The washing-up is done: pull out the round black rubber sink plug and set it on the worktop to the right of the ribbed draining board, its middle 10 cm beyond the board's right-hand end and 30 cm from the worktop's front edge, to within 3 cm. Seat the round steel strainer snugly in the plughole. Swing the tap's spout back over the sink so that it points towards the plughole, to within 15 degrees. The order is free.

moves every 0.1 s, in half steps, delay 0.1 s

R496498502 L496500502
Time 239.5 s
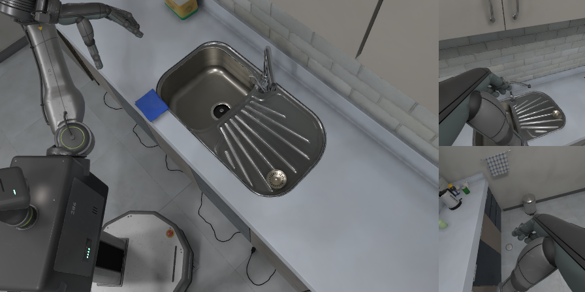C565 R473731182553567551542531415114t518487647i525624648m505625649r485625645l467623622e363710134 L415679408536588468427505432114t518513647i525376648m505376649r485375645l467377622e338689461

hold
Li501500500r500512501l500503501
R497498499 Li502500500m501500500r500549492l502526508
Li503500500m502500500r502569465l507563495
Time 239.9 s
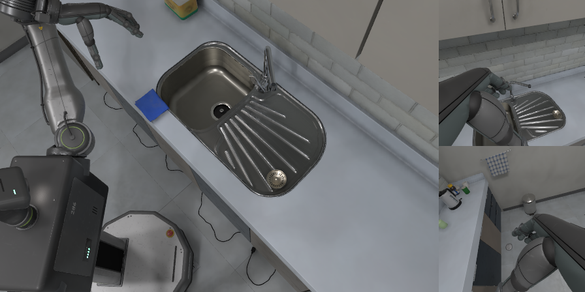C565 R473731182553568551542531415114t518487647i525624648m505625649r485625645l467623622e363711134 L415679408536588468427505432114t518513647i526376649m505376649r485385646l467381624e338689461

Lm502500500r503556438l509570461
Lm502500500r503524447l506543446
L498498501l501510460
Ll500499485
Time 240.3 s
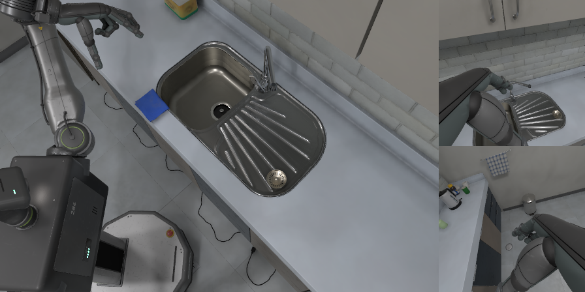C565 R473731182553568551542531415114t518487647i525624648m505625649r485625645l467623622e363711134 L415679408536588468427505432114t518513647i528376648m508376649r488452581l475455578e338689461

Lr500500498l501500497
R496494502e500496500 L496494502l501500498e503496501
R496480502e500482500 L496480502e503482501
R496460502e502466499 L496462502l500500498e497462499
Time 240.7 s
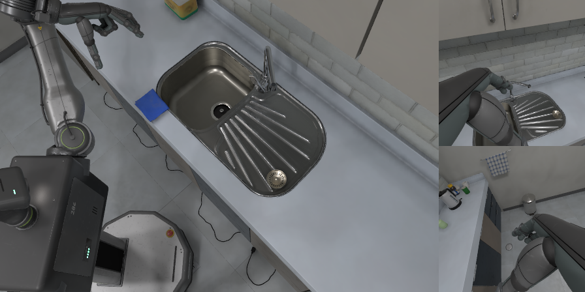C565 R473731182553567551542532415114t518487647i525624648m505625649r485625645l467623622e363711134 L415678408536588468427505432114t518513647i528376648m508376649r488452579l475455573e338688461

R496444500e507462497 L496446502l500499498e485444491
R496438500e512464497 L496438500e477436486
R497440499e510462498 L496440500e485440489
R497444499e506458498 L497444499e494444496
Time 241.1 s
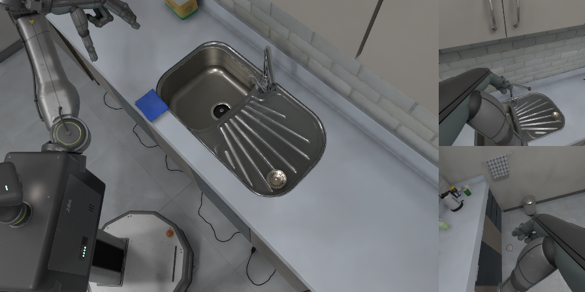C565 R473721182553568551542531415114t518487647i525624648m505625649r485625645l467623622e364704134 L414669408536588468427505432114t518513647i528376648m508376649r488452579l475454571e335680459

R498454501e498446501 L498454501e517456510
R499470503e490448502 L499472503e529474518
hold
hold
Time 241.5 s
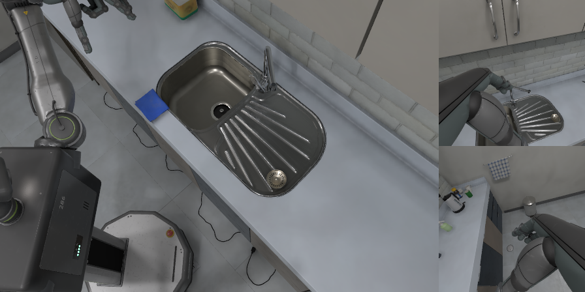C565 R473714182553567551542532415114t518487647i525624648m505625649r485625645l467623622e364695134 L415662408536588469427506432114t518513647i528376648m508376649r488452579l475454571e336672460

hold
hold
hold
R496498500 L498498501
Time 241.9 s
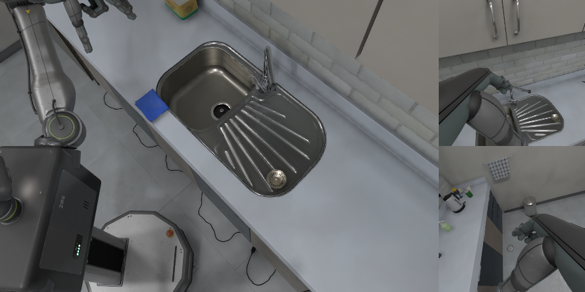C565 R473714182553567551542531415114t518487647i525624648m505625649r485625645l467623622e363694134 L415662408536588469427505432114t518513647i528376648m508376649r488452579l475454571e338672461

L504502500496498502500
L515508500491496504500
L528516499483492507500
L540524498478490509500
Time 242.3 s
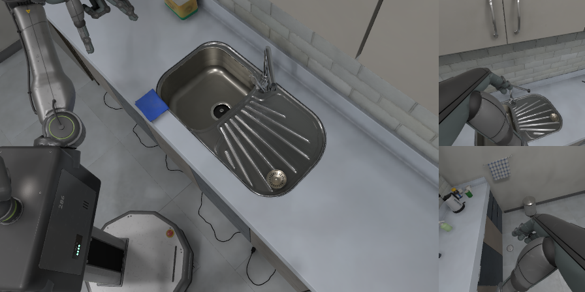C565 R473714182553568551542531415114t518487647i525624648m505625649r485625645l467623622e363694134 L416663407535587466428502430114t518513647i528376648m508376649r488452579l475454571e339672461

L551534498473486513500
L560544499468482518500
L566552498464478522500
L568560497460474523500
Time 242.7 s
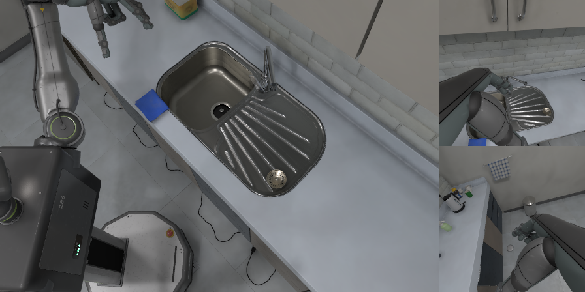C565 R473714182553568551542531415114t518487647i525624648m505625649r485625645l467623622e363694134 L427670406531583453437480425114t518513647i528376648m508376649r488452579l475454571e353674465

L570568497461470525500
L571576498461468527500e586540518
L569584499463464531500e575544514
L562586498463464531500e580554514
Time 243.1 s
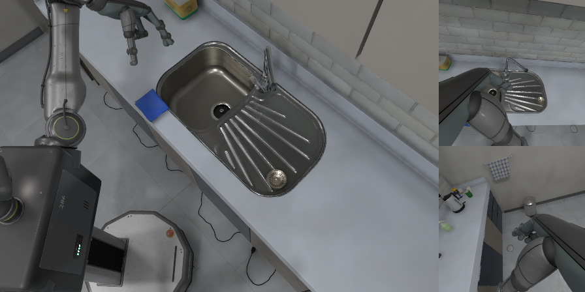C565 R473714182553568551542531415114t518487647i525624648m505625649r485625645l467623622e363694134 L439681405528575440454456423114t518513647i528376648m508376649r488452579l475454571e365679468

L553586497467464531500e579562512
L547584498471466529500e572566511
L539580499475468528500e567564509
L532572499478472525500
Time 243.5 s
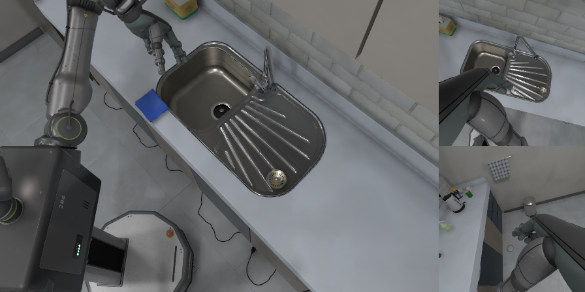C565 R473714182553568551542531415114t518487647i525624648m505625649r485625645l467623622e363693134 L450697404529566431483432428114t518513647i528376648m508376649r488452579l475454571e380691470

L523562499483476522500
L515548500488480518500
L508534499492486512500
L503518501494492507500
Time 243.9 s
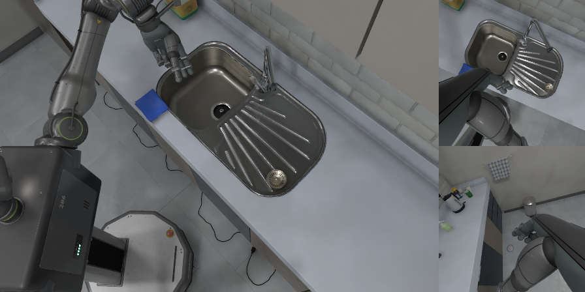C565 R473714182553568551542531415114t518487647i525624648m505625649r485625645l467623622e363693134 L454707403530563429501425434114t518513647i528376648m508376649r488452579l475454571e387699471

L498506501
hold
hold
hold
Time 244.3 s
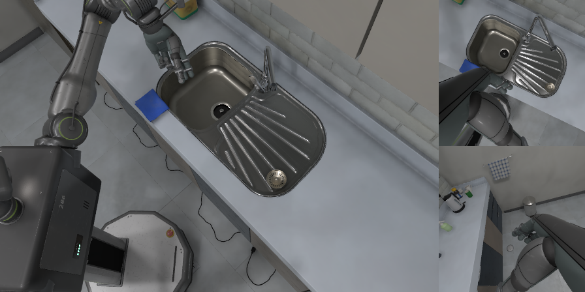C565 R473714182553568551542531415114t518487647i525624648m505625649r485625645l467623622e363693134 L454708403530563428503424435114t518513647i528376648m508376649r488452579l475454571e387699471

hold
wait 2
L492498501
hold
hold
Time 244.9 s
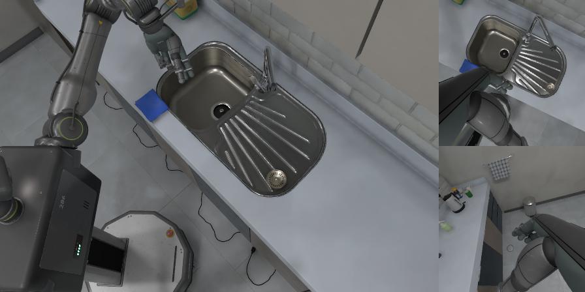C565 R473714182553568551542531415114t518487647i525624648m505625649r485625645l467623622e363693134 L455708403530563428502424435114t518513647i528376648m508376649r488452579l475454571e386699471

hold
hold
L501516508497490508500t500499501i500504501m500501500
L506536515491480515500t500495501i500507501m500505500
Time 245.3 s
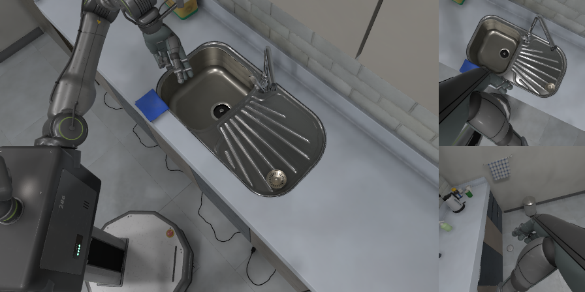C565 R473714182553568551542531415114t518487647i525624648m505625649r485625645l467623622e363694134 L454708403530563428503424435114t518513647i528376649m508376649r488452579l475454571e385698471

L510558524485470526500t500492501i500510500m500508500
L514572533479460533500t500490501i500510500m500510500
L515582537474454537500t500490500i500509500m500510500
L515588541471448540500i500509500m500510500
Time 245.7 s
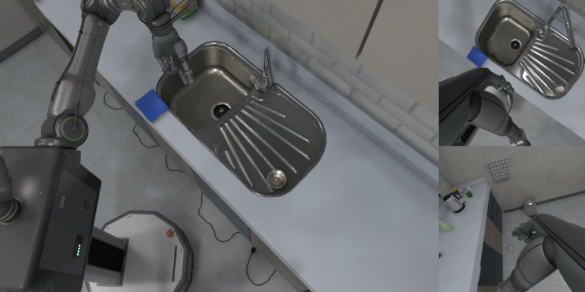C565 R473714182553568551542531415114t518487647i525624648m505625649r485625645l467623622e363693134 L457718407534561428527421445099t518504648i528389649m508386649r488452579l475454571e384701472

L515590541469446539500t500498498i500510500m500511500
L513590542469446539500t500498499i500511500m500511500
L511588543470446537500t500495500i500511500m500511500
L510588544469444535500t500491500i500510500m500510500
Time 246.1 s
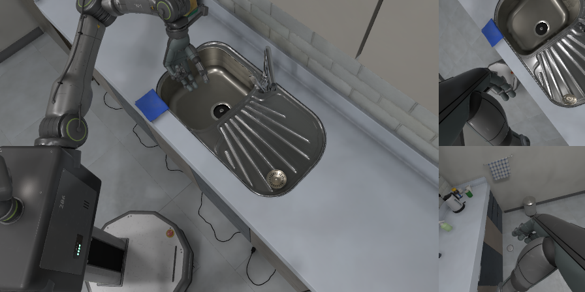C565 R473714182553568551542531415114t518487647i525624648m505625649r485625645l467623622e363693134 L461734414543556429559423475078t518497648i528403649m508400649r488452579l475454571e379704474

L510588544469444535500t500490500i500510500m500510500
L508588544468442533500t500489500i500510500m500510500
L505588543467442531500t500489500i500506500m500511500
L505588543467442529500t500489500i500504500m500505500
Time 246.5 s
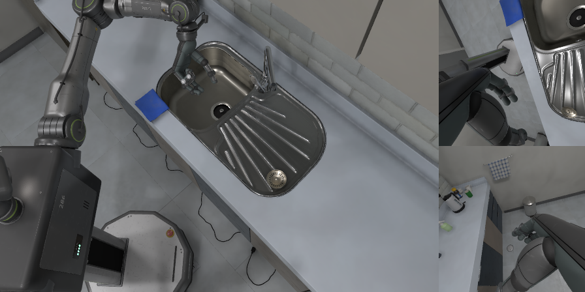C565 R473714182553568551542531415114t518487647i525624648m505625649r485625645l467623622e363693134 L464749422555553435576436513052t518485648i528416649m508413649r488452579l475454571e374708475

L503586542468442527500t500489500i500502500m500504500
L500586541467440525500t500498500m500501500
L498584542466440523500t500491498i500506498m500506498r500500498l500500498
L495582541465438521500t500498500i500501500m500501500r500500499l501500500
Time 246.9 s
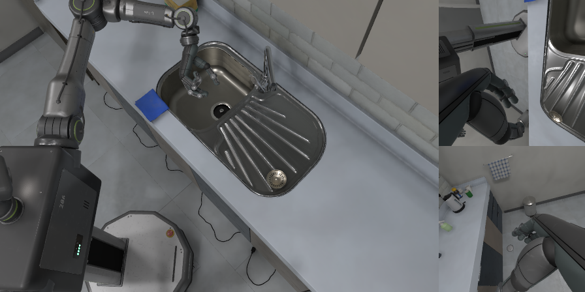C565 R473714182553568551542531415114t518487647i525624648m505625649r485625645l467623622e363694134 L466765430568551447573456551039t518475648i528419649m508419649r488452579l475454571e369711476

L495580541467438520500t500496500i500499500r500500501
L494578542467438518500t500493499i500502500m500502500r500500499l500500499
L493574540466438517500t500499500i500499500m500499500r500500501l499500500
L490570539465438515500l500500501
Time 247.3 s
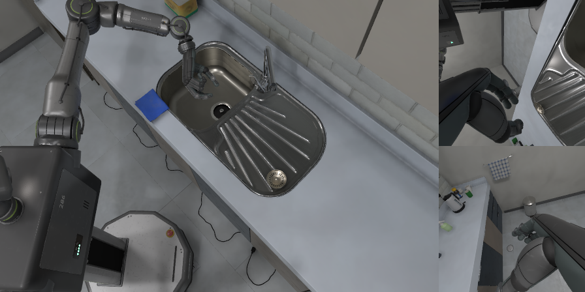C565 R473714182553568551542531415114t518487647i525624648m505625649r485625645l467623622e363694134 L466779438579550464552478583028t518467647i528422649m508421649r488452578l475454570e362715477

L490568539467438514500r500500501l501500501
L489566541467436514500
L489562541466436512500
L487560542468436511500
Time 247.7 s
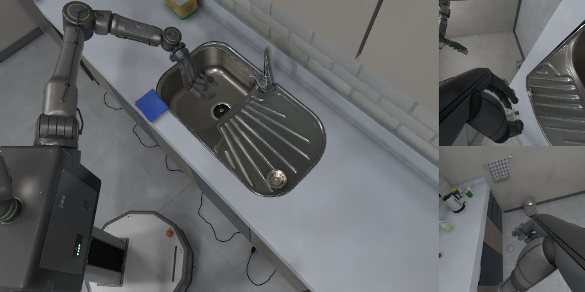C565 R473714182553568551542531415114t518487647i525624648m505625649r485625645l467623622e363694134 L465792446584552485518501598033t518470648i528419649m508419649r488452579l475454571e354723477

L487560542468436511500
L487560542468436511500
L487560542467436514500
L487560542467436514500
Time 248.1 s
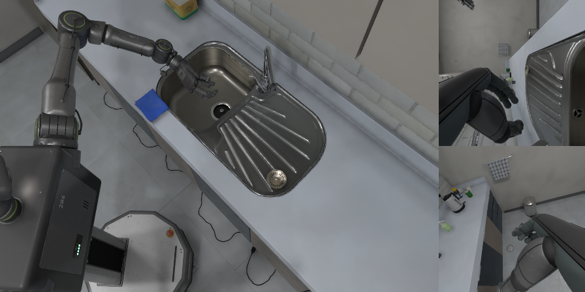C565 R473714182553568551542531415114t518487647i525624648m505625649r485625645l467623622e363694134 L463803455582557506478520595033t518470648i528419649m508419649r488452579l475454571e345731476

L490564543468436516500
L492568542468436516500
L495572539467438518500
L496574536468440518500
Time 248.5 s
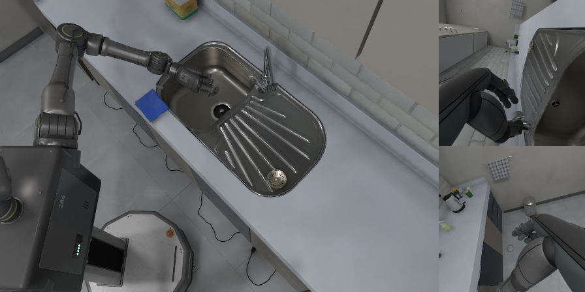C565 R473714182553568551542531415114t518487647i525624648m505625649r485625645l467623622e363694134 L461815463569568523442534574033t518470648i528419649m508419649r488452579l475454571e338743473

L499560529474454515500
L503542516483470511500
L504530509489480509500
L503524507490484508500
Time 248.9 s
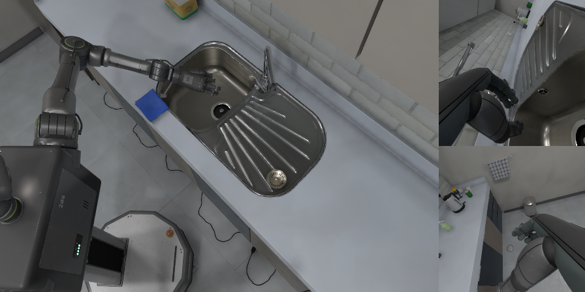C565 R473714182553568551542531415114t518487647i525624648m505625649r485625645l467623622e363694134 L461826468556578529422537550033t518470648i528419649m508419649r488452579l475454571e335756470

L502524510490484508500
L502524510490486508500
L504526509489484509500
L508546514480476515500
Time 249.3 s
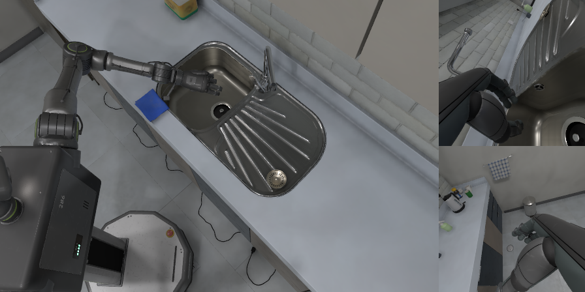C565 R473714182553568551542531415114t518487647i525624648m505625649r485625645l467623622e363694134 L461831470549582529416536541033t518470648i528419649m508419649r488452579l475454571e336761468

L515574520471464525500
L522596521465456534500
L529604518461456540500
L531598511461460540500
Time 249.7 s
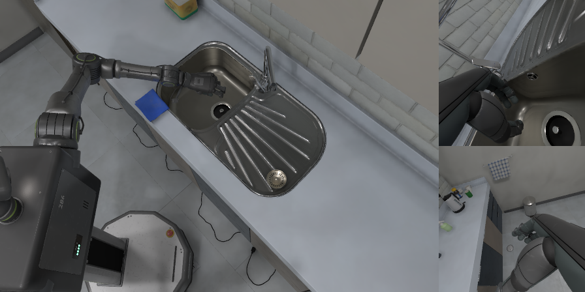C565 R473714182553568551542531415114t518487647i525624648m505625649r485625645l467623622e363694134 L463845473529593522405526516033t518470648i528419649m508419649r488452579l475454571e341772464

L531586507463466537500
L524566501470474532500
L517546499478482525500
L509524496486490514500
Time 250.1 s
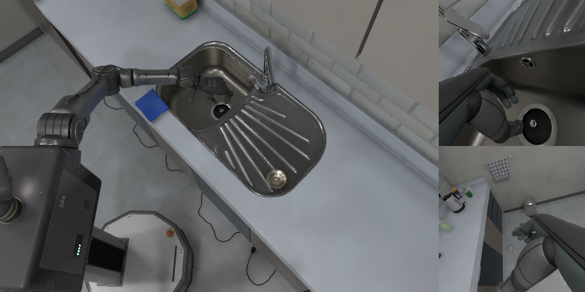C565 R473714182553568551542531415114t518487647i525624648m505625649r485625645l467623622e363694134 L468861474503600503400504492033t518470648i528419649m508419649r488452579l475454571e359786457

L504510498494496507500
hold
hold
hold
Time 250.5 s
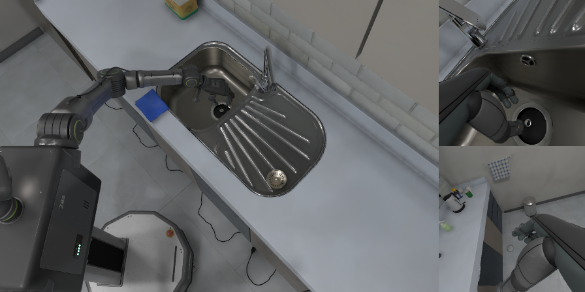C565 R473714182553568551542531415114t518487647i525624648m505625649r485625645l467623622e363693134 L468862473500600500401500490033t518470648i528419649m508419649r488452579l475454571e362787456

hold
hold
hold
L499496498
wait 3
L494516502
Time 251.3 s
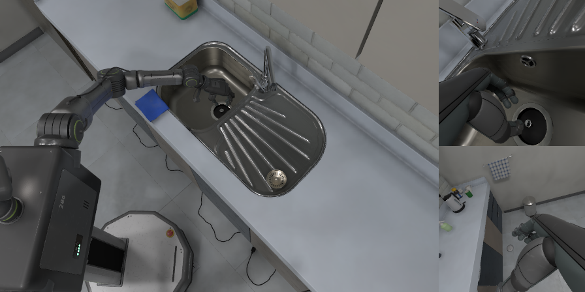C565 R473714182553568551542531415114t518487647i525624648m505625649r485625645l467623622e363694134 L468862473500600500401500490033t518470648i528419649m508419649r488452579l475454571e362787456

L490536502
L488558503
L488566503
L490568502
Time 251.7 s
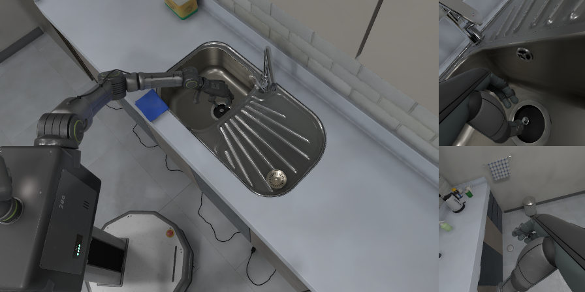C565 R473714182553568551542531415114t518487647i525624648m505625649r485625645l467623622e363694134 L467867473500600500401500490033t518470648i528419649m508419649r488452579l475454571e362790454

L492566501500500500500
L496554500
L496542500
L497524499
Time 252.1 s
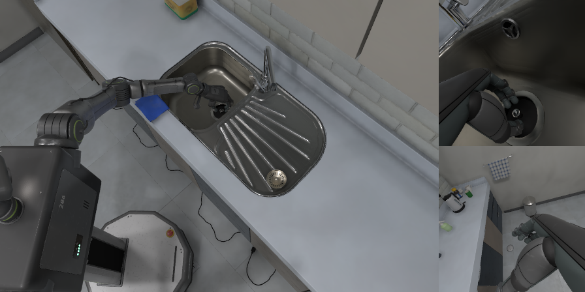C565 R473714182553568551542531415114t518487647i525624648m505625649r485625645l467623622e363694134 L466880474500600500401500490033t518470648i528419649m508419649r488452579l475454571e366796448

hold
hold
hold
Lt500498500i500501500m500501500
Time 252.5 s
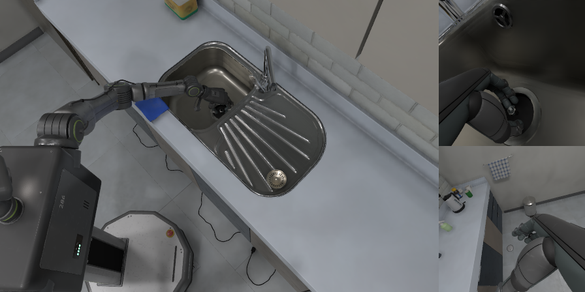C565 R473714182553568551542531415114t518487647i525624648m505625649r485625645l467623622e363694134 L466883474500600500401500490033t518470648i528419649m508419649r488452579l475454571e366797447

Lt500495500i500504500m500505500
L498498501i500504500
Lt500496500i500504500m500505500
Lt500496500i500504500m500505500
Li500504500m500505500
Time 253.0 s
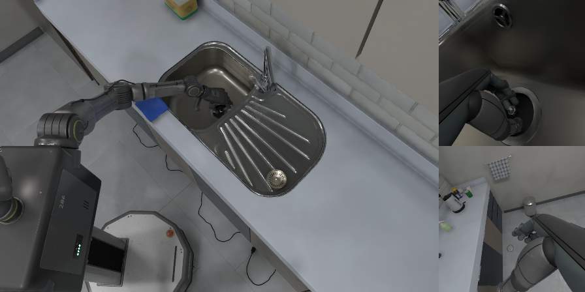C565 R473714182553568551542531415114t518487647i525624648m505625649r485625645l467623622e363694134 L466883474500600500401500490024t518465648i528423649m508424649r488452579l475454571e366797447

Lt500496500i500505500m500505500
Lt500496500i500505500m500505500
Lt499496500i500505500m500505500
Lt499496500i500505500m500505500
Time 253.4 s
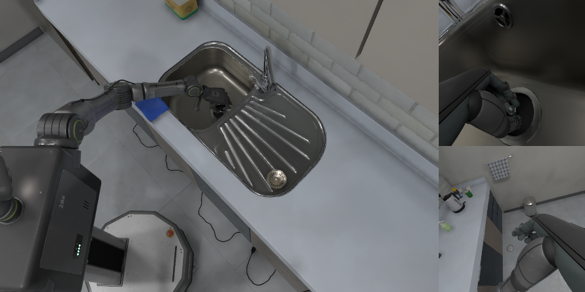C565 R473714182553568551542531415114t518487647i525624648m505625649r485625645l467623622e363694134 L466883474500600500401500490011t518460648i528430649m508432649r488452579l475454571e366797447

Lt500496500i500505500m500505500
Lt500501500i500500499m500506500
Lt500495498i499503498m500502498r500500499l500500499
Lt501486495i498507497m499505496r500500497l500500497
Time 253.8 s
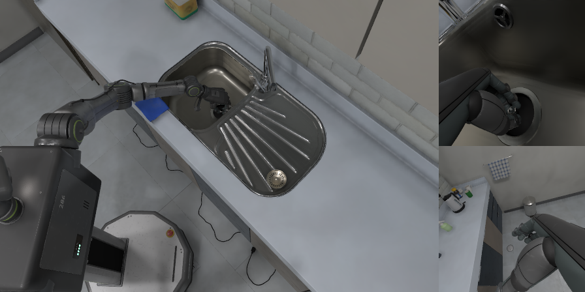C565 R473714182553568551542531415114t518487647i525624648m505625649r485625645l467623622e363694134 L466883474500600500401500490007t518459648i529432650m508435650r488452579l475454571e366797447

Lt502479493i498510497m499508495r500500496
Lt502480493i498510497m499509496l501499497
L500494500i498510497r500500497l501499497
L500488500r500500497l501499497
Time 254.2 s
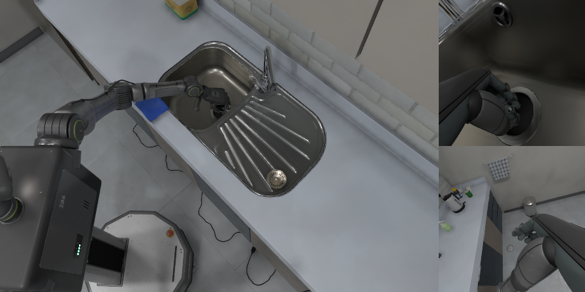C565 R473714182553568551542531415114t518487647i525624648m505625649r485625645l467623622e363694134 L466883474500600500401500490002t518455647i528434649m507437648r488452575l475453567e366797447

L500482500r500500497l500499497
L500470500i498510496r500499497l500500497
L500460500r500499497l500499497
L500448500
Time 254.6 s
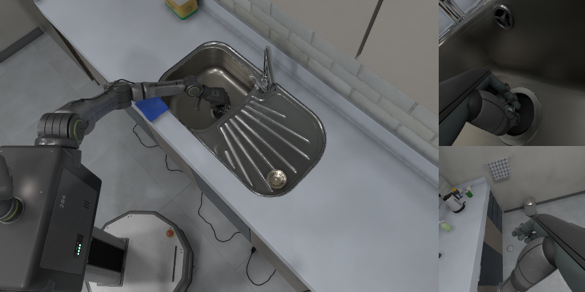C565 R473714183553568551542531415114t518487647i525624648m505625649r485625645l467623622e363693134 L466882474500600500401500490002t518455647i528434649m507437649r488452571l475452564e366796448

L499442498r500499497l500499498
L497432499
L495442498
L497468499i498510496m500507496r499498499l500499499
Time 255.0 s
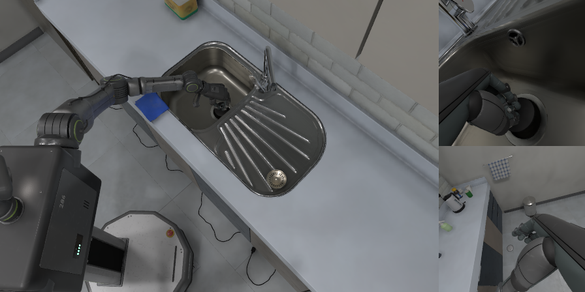C565 R473714182553568551542531415114t518487647i525624648m505625649r485625645l467623622e363693134 L466872474500600500401500490000t517454647i528435649m507438648r489451568l474451561e363792452

hold
L498500501
hold
hold
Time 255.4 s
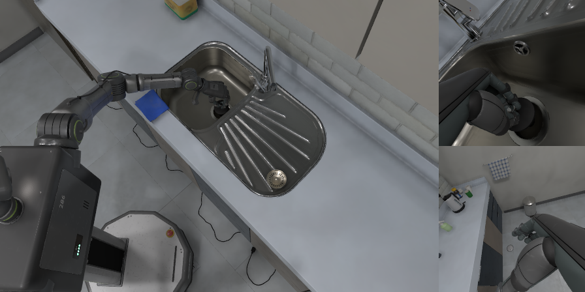C565 R473714182553568551542531415114t518487647i525624648m505625649r485625645l467623622e363694134 L466869474500600500401500490000t517453646i529435648m507438648r488449567l474450560e362790454

L496476500500498500500
L495450498
L493416499500496500500
L492394497500494500500
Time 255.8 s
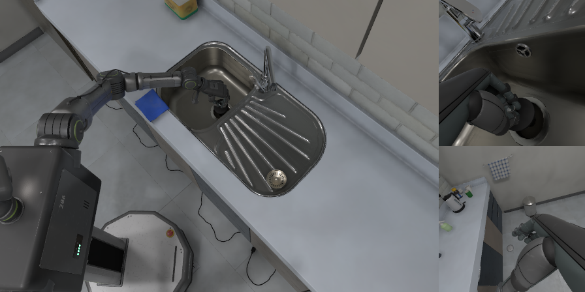C565 R473714182553568551542531415114t518487647i525624648m505625649r485625645l467623622e363694134 L466866474500600500401500489000t517453646i529435648m507438648r488449567l474450560e360788455

L491376495500494500500
L492368490500494500500
L495366483498494501500
L504368472
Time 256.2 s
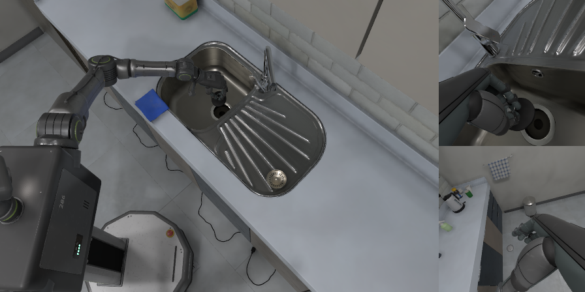C565 R473714182553568551542531415114t518487647i525624648m505625649r485625645l467623622e363694134 L464843473500600500401500485000t517453646i529435648m507438648r488449567l474450560e355768467

L519378453498496501500
L533392434
L547414415
L557436402500502500500
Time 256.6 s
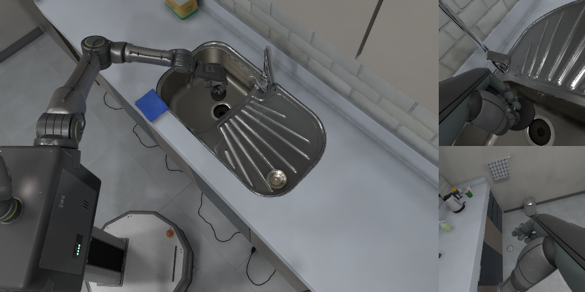C565 R473714182553568551542531415114t518487647i525624648m505625649r485625645l467623622e363694134 L468823464500600500401500483000t517453646i529435648m507438648r488449567l474450560e359757472

L564460393500504500500
L570474388500506500500
L572484387500506500500
L574488387500506500500
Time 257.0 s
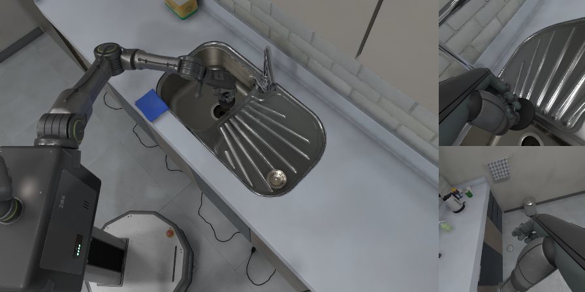C565 R473714182553568551542531415114t518487647i525624648m505625649r485625645l467623622e363694134 L480816446500600500401500485000t517453646i529435648m507438648r488449567l474450560e373772464

L574490387500506500500t503484494i497511496
L575492388499506498500
L577492390499506498500
L578492391499506498500
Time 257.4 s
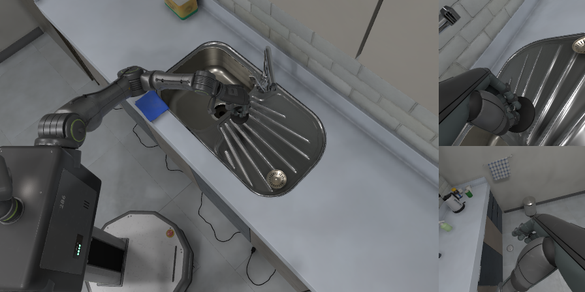C565 R473714182553568551542531415114t518487647i525624648m505625649r485625645l467623622e363693134 L493815427500600500401500488000t518453646i529434649m507438648r488449567l474450560e392789448

L581492392500506496500
L584492395500506496500
L586494399500506494500
L589494402500506494500
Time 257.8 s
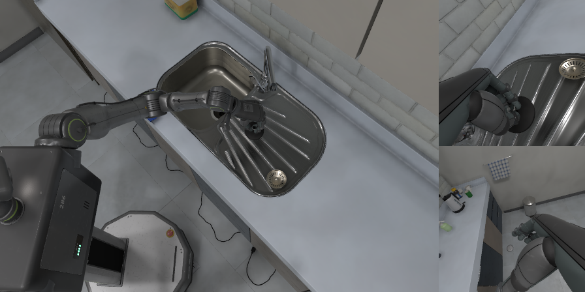C565 R473714182553568551541531415114t518487647i525624648m505625649r485625645l467623622e363693134 L508814408502600500400502492000t518453646i529434649m507438648r488449567l474450560e410799427

L590494404501506493500
L592494405501506491500i496513495
L594496409501504491500
L597496411500504489500
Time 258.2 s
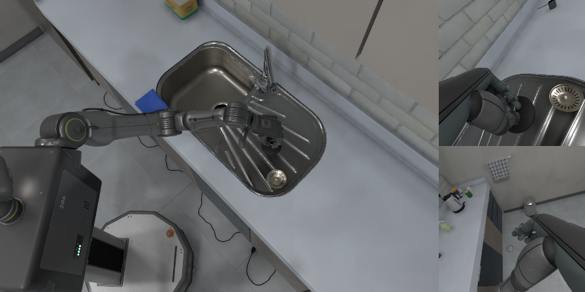C565 R473714182553568551541531415114t518487647i525624648m505625649r485625645l467623622e363693134 L522813393505600500400505495000t518453646i529434649m507438648r488449567l474450560e421801412

L598498413500504489500
L599498415502506488500
L600498417501506487500
L600498419501506487500
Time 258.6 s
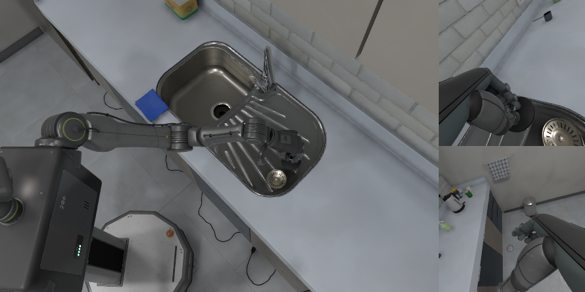C565 R473714182553568551541531415114t518487647i525624648m505625649r485625645l467623622e362693134 L542813375510599500401510499000t518453646i528434649m507438648r488449567l474450560e436796391

L601500421499504487500
L599506421499504487500t503484495m500505498
L590526430499504487500
L577548440500504489500
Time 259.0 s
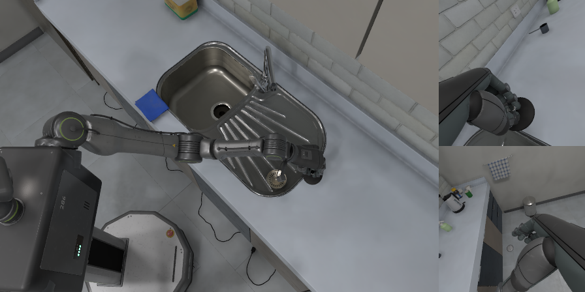C565 R473714182553568551541531415114t518487647i525624648m505625649r485625645l467623622e362693134 L558813362515599499401515502000t518453646i528434649m507439647r488449567l474450560e445790381

L551564461501502491500
L529566481
L509556496
L502542504
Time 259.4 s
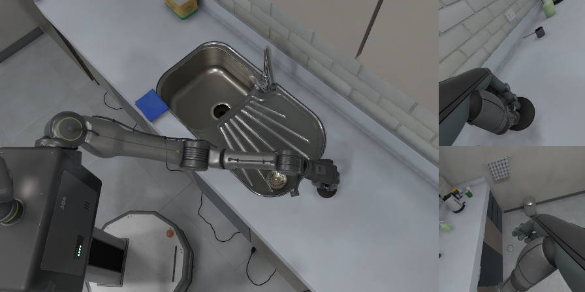C565 R473714182553568551542532415114t518487647i525624648m505625649r485625645l467623622e362693134 L570824352519598500402519504000t518453647i528434649m508439648r488449567l474450560e450784371

L498530505
L498522505
L497512503
L497504503
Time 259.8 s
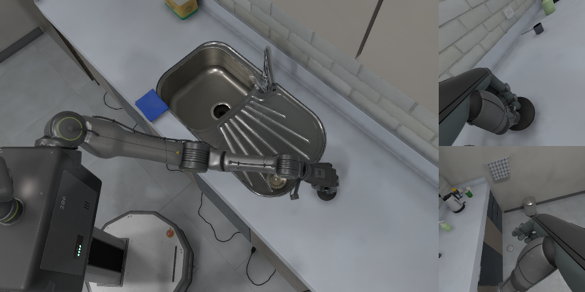C565 R473714182553568551542531415114t518487647i525624648m505625649r485625645l467623622e362692134 L570830353520598499402520504000t518453647i528434649m508439648r488449567l474450560e450784371

hold
hold
hold
hold
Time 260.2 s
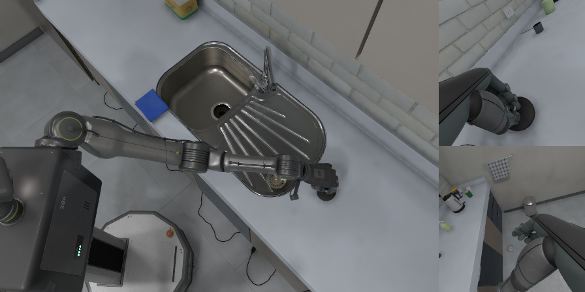C565 R473714182553568551542532415114t518487647i525624648m505625649r485625645l467623622e362693134 L570831353520598499402520503000t518453647i528434649m508439648r488449567l474450560e449784371

hold
L498498505
hold
hold
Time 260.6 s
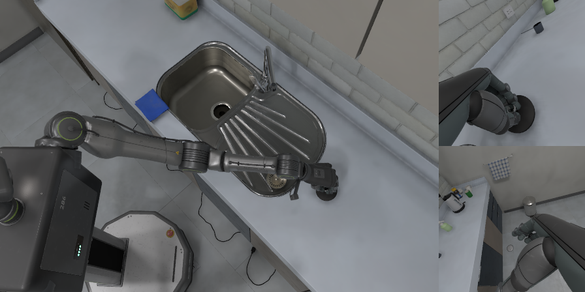C565 R473714182553568551542532415114t518487647i525624648m505625649r485625645l467623622e362693134 L570831353520598499402520503000t518454647i528434649m508439648r488449567l474450560e449784371

L496496502m499503498
L496496502
hold
Lt503487496i498509497
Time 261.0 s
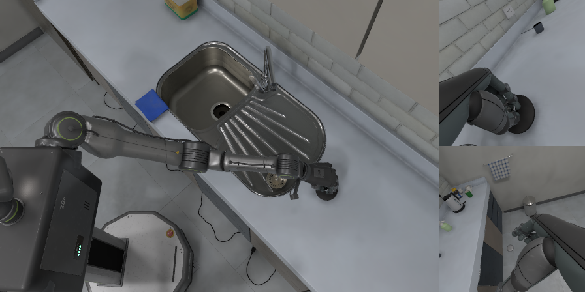C565 R473714182553568551542532415114t518487647i525624648m505625649r485625645l467623622e362693134 L570831353520598499402520503000t517454647i528434649m507439648r488449567l474450560e449784371

Lt501496499i499503499m500501500
L496496502t501500500i500499500m501500500
L496494502t501500500m500499500
Lt500500499i500499500
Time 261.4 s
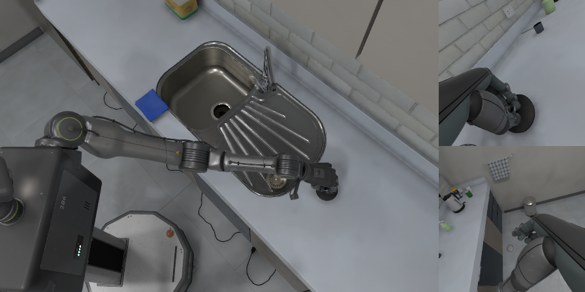C565 R473714182553568551542532415114t518487647i525624648m505625649r485625645l467623622e362693134 L570830353520598499402520503002t517456648i528433649m507439649r488449567l474450560e449784371

L497492503t500500499m500498499
Lt500502499i500497500m500496499
L499492503t500507500i500493500m500489500r500501502l501502502
L498492501t500511501i500488500m500483500r501504504l500501504
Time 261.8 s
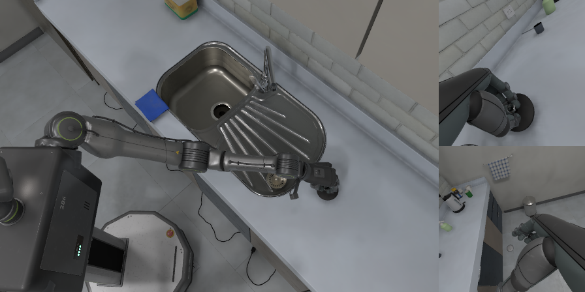C565 R473714182553568551542532415114t518487647i525624648m505625649r485625645l467623622e362693134 L570830353520598499402520503007t517457647i529430649m507435648r488449567l474450560e449784371

L498480501t500510501i499487500m501481500r500502507l501502507
L494466502t500505501i499491500m501485500r500501504
L487444505500498500500i498496500m501490500r500500503l500500503
L472432510499496503500r500500502l500500502
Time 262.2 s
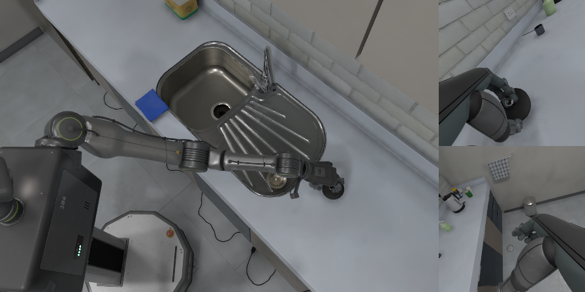C565 R473714182553568551542532415114t518487647i525624648m505625649r485625645l467623622e362693134 L570826353521598499402521503036t517468648i529413649m507416648r488452574l475453567e450784372

L441440520499490507500i499503500m501498501r500500502l500500502
L411462531498484512500i501506500m500506501r500500502
L388490538498478516500i501506500m500508501r500500503l500501501
L380506540497476519500m500507500
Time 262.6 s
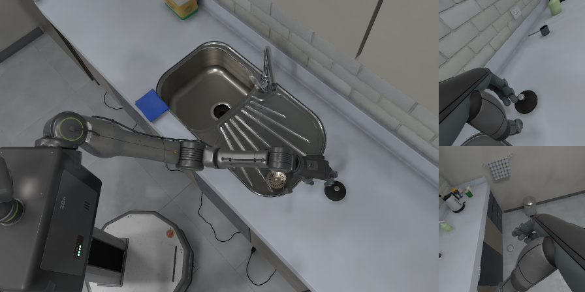C565 R473714182553567551542532415114t518487647i525624648m505625649r485625645l467623622e362693134 L560817357517599500402517497034t517468648i528418649m508415649r488452576l474453569e445789375

L377516538497476519500r500500502l501501501
L379518538499476518500
L387518536499478518500
L397514534498480516500
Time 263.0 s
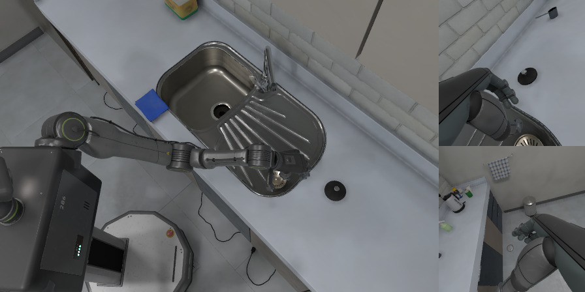C565 R473714182553567551542532415114t518487647i525624648m505625649r485625645l467623622e362693134 L539819363508600500402508482030t517468648i528420649m508420649r488452579l475454571e434801378

L418512528499484513500
L439510521500488511500
L464506513
hold
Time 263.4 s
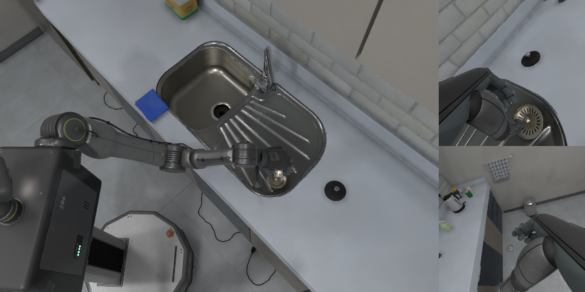C565 R473714182553567551542532415114t518487647i525624648m505625649r485625645l467623622e363693134 L525821367502600500404501473030t517468648i528420649m508420649r488452579l475454571e426807380

hold
hold
hold
L500518500t500496500i500503500m500503500
L503538497t501497499i500501500m500501500
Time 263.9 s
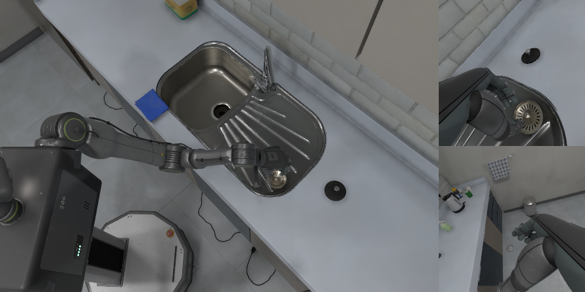C565 R473714182553567551542532415114t518487647i525624648m505625649r485625645l467623622e363693134 L524821368500600500404500472030t517468648i528420649m508420649r488452579l475454571e425808380

L504558494t501490498i500504499m500504499r500500498l500500499
L504564494t500499500i500502500m500502500r499500500l500500501
L503558497t500497499m500502499l500499500
L500546500t501490497i499505499m499505498r500499497l500499498
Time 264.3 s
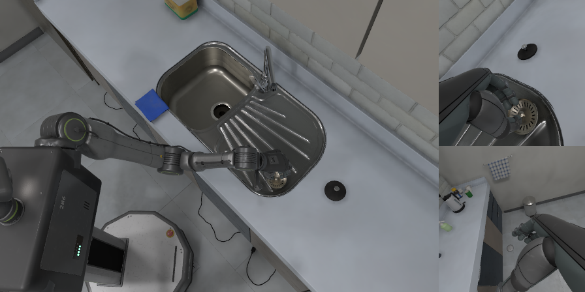C565 R473714182553568551542532415114t518487647i525624648m505625649r485625645l467623622e362693134 L525831367500600500404500472020t518462647i528424649m508424649r488452578l475454571e422810377

L499524503t500502500i500499500m500499500r501500500l501500500
Lt499506502i500499501m500499502l500501501
Lt499509503m500498502r500500502
Lt500504501
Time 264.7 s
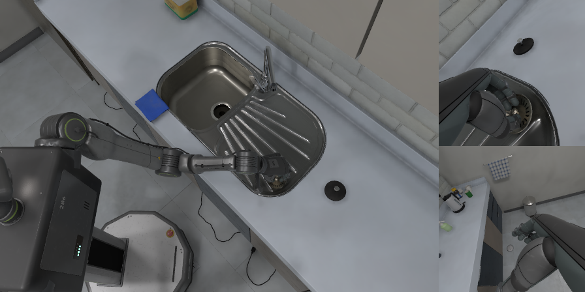C565 R473714182553568551542532415114t518487647i525624648m505625649r485625645l467623622e362693134 L525836366500600500404500472019t518461647i528425649m507425648r489452578l475454570e421811377

L498502501498500501500
Lt500504500m500499500
Li501499500
L496502502t500501501i501502500m500501501
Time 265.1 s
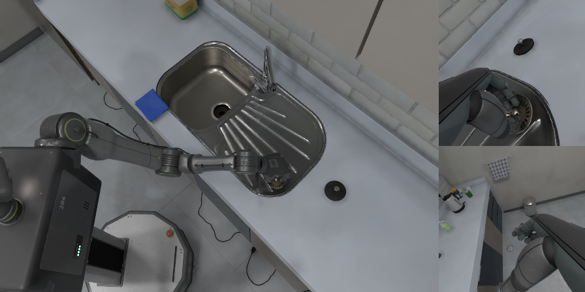C565 R473714182553567551542532415114t518487647i525624648m505625649r485625645l467623622e363693134 L525836366500600500404500472020t518463648i528425649m507425649r488452579l474454571e421811377

Lt500497501i500505500m500504501
Li500505500m500505500
Lt500496500i500506500m500506500
Lt500495500i500506500m500506500
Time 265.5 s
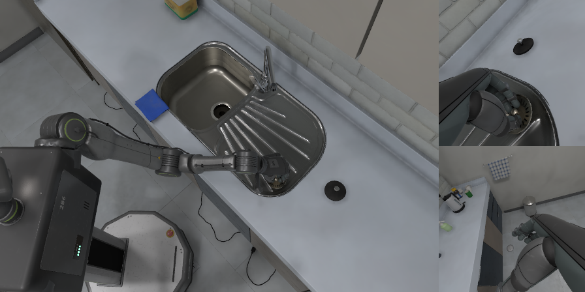C565 R473714182553567551542532415114t518487647i525624648m505625649r485625645l467623622e363693134 L525836366500600500404500472012t518460648i528430649m507430649r488452579l474454571e421811377

Li500506500m500505500
Lt500501500m500506500
Lt500496499i499502499m500502499
Lt501491497i499503498m500502498r500500498l501499498
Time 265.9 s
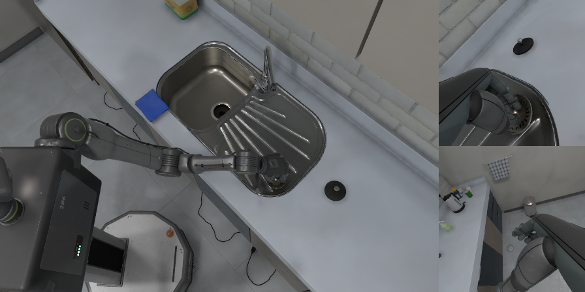C565 R473714182553567551542532415114t518487647i525624648m505625649r485625645l467623622e362693134 L525836366500600499404499472006t518459649i529435650m507436650r488452579l474454571e421811377

L499498503t501486496i499504498m500503497r500500496l501499497
L499494503t501488496l501499497
L499480503i498506498m500505498r500500496l501499497
L499464503t501490497r500500497l501499497
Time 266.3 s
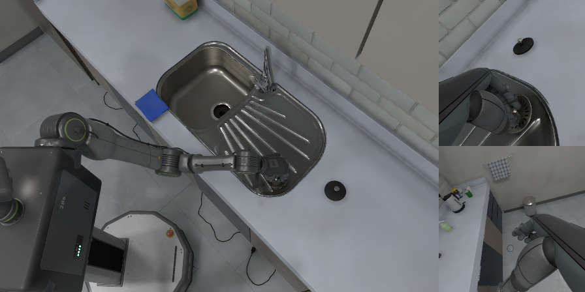C565 R473714182553568551542532415114t518487647i525624648m505625649r485625645l467623622e363693134 L525835366500600499404499472003t518455647i529434649m508434649r488452574l475452567e421811377

L498448501i498507498r500500497l500500497
L498442501r500499497l500500497
L498456501
Lr500499497l500499497
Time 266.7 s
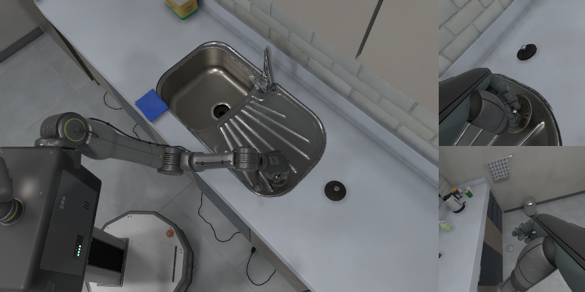C565 R473714182553567551542532415114t518487647i525624648m505625649r485625645l467623622e363693134 L525827366500600499404500472003t518456648i528434650m508435649r489451571l475452564e423809378

L499492503
L499496503r499499497
Ll500499499
L494496502
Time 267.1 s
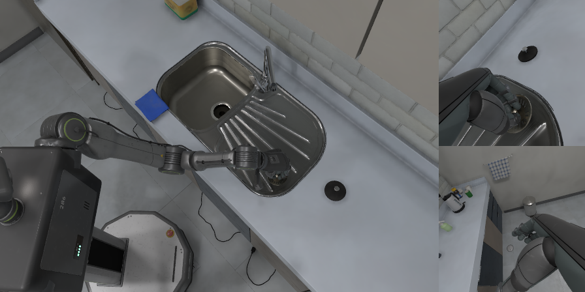C565 R473714182553568551542532415114t518487647i525624648m505625649r485625645l467623622e363693134 L525826366500600499404499472003t518456648i528434650m508435649r488450568l474451561e425808379

L480486504r500498499
L461474510
L440464527500502500500
L425462549
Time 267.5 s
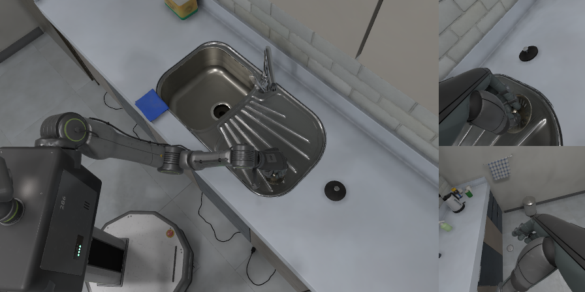C565 R473714182553568551542532415114t518487647i525624648m505625649r485625645l467623622e362693134 L520822368500600500404500473003t518456648i528434650m508435649r488449567l474450561e422810380

L424470577
L427480600501502502500
L433488615501504502500
L435492618
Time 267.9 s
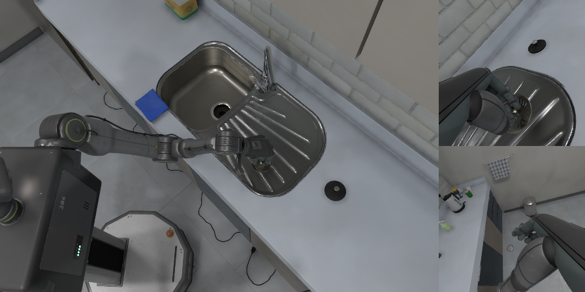C565 R473714182553567551542532415114t518487647i525624648m505625649r485625645l467623622e362693134 L509818380500600500404500474003t518456648i528434650m508435649r488449567l474450561e416812392

L435494618498504501500
L435494618
L435494618
L437494618501502502500
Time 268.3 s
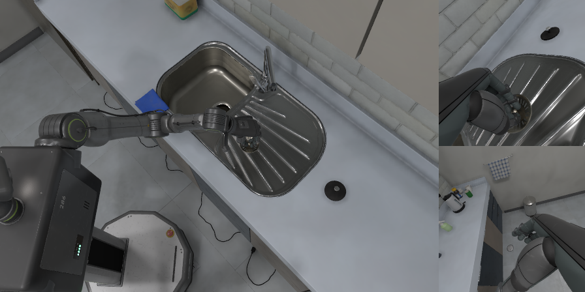C565 R473714182553567551542532415114t518487647i525624648m505625649r485625645l467623622e362693134 L498818401500600500403500476003t518456648i528434650m508435649r488449567l474450561e405808417

L437496618501504502500
L439496619
L439498619498502501500
L439496619498502501500
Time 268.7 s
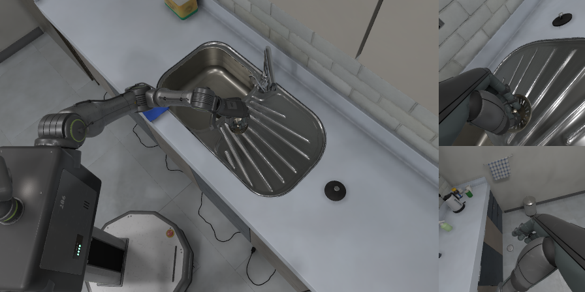C565 R473714182553567551542532415114t518487647i525624648m505625649r485625645l467623622e363693134 L487817421499600500403499478003t518456648i528434650m508435649r488449567l474450561e390796442

L439498619500502500500
L439498619500502500500
L441498618499502498500
L441500618499502498500
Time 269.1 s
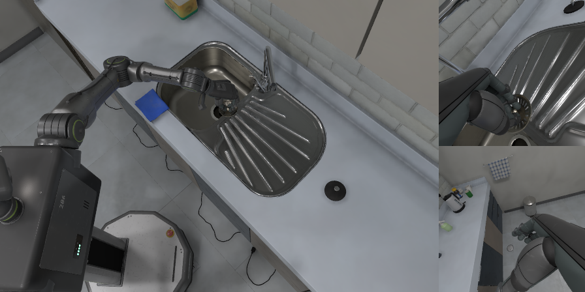C565 R473714182553567551542531415114t518487647i525624648m505625649r485625645l467623622e363693134 L476817444499600500402499479003t518456648i528434650m508435649r488449567l474450561e369771465

L442506615500504500500
L445520612500504500500
L452544603500506500500
L462572590500506500500
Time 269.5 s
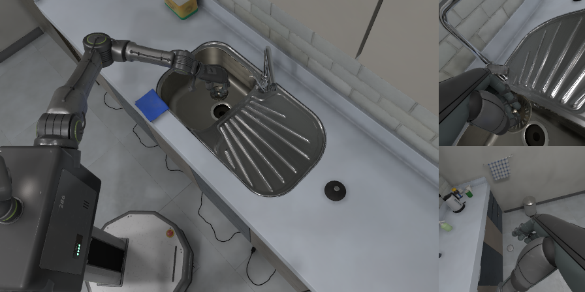C565 R473714182553567551542531415114t518487647i525624648m505625649r485625645l467623622e363694134 L468820462499600499402499481003t518456648i528434650m508435649r488449567l474450561e360755472

L477598564502506499500
L489616541502506499500
L500624520502508499500
L505628507502508499500
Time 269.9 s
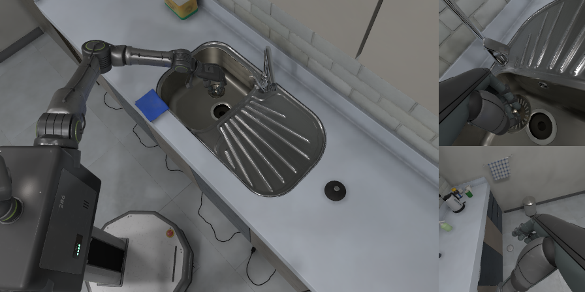C565 R473714182553568551542531415114t518487647i525624648m505625649r485625645l467623622e363694134 L464837473499600499401499485003t518456648i528434650m508435649r488449567l474450561e355762470

L506628500502506499500
L504628500502504499500
L504618498502504499500
L502606499
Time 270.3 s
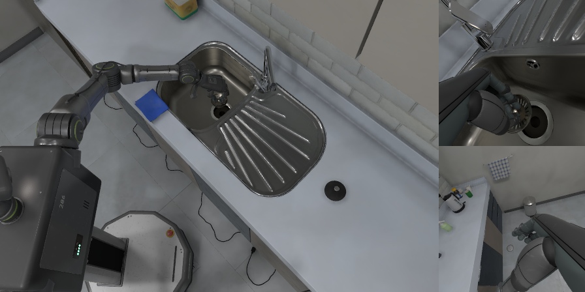C565 R473714182553568551542531415114t518487647i525624648m505625649r485625645l467623622e363694134 L465862474499600500401499489003t518456648i528434650m508435649r488449567l474450561e360785457

L501582497
L499560498
L497534499
hold
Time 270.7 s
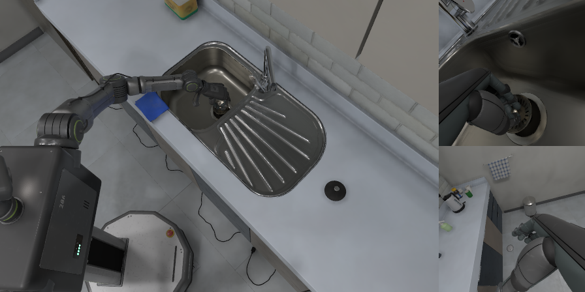C565 R473714182553568551542531415114t518487647i525624648m505625649r485625645l467623622e363693134 L465875474499600500401499490003t518456648i528434650m508435649r488449567l474450561e363793451

hold
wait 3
L499498498
L501498497
hold
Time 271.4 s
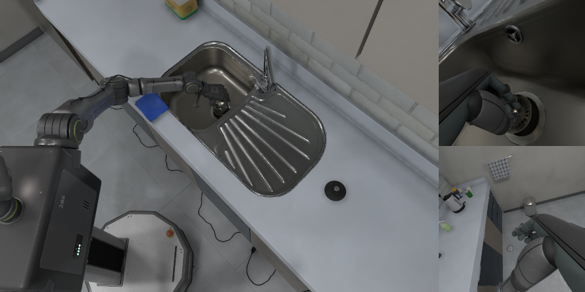C565 R473714182553568551542531415114t518487647i525624648m505625649r485625645l467623622e363694134 L465875474499600500401499490003t518456648i528434650m508435649r488449567l474450561e363793451

hold
L497498499
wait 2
L497506499499500498500
L497514499
L497522499
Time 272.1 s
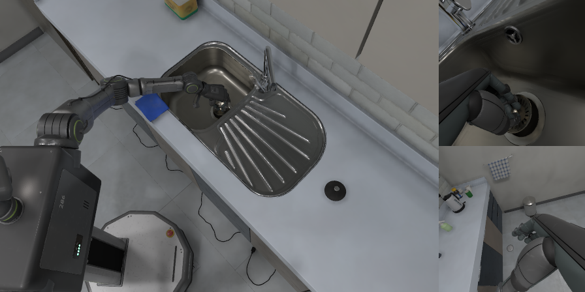C565 R473714182553568551542531415114t518487647i525624648m505625649r485625645l467623622e363694134 L465875474499600500401500490003t518456648i528434650m508435649r488449567l474450561e363794451

L500524500
L498524501
L498522501
L498520501
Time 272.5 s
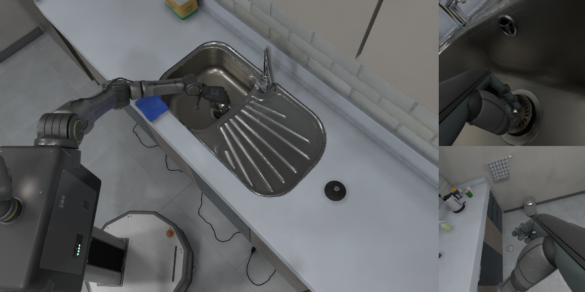C565 R473714182553568551542531415114t518487647i525624648m505625649r485625645l467623622e363694134 L466880474500600500401500490003t518456648i528434650m508435649r488449567l474450561e365796448

L499518498
L499518498
L497518499
L496524500
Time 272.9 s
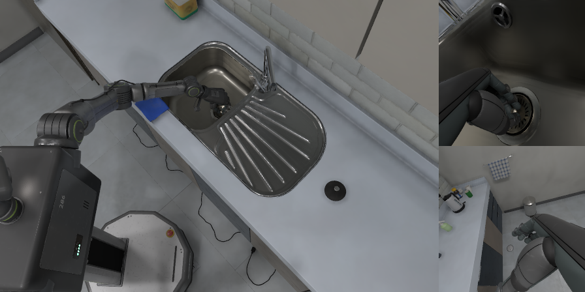C565 R473714182553568551542531415114t518487647i525624648m505625649r485625645l467623622e363694134 L466883474500600500401500490003t518456648i528435650m508435649r488449567l474450561e366797447

L496530500
L496534500
L494538500
L494540500498500501500
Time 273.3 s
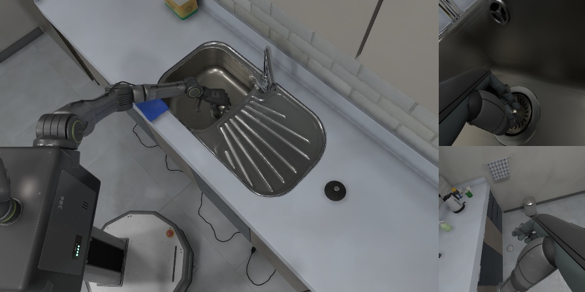C565 R472714181553567551542532415114t518487647i525624648m505625649r485625645l467623622e363694134 L466884474501600500401501490003t517456648i528436649m508436649r488449567l474450561e368798446

hold
L494542500
hold
L491542499
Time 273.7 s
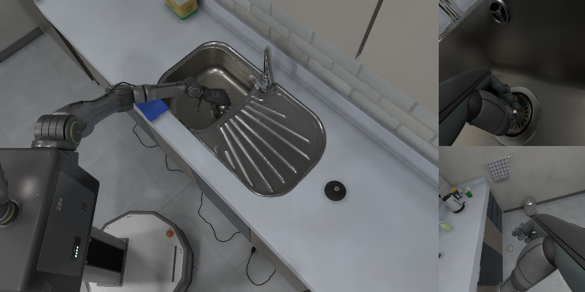C565 R472715181554567551542532415114t518487647i525624648m505625649r485625645l467623622e363694134 L466884474501600500400501490003t517457648i528436649m508436649r488449567l474450561e369798446

hold
hold
L491530499t501494499i500502499m500502499
L491520499t500500501i500501500m500501500
L493510499t500501500i500499500m500499500
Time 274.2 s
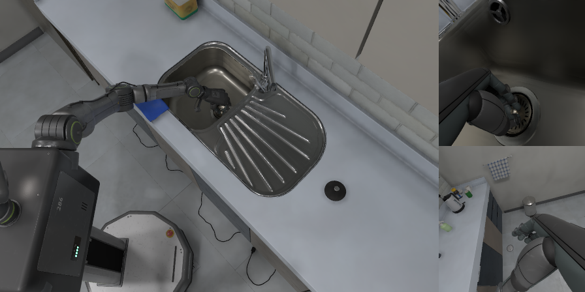C565 R472715181554567551542532415114t518487647i525624648m505625649r485625645l467623622e363695134 L466884474501600500400501490003t517457648i528436649m508436649r488449567l474450561e369798446

L493504499t500502500
L493500499i500498500m500499500
L493496499t500502500m500498500
L493488499t500507500i500494500m500494500r500500501
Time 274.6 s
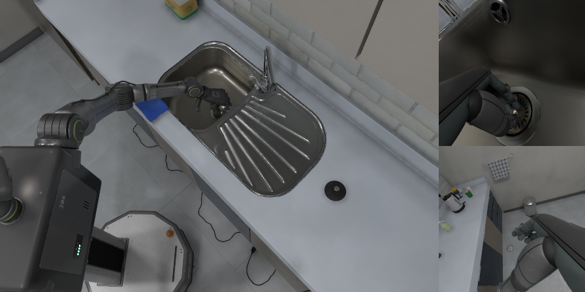C565 R473714182553568551542531415114t518487647i525624648m505625649r485625645l467623622e363694134 L466884474500600499401500490006t517457647i528434649m508434649r488449567l474450561e367798446

L496476500t501512501i500488500m500488500r500500504l500501502
L497460499t501513501i499488500m500488500r500503507l501502506
L498446501t501510501i500494500m500494500r500502504l500502504
L498434501t500501500i501500500m500499500r500503505l501502506
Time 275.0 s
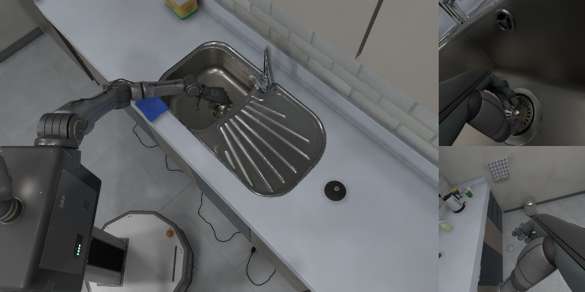C565 R473714182553568551542531415114t518487647i525624648m505625649r485625645l467623622e363694134 L466879473500600500401500490031t518470648i528421649m508421649r488451573l474452565e364795449

L498426501t500496500i500502500m500502500r500502504l501501505
L499432498t500494500
L499442498r500500502l500500502
L497466499r500499502
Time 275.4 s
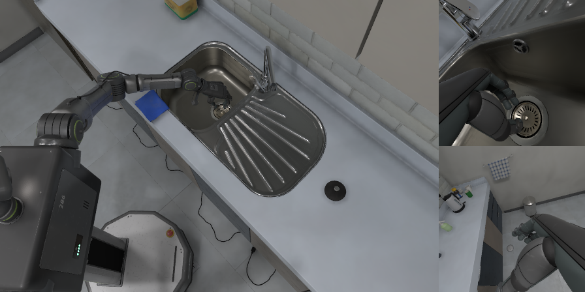C565 R473714182553568551542531415114t518487647i525624648m505625649r485625645l467623622e363694134 L466868473501600500401501490025t518466648i528423649m508423649r488453577l475454570e361790453

hold
hold
hold
L500476506504498500500t500498500i500502500m500501500
L503450512508496499500t500495500i500505500m500505500
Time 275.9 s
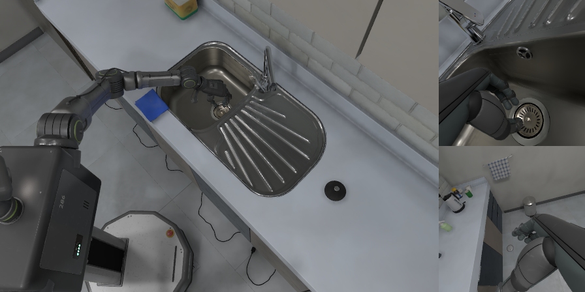C565 R473714182553568551542531415114t518487647i525624648m505625649r485625645l467623622e363694134 L465865474500600499401500490024t518465648i528423649m508423649r488452578l474454571e360787456

L508418514516494496500t499495500i500505500
L516400506518492490500t499495500i500505500m500505500
L530390488522494484500t500495500i500505500m500505500
L544390466521496478500t500499500i500501500m500501500
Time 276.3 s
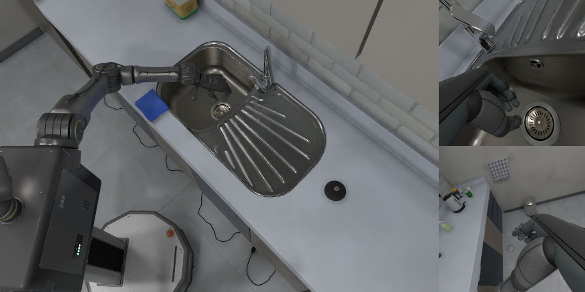C565 R473714182553568551542531415114t518487647i525624648m505625649r485625645l467623622e363694134 L468851476504600508401505486012t518459648i528430649m508429649r488452578l474454571e357779461

L559402445520498474500t500495498i500503499m500502499r500500499l501500499
L571414431516500471500t500499500i500502500m500501500r500500501l501500500
L583428424515500468500t500498500i500501500m500501500r500500501
L589440423512498467500t501496499i500502499m500502499r500500498l500500499
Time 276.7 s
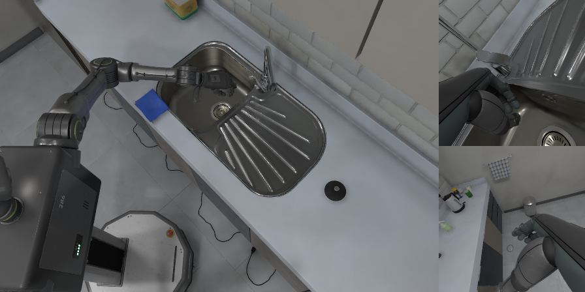C565 R473714182553568551542531415114t518487647i525624648m505625649r485625645l467623622e363694134 L477836469516597519403519486006t518455647i528433649m508431649r488452578l475454570e358779462

L598450424512494467500t500500501i501500500m500501500r499500500l500500501
L602456427511490469500t500499500i500501500l500500501
L607462429512486471500t500496499i499502500m500502500r500500499l500500499
L610466430511482474500t500501500i500499500m500500501r501500500l500500499
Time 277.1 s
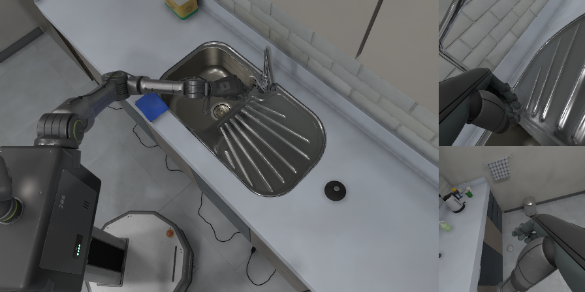C565 R473714182553568551542531415114t518487647i525624648m505625649r485625645l467623622e363694134 L497826455535589528410540485003t518454648i528434649m508433649r488452578l475454571e372795448

L612470431512480478500l501500500
L611470429511476480500r500500501l500500501
L609470424511474485500
L607466418510472487500
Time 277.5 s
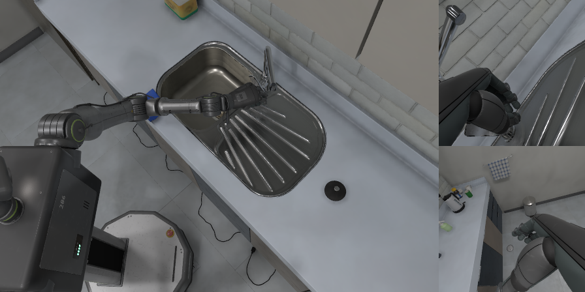C565 R473714182553568551542531415114t518487647i525624648m505625649r485625645l467623622e363693134 L515821445542583537417551478005t518455648i528433649m508433650r489452578l475454571e387805433

L601460414511470491500
L595450412513466490500
L584436415513464490500
L571420420514462488500
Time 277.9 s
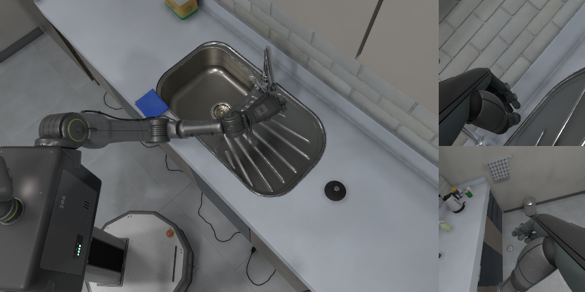C565 R473714182553568551541531415114t518487647i525624648m505625649r485625645l467623622e363693134 L533814431540578549426558468005t518455648i528432649m508433650r488452578l474454571e409810409

L552406437515460483500
L532396456513460479500
L510390487511462476500
L491388515510464472500
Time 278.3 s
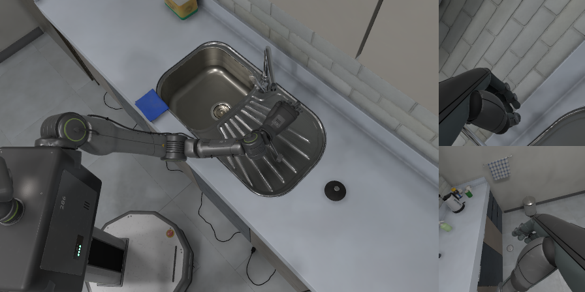C565 R473715182553568551541532415114t518487647i525624648m505625649r485625645l467623622e362693134 L543798420533570563440568457005t518455648i528432649m508433650r488452578l474454571e428805388

L474394541507468469500
L461400557504472468500
L453416563501478471500
L447434559501484476500
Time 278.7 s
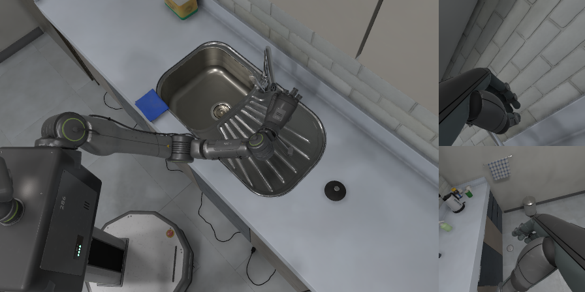C565 R473714182553568551542532415114t518487647i525624648m505625649r485625645l467623622e362693134 L540779425532561572463578450005t518455648i528432649m508433650r488452578l474454571e434800387

L443458546501490482500
L439476530
L438490517500500496500
L435496510
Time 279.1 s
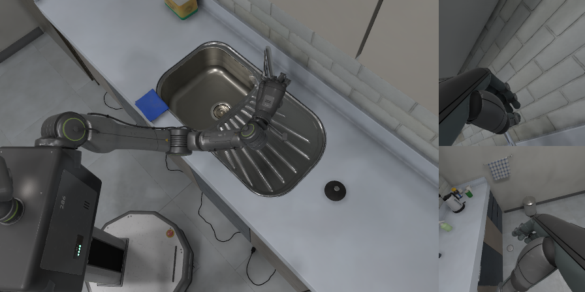C565 R473714182553568551542532415114t518487647i525624648m505625649r485625645l467623622e362693134 L531770433534557575476582448005t518455648i528432649m508433650r488452578l474454571e431801394

L425498508500506500500
L414500508500508500500t499500500
L407500511500510500500
L403500517500510500500
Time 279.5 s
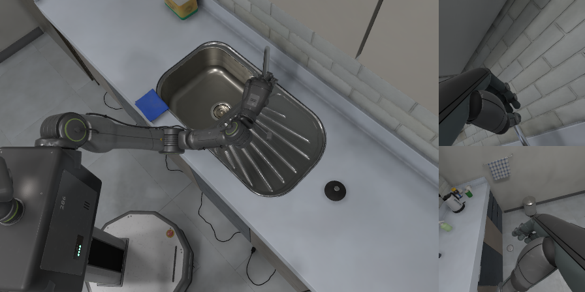C565 R473714182553567551542532415114t518487647i525624648m505625649r485625645l467623622e363693134 L519770434536557574475582449006t518456648i528432649m508433650r488452578l474454571e421807398

L402500526500512500500
L406500535500512500500m500501499
L410500544500512500500
L413500552500510500500
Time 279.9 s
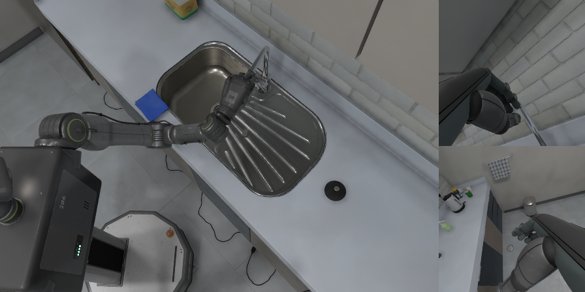C565 R473714182553567551542532415114t518487647i525624648m505625649r485625645l467623622e363693134 L503770437542557571472582451006t518456648i528432649m508432650r488452578l474454571e406812408

L419500560500510500500m500501499
L424500567499510503500
L431498572499512503500
L437498578498512501500
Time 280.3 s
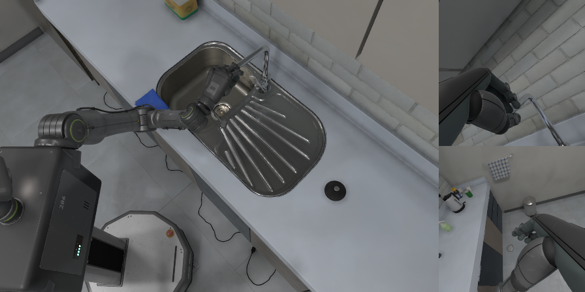C565 R473714182553567551542532415114t518487647i525624648m505625649r485625645l467623622e363693134 L488770448547557568468582453006t518456648i528432649m508433649r488452578l474454571e385805435

L448498583500512500500
L456498581500510500500m499501500
L467498570500508500500
L477498553500506500500m500500501
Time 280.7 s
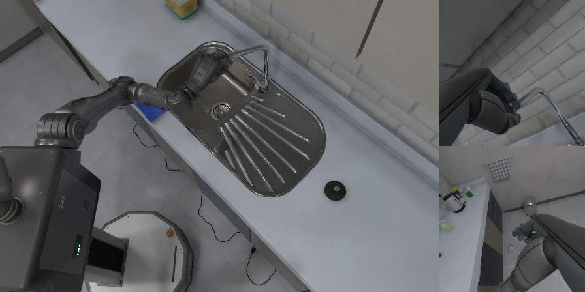C565 R473714182553567551542532415114t518487647i525624648m505625649r485625645l467623622e363693134 L480770460551557564465582455005t518456648i528432649m507433648r488452578l474454571e371790453

L487498531
hold
hold
Lm500499500
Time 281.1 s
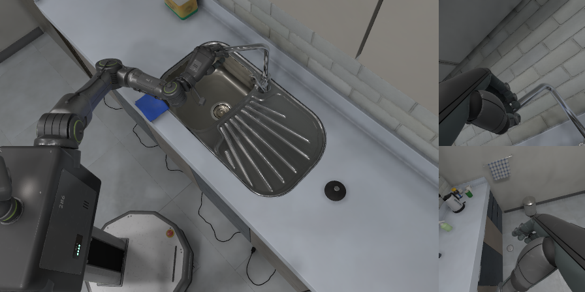C565 R473714182553568551542531415114t518487647i525624648m505625649r485625645l467623622e363694134 L477770467553557563463582456005t518456648i528432649m507434649r488452578l474454571e363779461

hold
hold
Lm500499501
hold
L496500502m500498501
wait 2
Lm500499500
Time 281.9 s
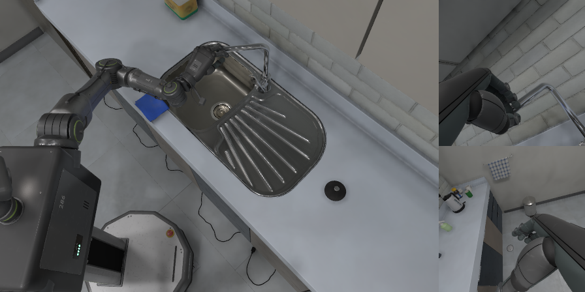C565 R473714182553568551542531415114t518487647i525624648m505625649r485625645l467623622e363694134 L477770467553557563463582456006t518456648i528432649m507432650r488452578l474454571e363779461

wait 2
L498498475t500503500i500497500m500496500
L500498448t500507500i500493500m500491500
L504500420500496500500t500510500i500490500m500490500
L507500408500494500500t500511500i500489500m500491500
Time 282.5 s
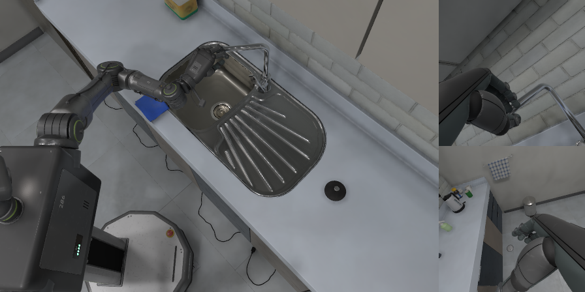C565 R473714182553568551542531415114t518487647i525624648m505625649r485625645l467623622e363694134 L477770464553557563463582456013t518459648i528429649m507428649r488452578l474454571e365783459

L511504402500492500500t500511500i500490500m500491500
L512504404500490500500t500511500i500490500m500490500
L513506408500488500500t500511500i500490500m500490500
L513506412500488500500t500511500i500489500m500490500
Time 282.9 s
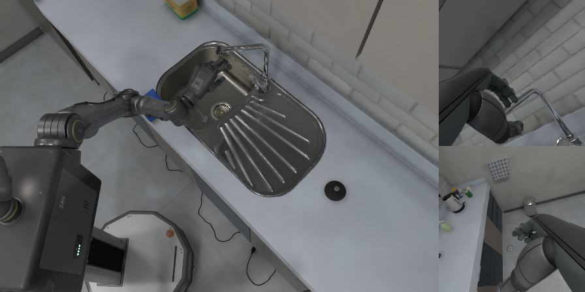C565 R473714182553568551541531415114t518487647i525624648m505625649r485625645l467623622e363694134 L479771448550557565465582455040t517473648i528416649m507415649r488452578l474454571e377805437

L512506421500488500500t500511500i500489500m500490500
L510504435t500511500i500489500m500489500
L507504456499494498500t500511500i500489500m500489500
L503502477t501511500i500490500m500489500
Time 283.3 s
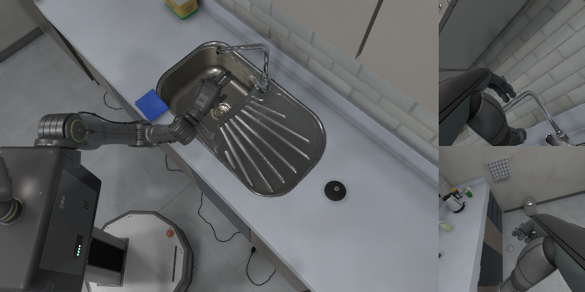C565 R473714182553568551542531415114t518487647i525624648m505625649r485625645l467623622e363693134 L481772433545557569468582452068t517487648i528401649m508401649r488452578l474454571e388819409

Lt501511500i500490500m500490500
Lt500511500i500490500m500490500
L497500503500500500500t500511500i500490500m500490500
Lt500510499i500490500m500489500
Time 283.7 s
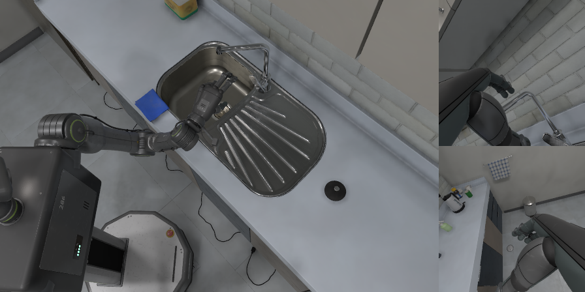C565 R473714182553568551542531415114t518487647i525624648m505625649r485625645l467623622e363693134 L482772430544557569469582452100t518504648i528385649m508386650r488452578l474454571e389821403

Lt500507499i500493500m500491500
Lt500504499i500496499
hold
L502500499t500495501i500504501m500502500
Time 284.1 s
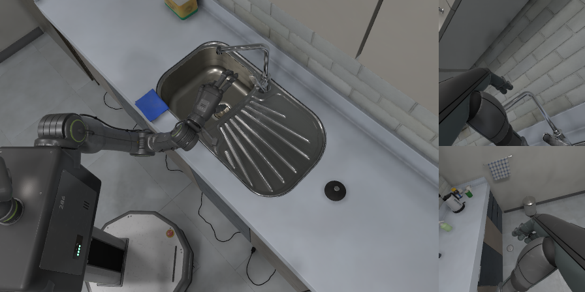C565 R473714182553567551542532415114t518487647i525624648m505625649r485625645l467623622e363693134 L482772430544557569469582452114t518512647i529377649m508375650r488452578l474454571e389821403

L514504486499504503500t500490501i500508501m500506500
L533508469500508504500t500489501i500510501m500509500
L555512451499514507500t500490500i500510500m500510500
L573514437499518509500t500490500i500510500m500510500
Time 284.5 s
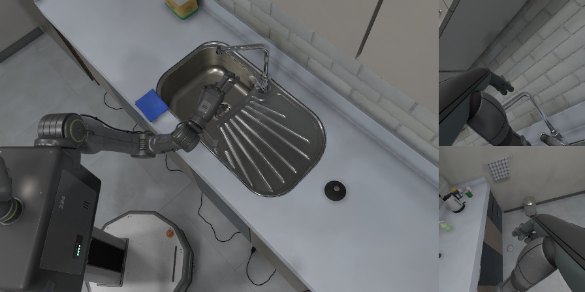C565 R473714182553568551542531415114t518487647i525624648m505625649r485625645l467623622e363694134 L484773428545558568467582452102t518503648i528385650m508381650r488452578l474454571e391821400

L587514429500522511500t500490500i500510500m500510500
L596512425498524512500t500489500i500510500m500510500
L602508427499526513500t500489500i500510500m500511500
L604504428497526514500t500491500i500510500m500511500
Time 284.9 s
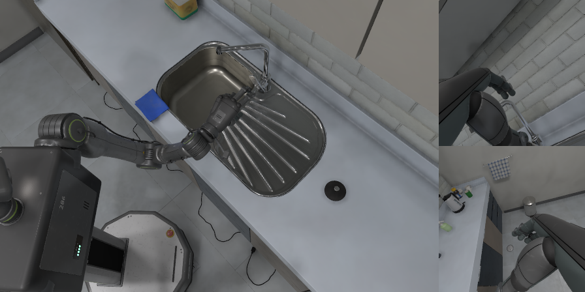C565 R473715182553568551542532415114t518487647i525624648m505625649r485625645l467623622e363694134 L499776415548561563457579457076t518490648i528398650m508395650r488452578l474454571e399821388

L605502430498526516500t500491500i500510500m500511500
L608500431496526517500t500491500i500510500m500510500
L608500433494528518500t500491500m500510500
L608500433491528519500t500492500i500506500
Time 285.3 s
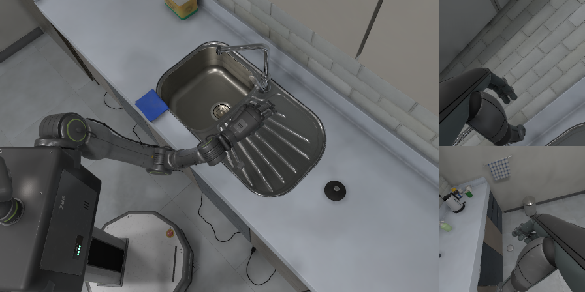C565 R473714182553568551542531415114t518487647i525624648m505625649r485625645l467623622e363693134 L518777402551566555443574463050t518478648i528411650m508409650r488452578l474454571e412816381

L609498435490526522500t500497500i500505500m500506500
L610498432488526522500i500503499m500502499
L610496432487526525500t500495499i499504499m500504499r500500499l501500499
L608498431486528528500t500498500i500501500m500502500r500500501l501500500
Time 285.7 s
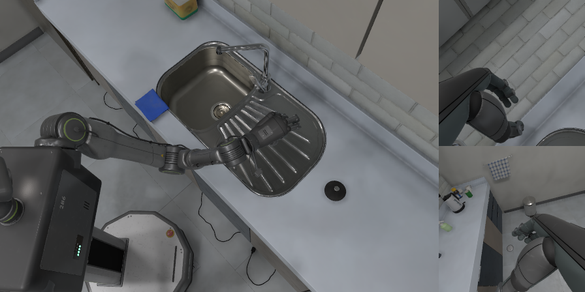C565 R473714182553568551542531415114t518487647i525624648m505625649r485625645l467623622e363693134 L537777389549575544429564470036t518472648i528418649m508417649r488452578l474454571e427807378

L606498432483528531500t500497499i500501500m500502500r499500500
L602498433481528532500t500501500i500499500m500500501r500500501
L598496433481526532500m500499500
L590496434481526532500
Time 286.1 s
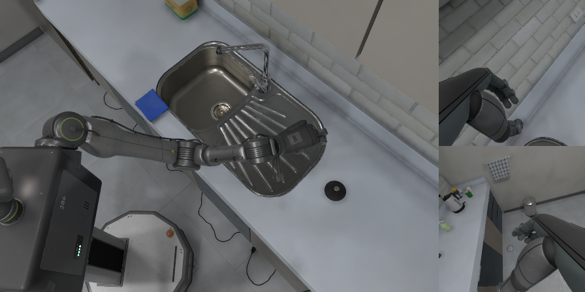C565 R473714182553568551542531415114t518487647i525624648m505625649r485625645l467623622e362693134 L556778376540587529415547477031t518469648i528420649m507419649r488452579l475454571e444791377

L580496436481524532500
L572496439479522533500
L561496444480520530500
L551496450480518526500
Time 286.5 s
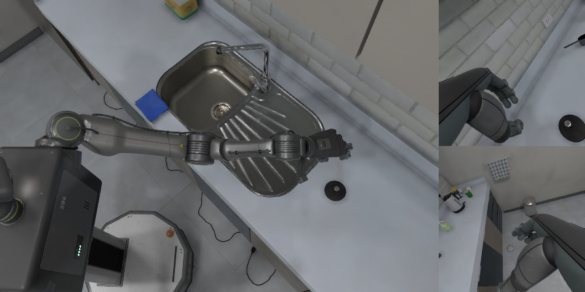C565 R473714182553568551542531415114t518487647i525624648m505625649r485625645l467623622e362693134 L571779363524596515405526486033t518469648i528419649m508418649r488452579l475454571e458771373

L538496460483516520500
L527494471485512517500
L513494484489506511500
hold
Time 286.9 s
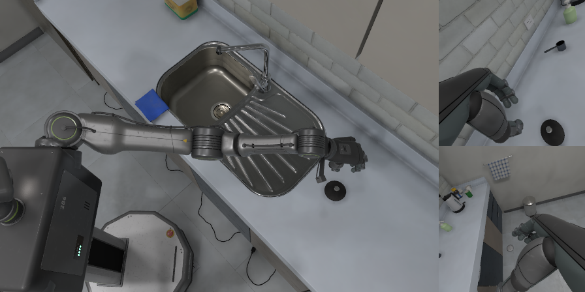C565 R473714182553568551542532415114t518487647i525624648m505625649r485625645l467623622e362692134 L579779354511599503401511494033t518469648i528419649m508418649r488452579l475454571e466752370

hold
hold
hold
hold
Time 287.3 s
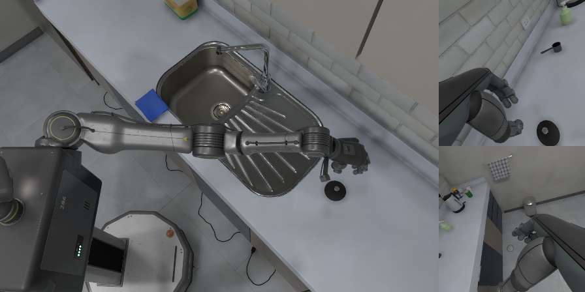C565 R473714182553568551542532415114t518487647i525624648m505625649r485625645l467623622e362692134 L579779353508600501400508495033t518469648i528419649m508418649r488452579l475454571e467748369

hold
R493500499 L496500502
R494508500e507522497 L497508503e503500497
R492520501e507536497 L497522503e503514497
R492536501e507554497 L497538503e503530497
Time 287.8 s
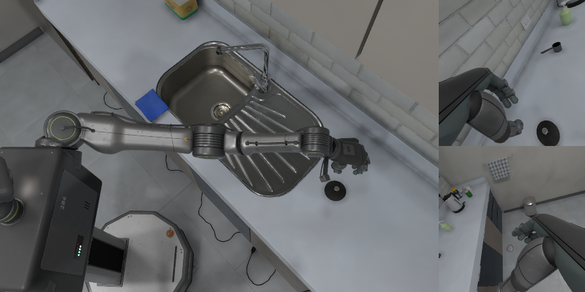C565 R473715182553568551542532415114t518487647i525624648m505625649r485625645l467623622e362692134 L579780353509600501401509495033t518469648i528419649m508418649r488452579l475454571e467749369

R494550500e504560498 L496552502e503542497
R496562500e496550500 L496560502e500550496
R494558500e497550499 L496556502e500546496
R491552499e502554499 L494550502e503542497
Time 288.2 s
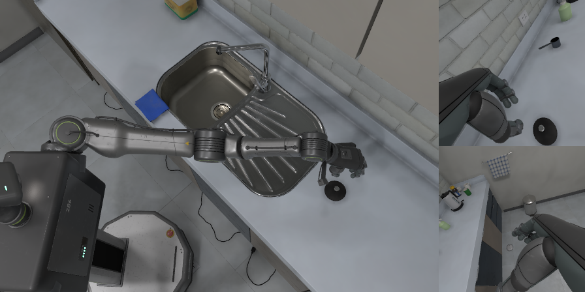C565 R473726182553567551542532415114t518487647i525624648m505625649r485625645l467623622e361701135 L579791353508600501401509495033t518470648i528419649m508418649r488452579l475454571e467759369

R491546499e506560498 L494546502e503540497
R491544499e507564497 L496544502e503540497
R493550499e506564498 L496550502e503542497
R494550500e506564498 L496550502e503542497
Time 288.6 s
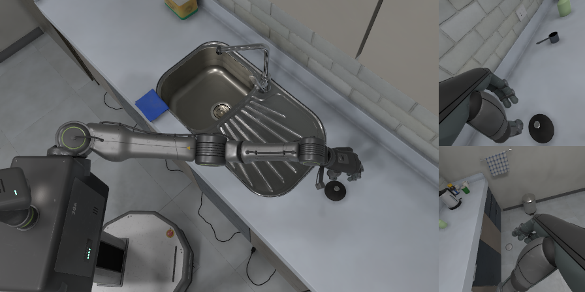C565 R473735182553568551542532415114t518487647i525624648m505625649r485625645l467623622e361709135 L579799353509600501401509495033t518470648i528419649m508418649r488452579l475454571e467768369

R494550500e505560496 L496548502e503542497
R492546501e506560498 L497544503e503538497
R491546499e507564497 L497544503e503540497
R493548499e507568497 L496548502e503542497
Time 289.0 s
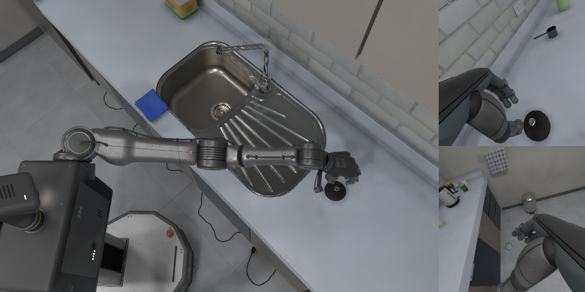C565 R473742182553567551542532415114t518487647i525624648m505625649r485625645l467623622e361715135 L579807353509600501401509495033t518470648i528419649m508418649r488452579l475454571e467774369

R493548499e509568496 L496548502e503544497
R494542500e515576494 L496542502e503540497
R494528500e517570493 L496528502e503530497
Re515550494
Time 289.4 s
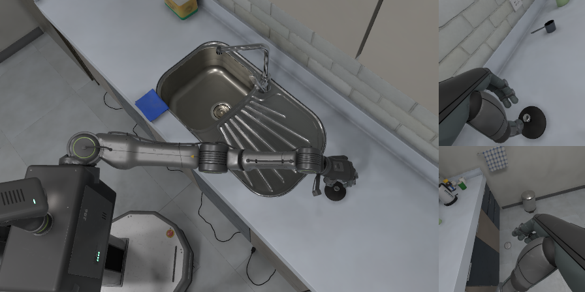C565 R473751182553567551542532415114t518487647i525624648m505625649r485625645l467623622e361725135 L579815353508600501401509495033t518470648i528419649m508418649r488452579l475454571e467783369

L496502502
hold
hold
R494502500
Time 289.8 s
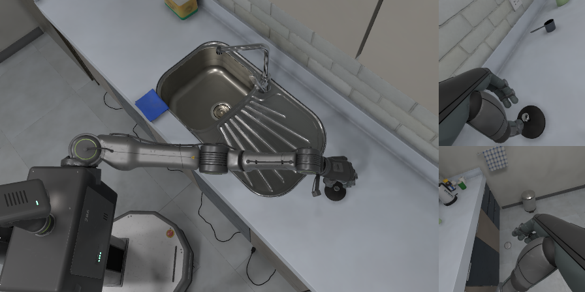C565 R473751182553567551542532415114t518487647i525624648m505625649r485625645l467623622e362730134 L579816353509600501401509495033t518470648i528419649m508418649r488452579l475454571e467786369

hold
L497504503t500499500i500501500m500502500
L501522502t500497500r500500499
L503544501t500493499i500503500m500503499r500500497l500499498
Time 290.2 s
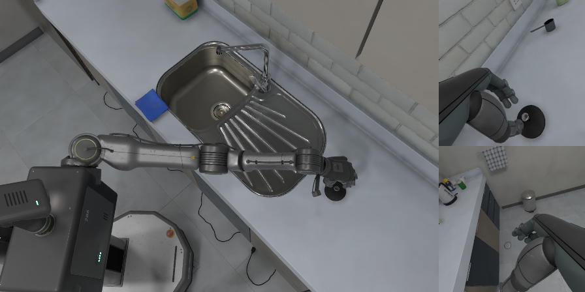C565 R473752182553568551542532415114t518487647i525624648m505625649r485625645l467623622e362730134 L579817353509600501401509495032t518469648i528419649m507419649r488452579l475454571e467786369

L504564500497502499500t500499500i500499500m500501500r499500500l500499500
L504570500t500502500i501500500r500500501l500500501
L501562502
L498546501i500501500
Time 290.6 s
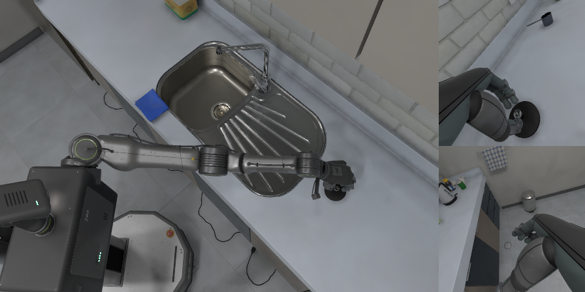C565 R473752182553568551542532415114t518487647i525624648m505625649r485625645l467623622e362730134 L581828353509600500400509495029t518467648i529420649m508421649r488452579l475453571e466788368

L494526502
hold
hold
hold
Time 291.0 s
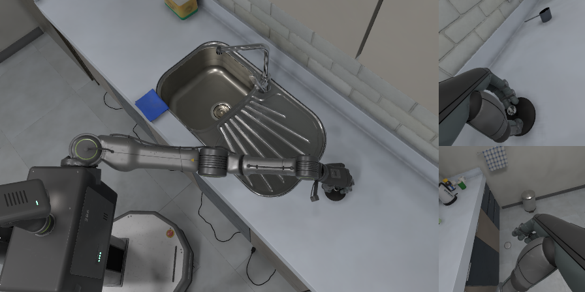C565 R473752182553568551542532415114t518487647i525624648m505625649r485625645l467623622e362730134 L581832353509600500401509495029t518468648i528421649m508421649r488452579l475453571e466790368

hold
Lt500501501
Lt500500501i500501500m500502500
Lt500496500i500504500m500505500
Lt500495500i500504500m500505500
Lt500494500i500504500m500505500
Lt500495500i500504500m500505500
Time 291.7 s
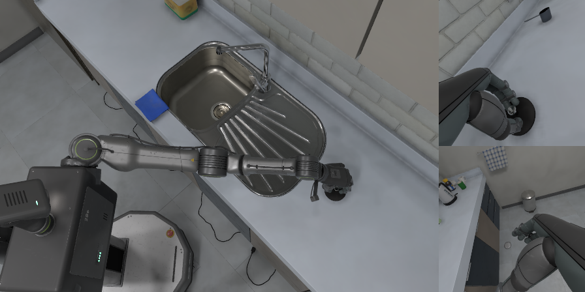C565 R473752182553567551542532415114t518487647i525624648m505625649r485625645l467623622e362730134 L581832353509600500400509495022t518465648i528424649m507426649r488452579l475453571e466790368

Lt500495500i500504500m500505500
Lt500494500i500505500m500501500
Lt500494499i500505500
Lt500494499i500505500m500499499
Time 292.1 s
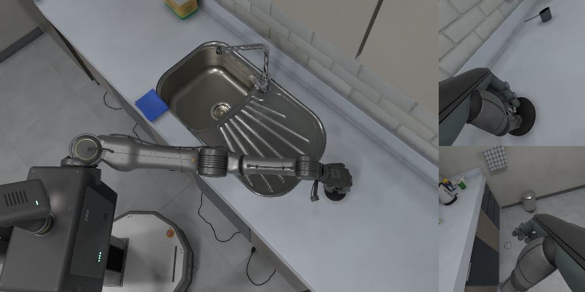C565 R473752182553567551542532415114t518487647i525624648m505625649r485625645l467623622e362730134 L581832353509600500400509495011t518458648i529430649m508428650r488452579l475453571e466790368

Lt500497500i500499500
Lt500496499i499502499m500503499r500500499l500500499
Lt501493497i499504498m500505498r500500497l500500497
L497496503t501490496i499506498m500506498r500500496l501500497
L494484502500500500500r500500496l501499497
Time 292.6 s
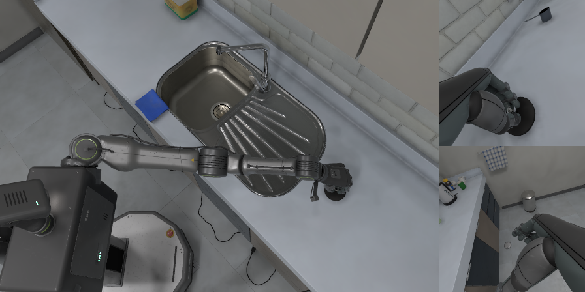C565 R473752182553568551542532415114t518487647i525624648m505625649r485625645l467623622e362730134 L581833353509600500400509495007t518455647i528431649m508430648r488452577l475453569e466790368

L488474503501500502500t500492498r500500497l501499497
L477472501500500506500t500493498r500500497l501499497
L466480501499500509500r500500497l500500497
L460492502498500512500r500499497l500500497
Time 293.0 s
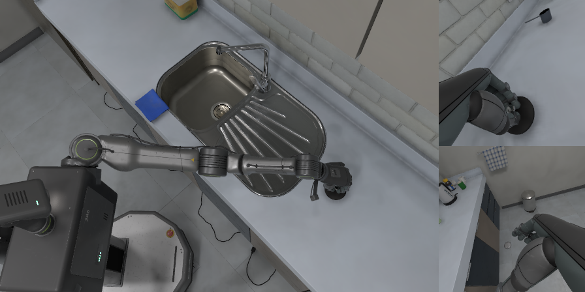C565 R473752182553568551542532415114t518487647i525624648m505625649r485625645l467623622e362730134 L579830353508600500400508495004t518454647i528432649m508431648r489452573l475452566e466791368

L460504502498500512500r500499497
L468516502499500509500r499499497l500499497
L480520500500500506500
L489516500r499499498
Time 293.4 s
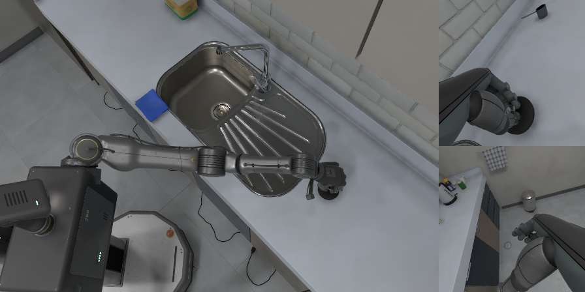C565 R473752182553568551542532415114t518487647i525624648m505625649r485625645l467623622e362730134 L573830353502600500400502495004t518454647i528432649m508431648r488451569l475452562e464795370

Li499505499r500498499l500499499
hold
hold
Lt501496499i499503499m500502499r500499499
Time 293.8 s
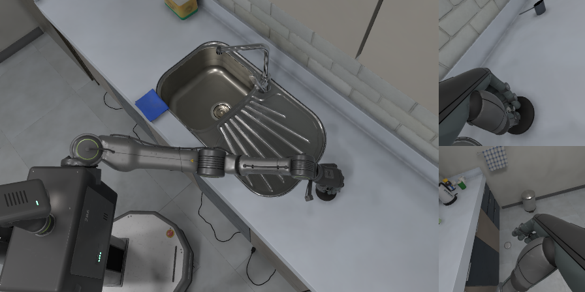C565 R473752182553568551542532415114t518487647i525624648m505625649r485625645l467623622e362730134 L572832353500600500400500495004t518454647i528432649m508431648r488450567l474451561e464796370

Lt500499500i500501500m500501500r500500499
Lt500501500i500499500m500499500r500501500
hold
Li500499500m500499500
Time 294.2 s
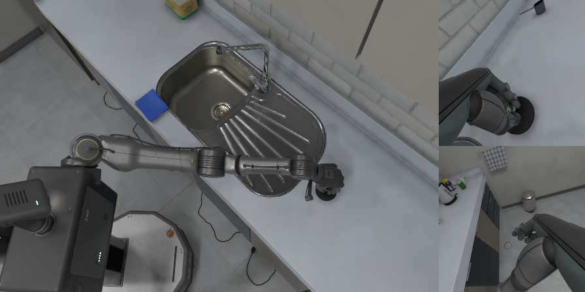C565 R473752182553568551542532415114t518487647i525624648m505625649r485625645l467623622e362730134 L572832353500600500400500495007t518455647i528431649m508430648r488450567l474450560e464796370

Lt500501500i500499500m500499500
Lt500503500i500496500m500496500
Lt500510500i500491499m500491500r500500503l500500503
Lt500512500i500488499m500487500r500501504l500502504
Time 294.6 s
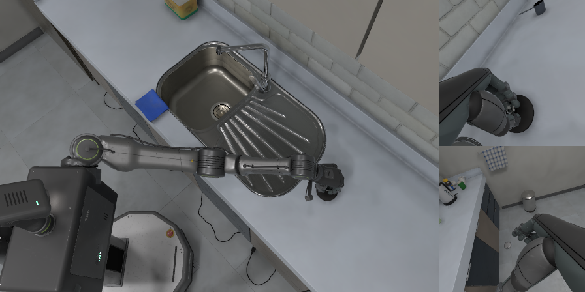C565 R473752182553568551542532415114t518487647i525624648m505625649r485625645l467623622e362730134 L572832353500600500400500495012t518458647i528428649m508427648r488450567l474450561e464796370

Lt500513500i500489500m500485500r500502508l501503507
Lt500512501i500490501m500489501l500501504
Lt500512501i500490501m500491501r500500505l500500504
Lt500511500i500490500m500493500r500500503l501500502
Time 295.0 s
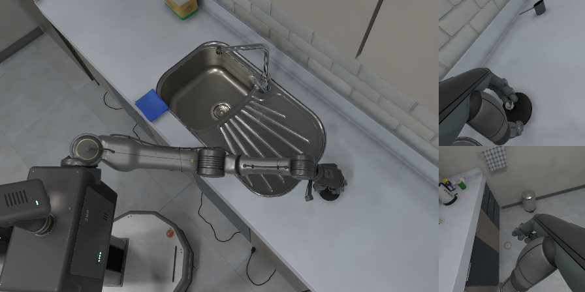C565 R473752182553568551542532415114t518487647i525624648m505625649r485625645l467623622e362730134 L572832353500600500400500495044t518474648i528414649m508410649r488452575l474453567e464796370

Lm500496500l501500502
Lm500499500r500500502l501500502
hold
Ll500501501
hold
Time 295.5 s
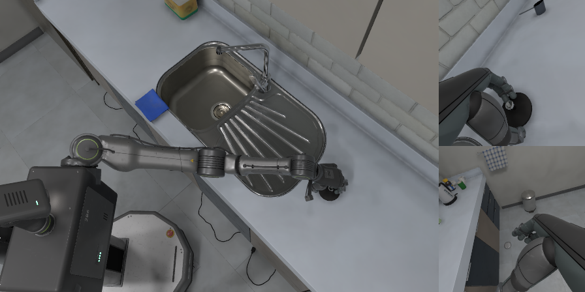C565 R473752182553568551542532415114t518487647i525624648m505625649r485625645l467623622e362730134 L572832353500600500400500495060t517483648i528405649m508405649r489452579l474454571e464796370

L497496503
hold
L497494503
L496494502
L496490502
L496480502
L496464502
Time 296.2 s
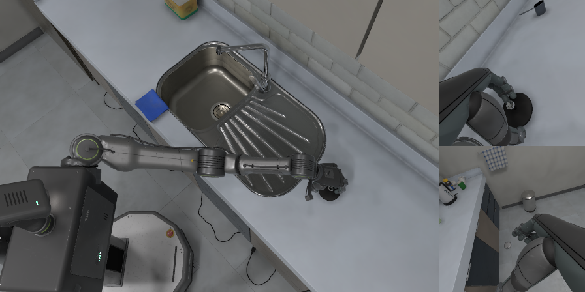C565 R473752182553568551542532415114t518487647i525624648m505625649r485625645l467623622e362730134 L572831353500600500400500495060t517483648i528405649m508405649r489452579l474454571e464796370

L496442502499500498500
L496420502500500494500
L496400500500500485500
L495388498501500476500
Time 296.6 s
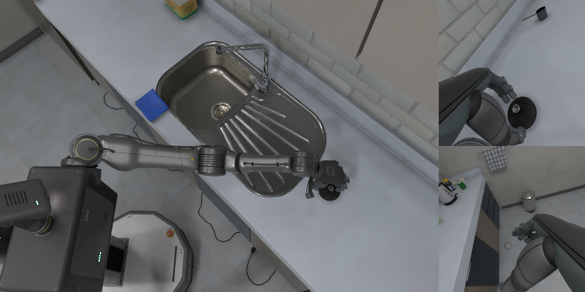C565 R473752182553568551542532415114t518487647i525624648m505625649r485625645l467623622e362730134 L572821353502600500400502495060t517483648i528405649m508405649r489452579l474454571e465793371

L492388497502500464500
L492396497503500460500
L492402497501500456500
L491404495501500456500
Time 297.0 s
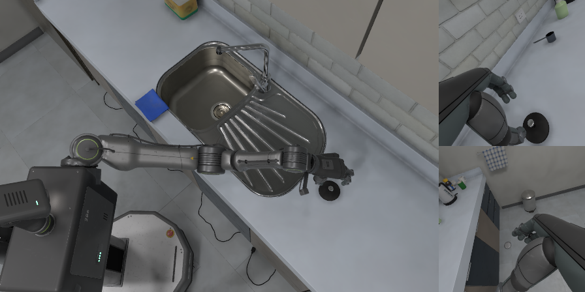C565 R473752182553568551542532415114t518487647i525624648m505625649r485625645l467623622e362730134 L572802352523597501403523495060t517483648i528405649m508405649r489452579l474454571e463798373

L491404495501500456500
L493406494503500455500
L494410496502500458500
L495420498502500462500
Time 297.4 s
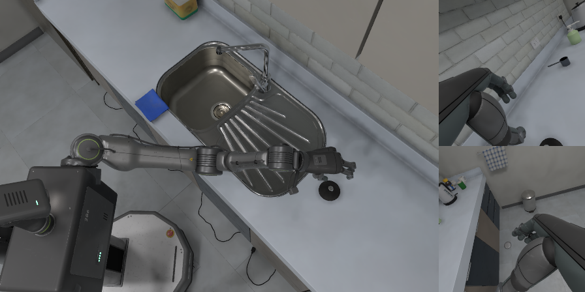C565 R473752182553568551542532415114t518487647i525624648m505625649r485625645l467623622e362730134 L572787351545589502411545496060t517483648i528405649m508405649r489452579l474454571e461802374

L496432500502500469500
L496450500501500476500
L496470500500500485500
hold
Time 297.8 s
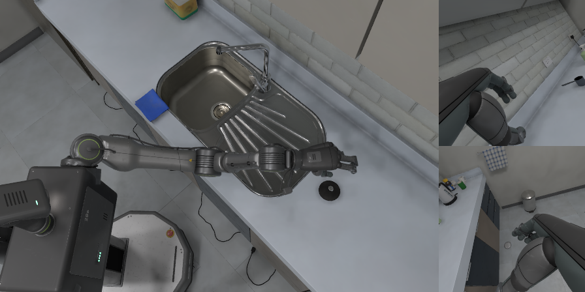C565 R473752182553568551542532415114t518487647i525624648m505625649r485625645l467623622e362730134 L572774351562578503422562496060t517483648i528405649m508405649r489452579l474454571e460805374

hold
L499498503
hold
hold
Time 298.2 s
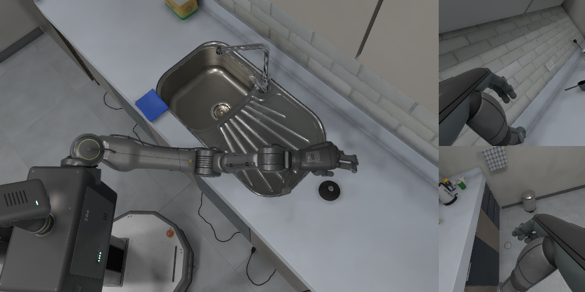C565 R473752182553568551542532415114t518487647i525624648m505625649r485625645l467623622e362730134 L572772350564577503424564496060t517483648i528405649m508405649r489452579l474454571e459805373

hold
hold
hold
hold
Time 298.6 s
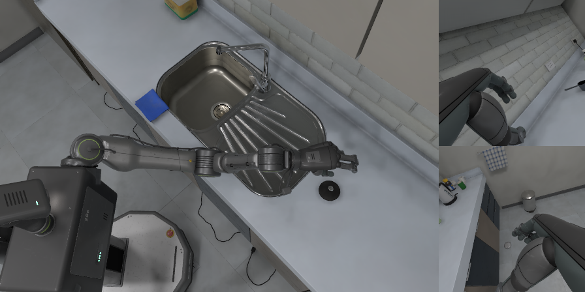C565 R473752182553568551542532415114t518487647i525624648m505625649r485625645l467623622e362730134 L572772350564577503424564496060t517483648i528405649m508405649r489452579l474454571e459805373

hold
hold
hold
hold
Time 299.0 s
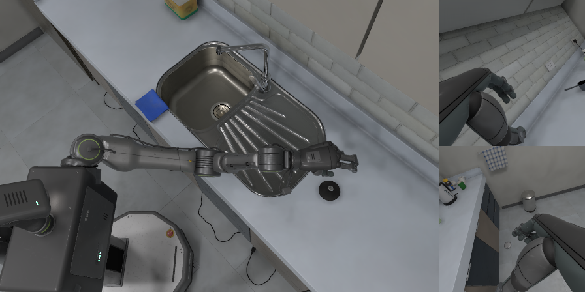C565 R473752182553568551542532415114t518487647i525624648m505625649r485625645l467623622e362730134 L572772350564577503424564496060t517483648i528405649m508405649r489452579l474454571e459805373

done
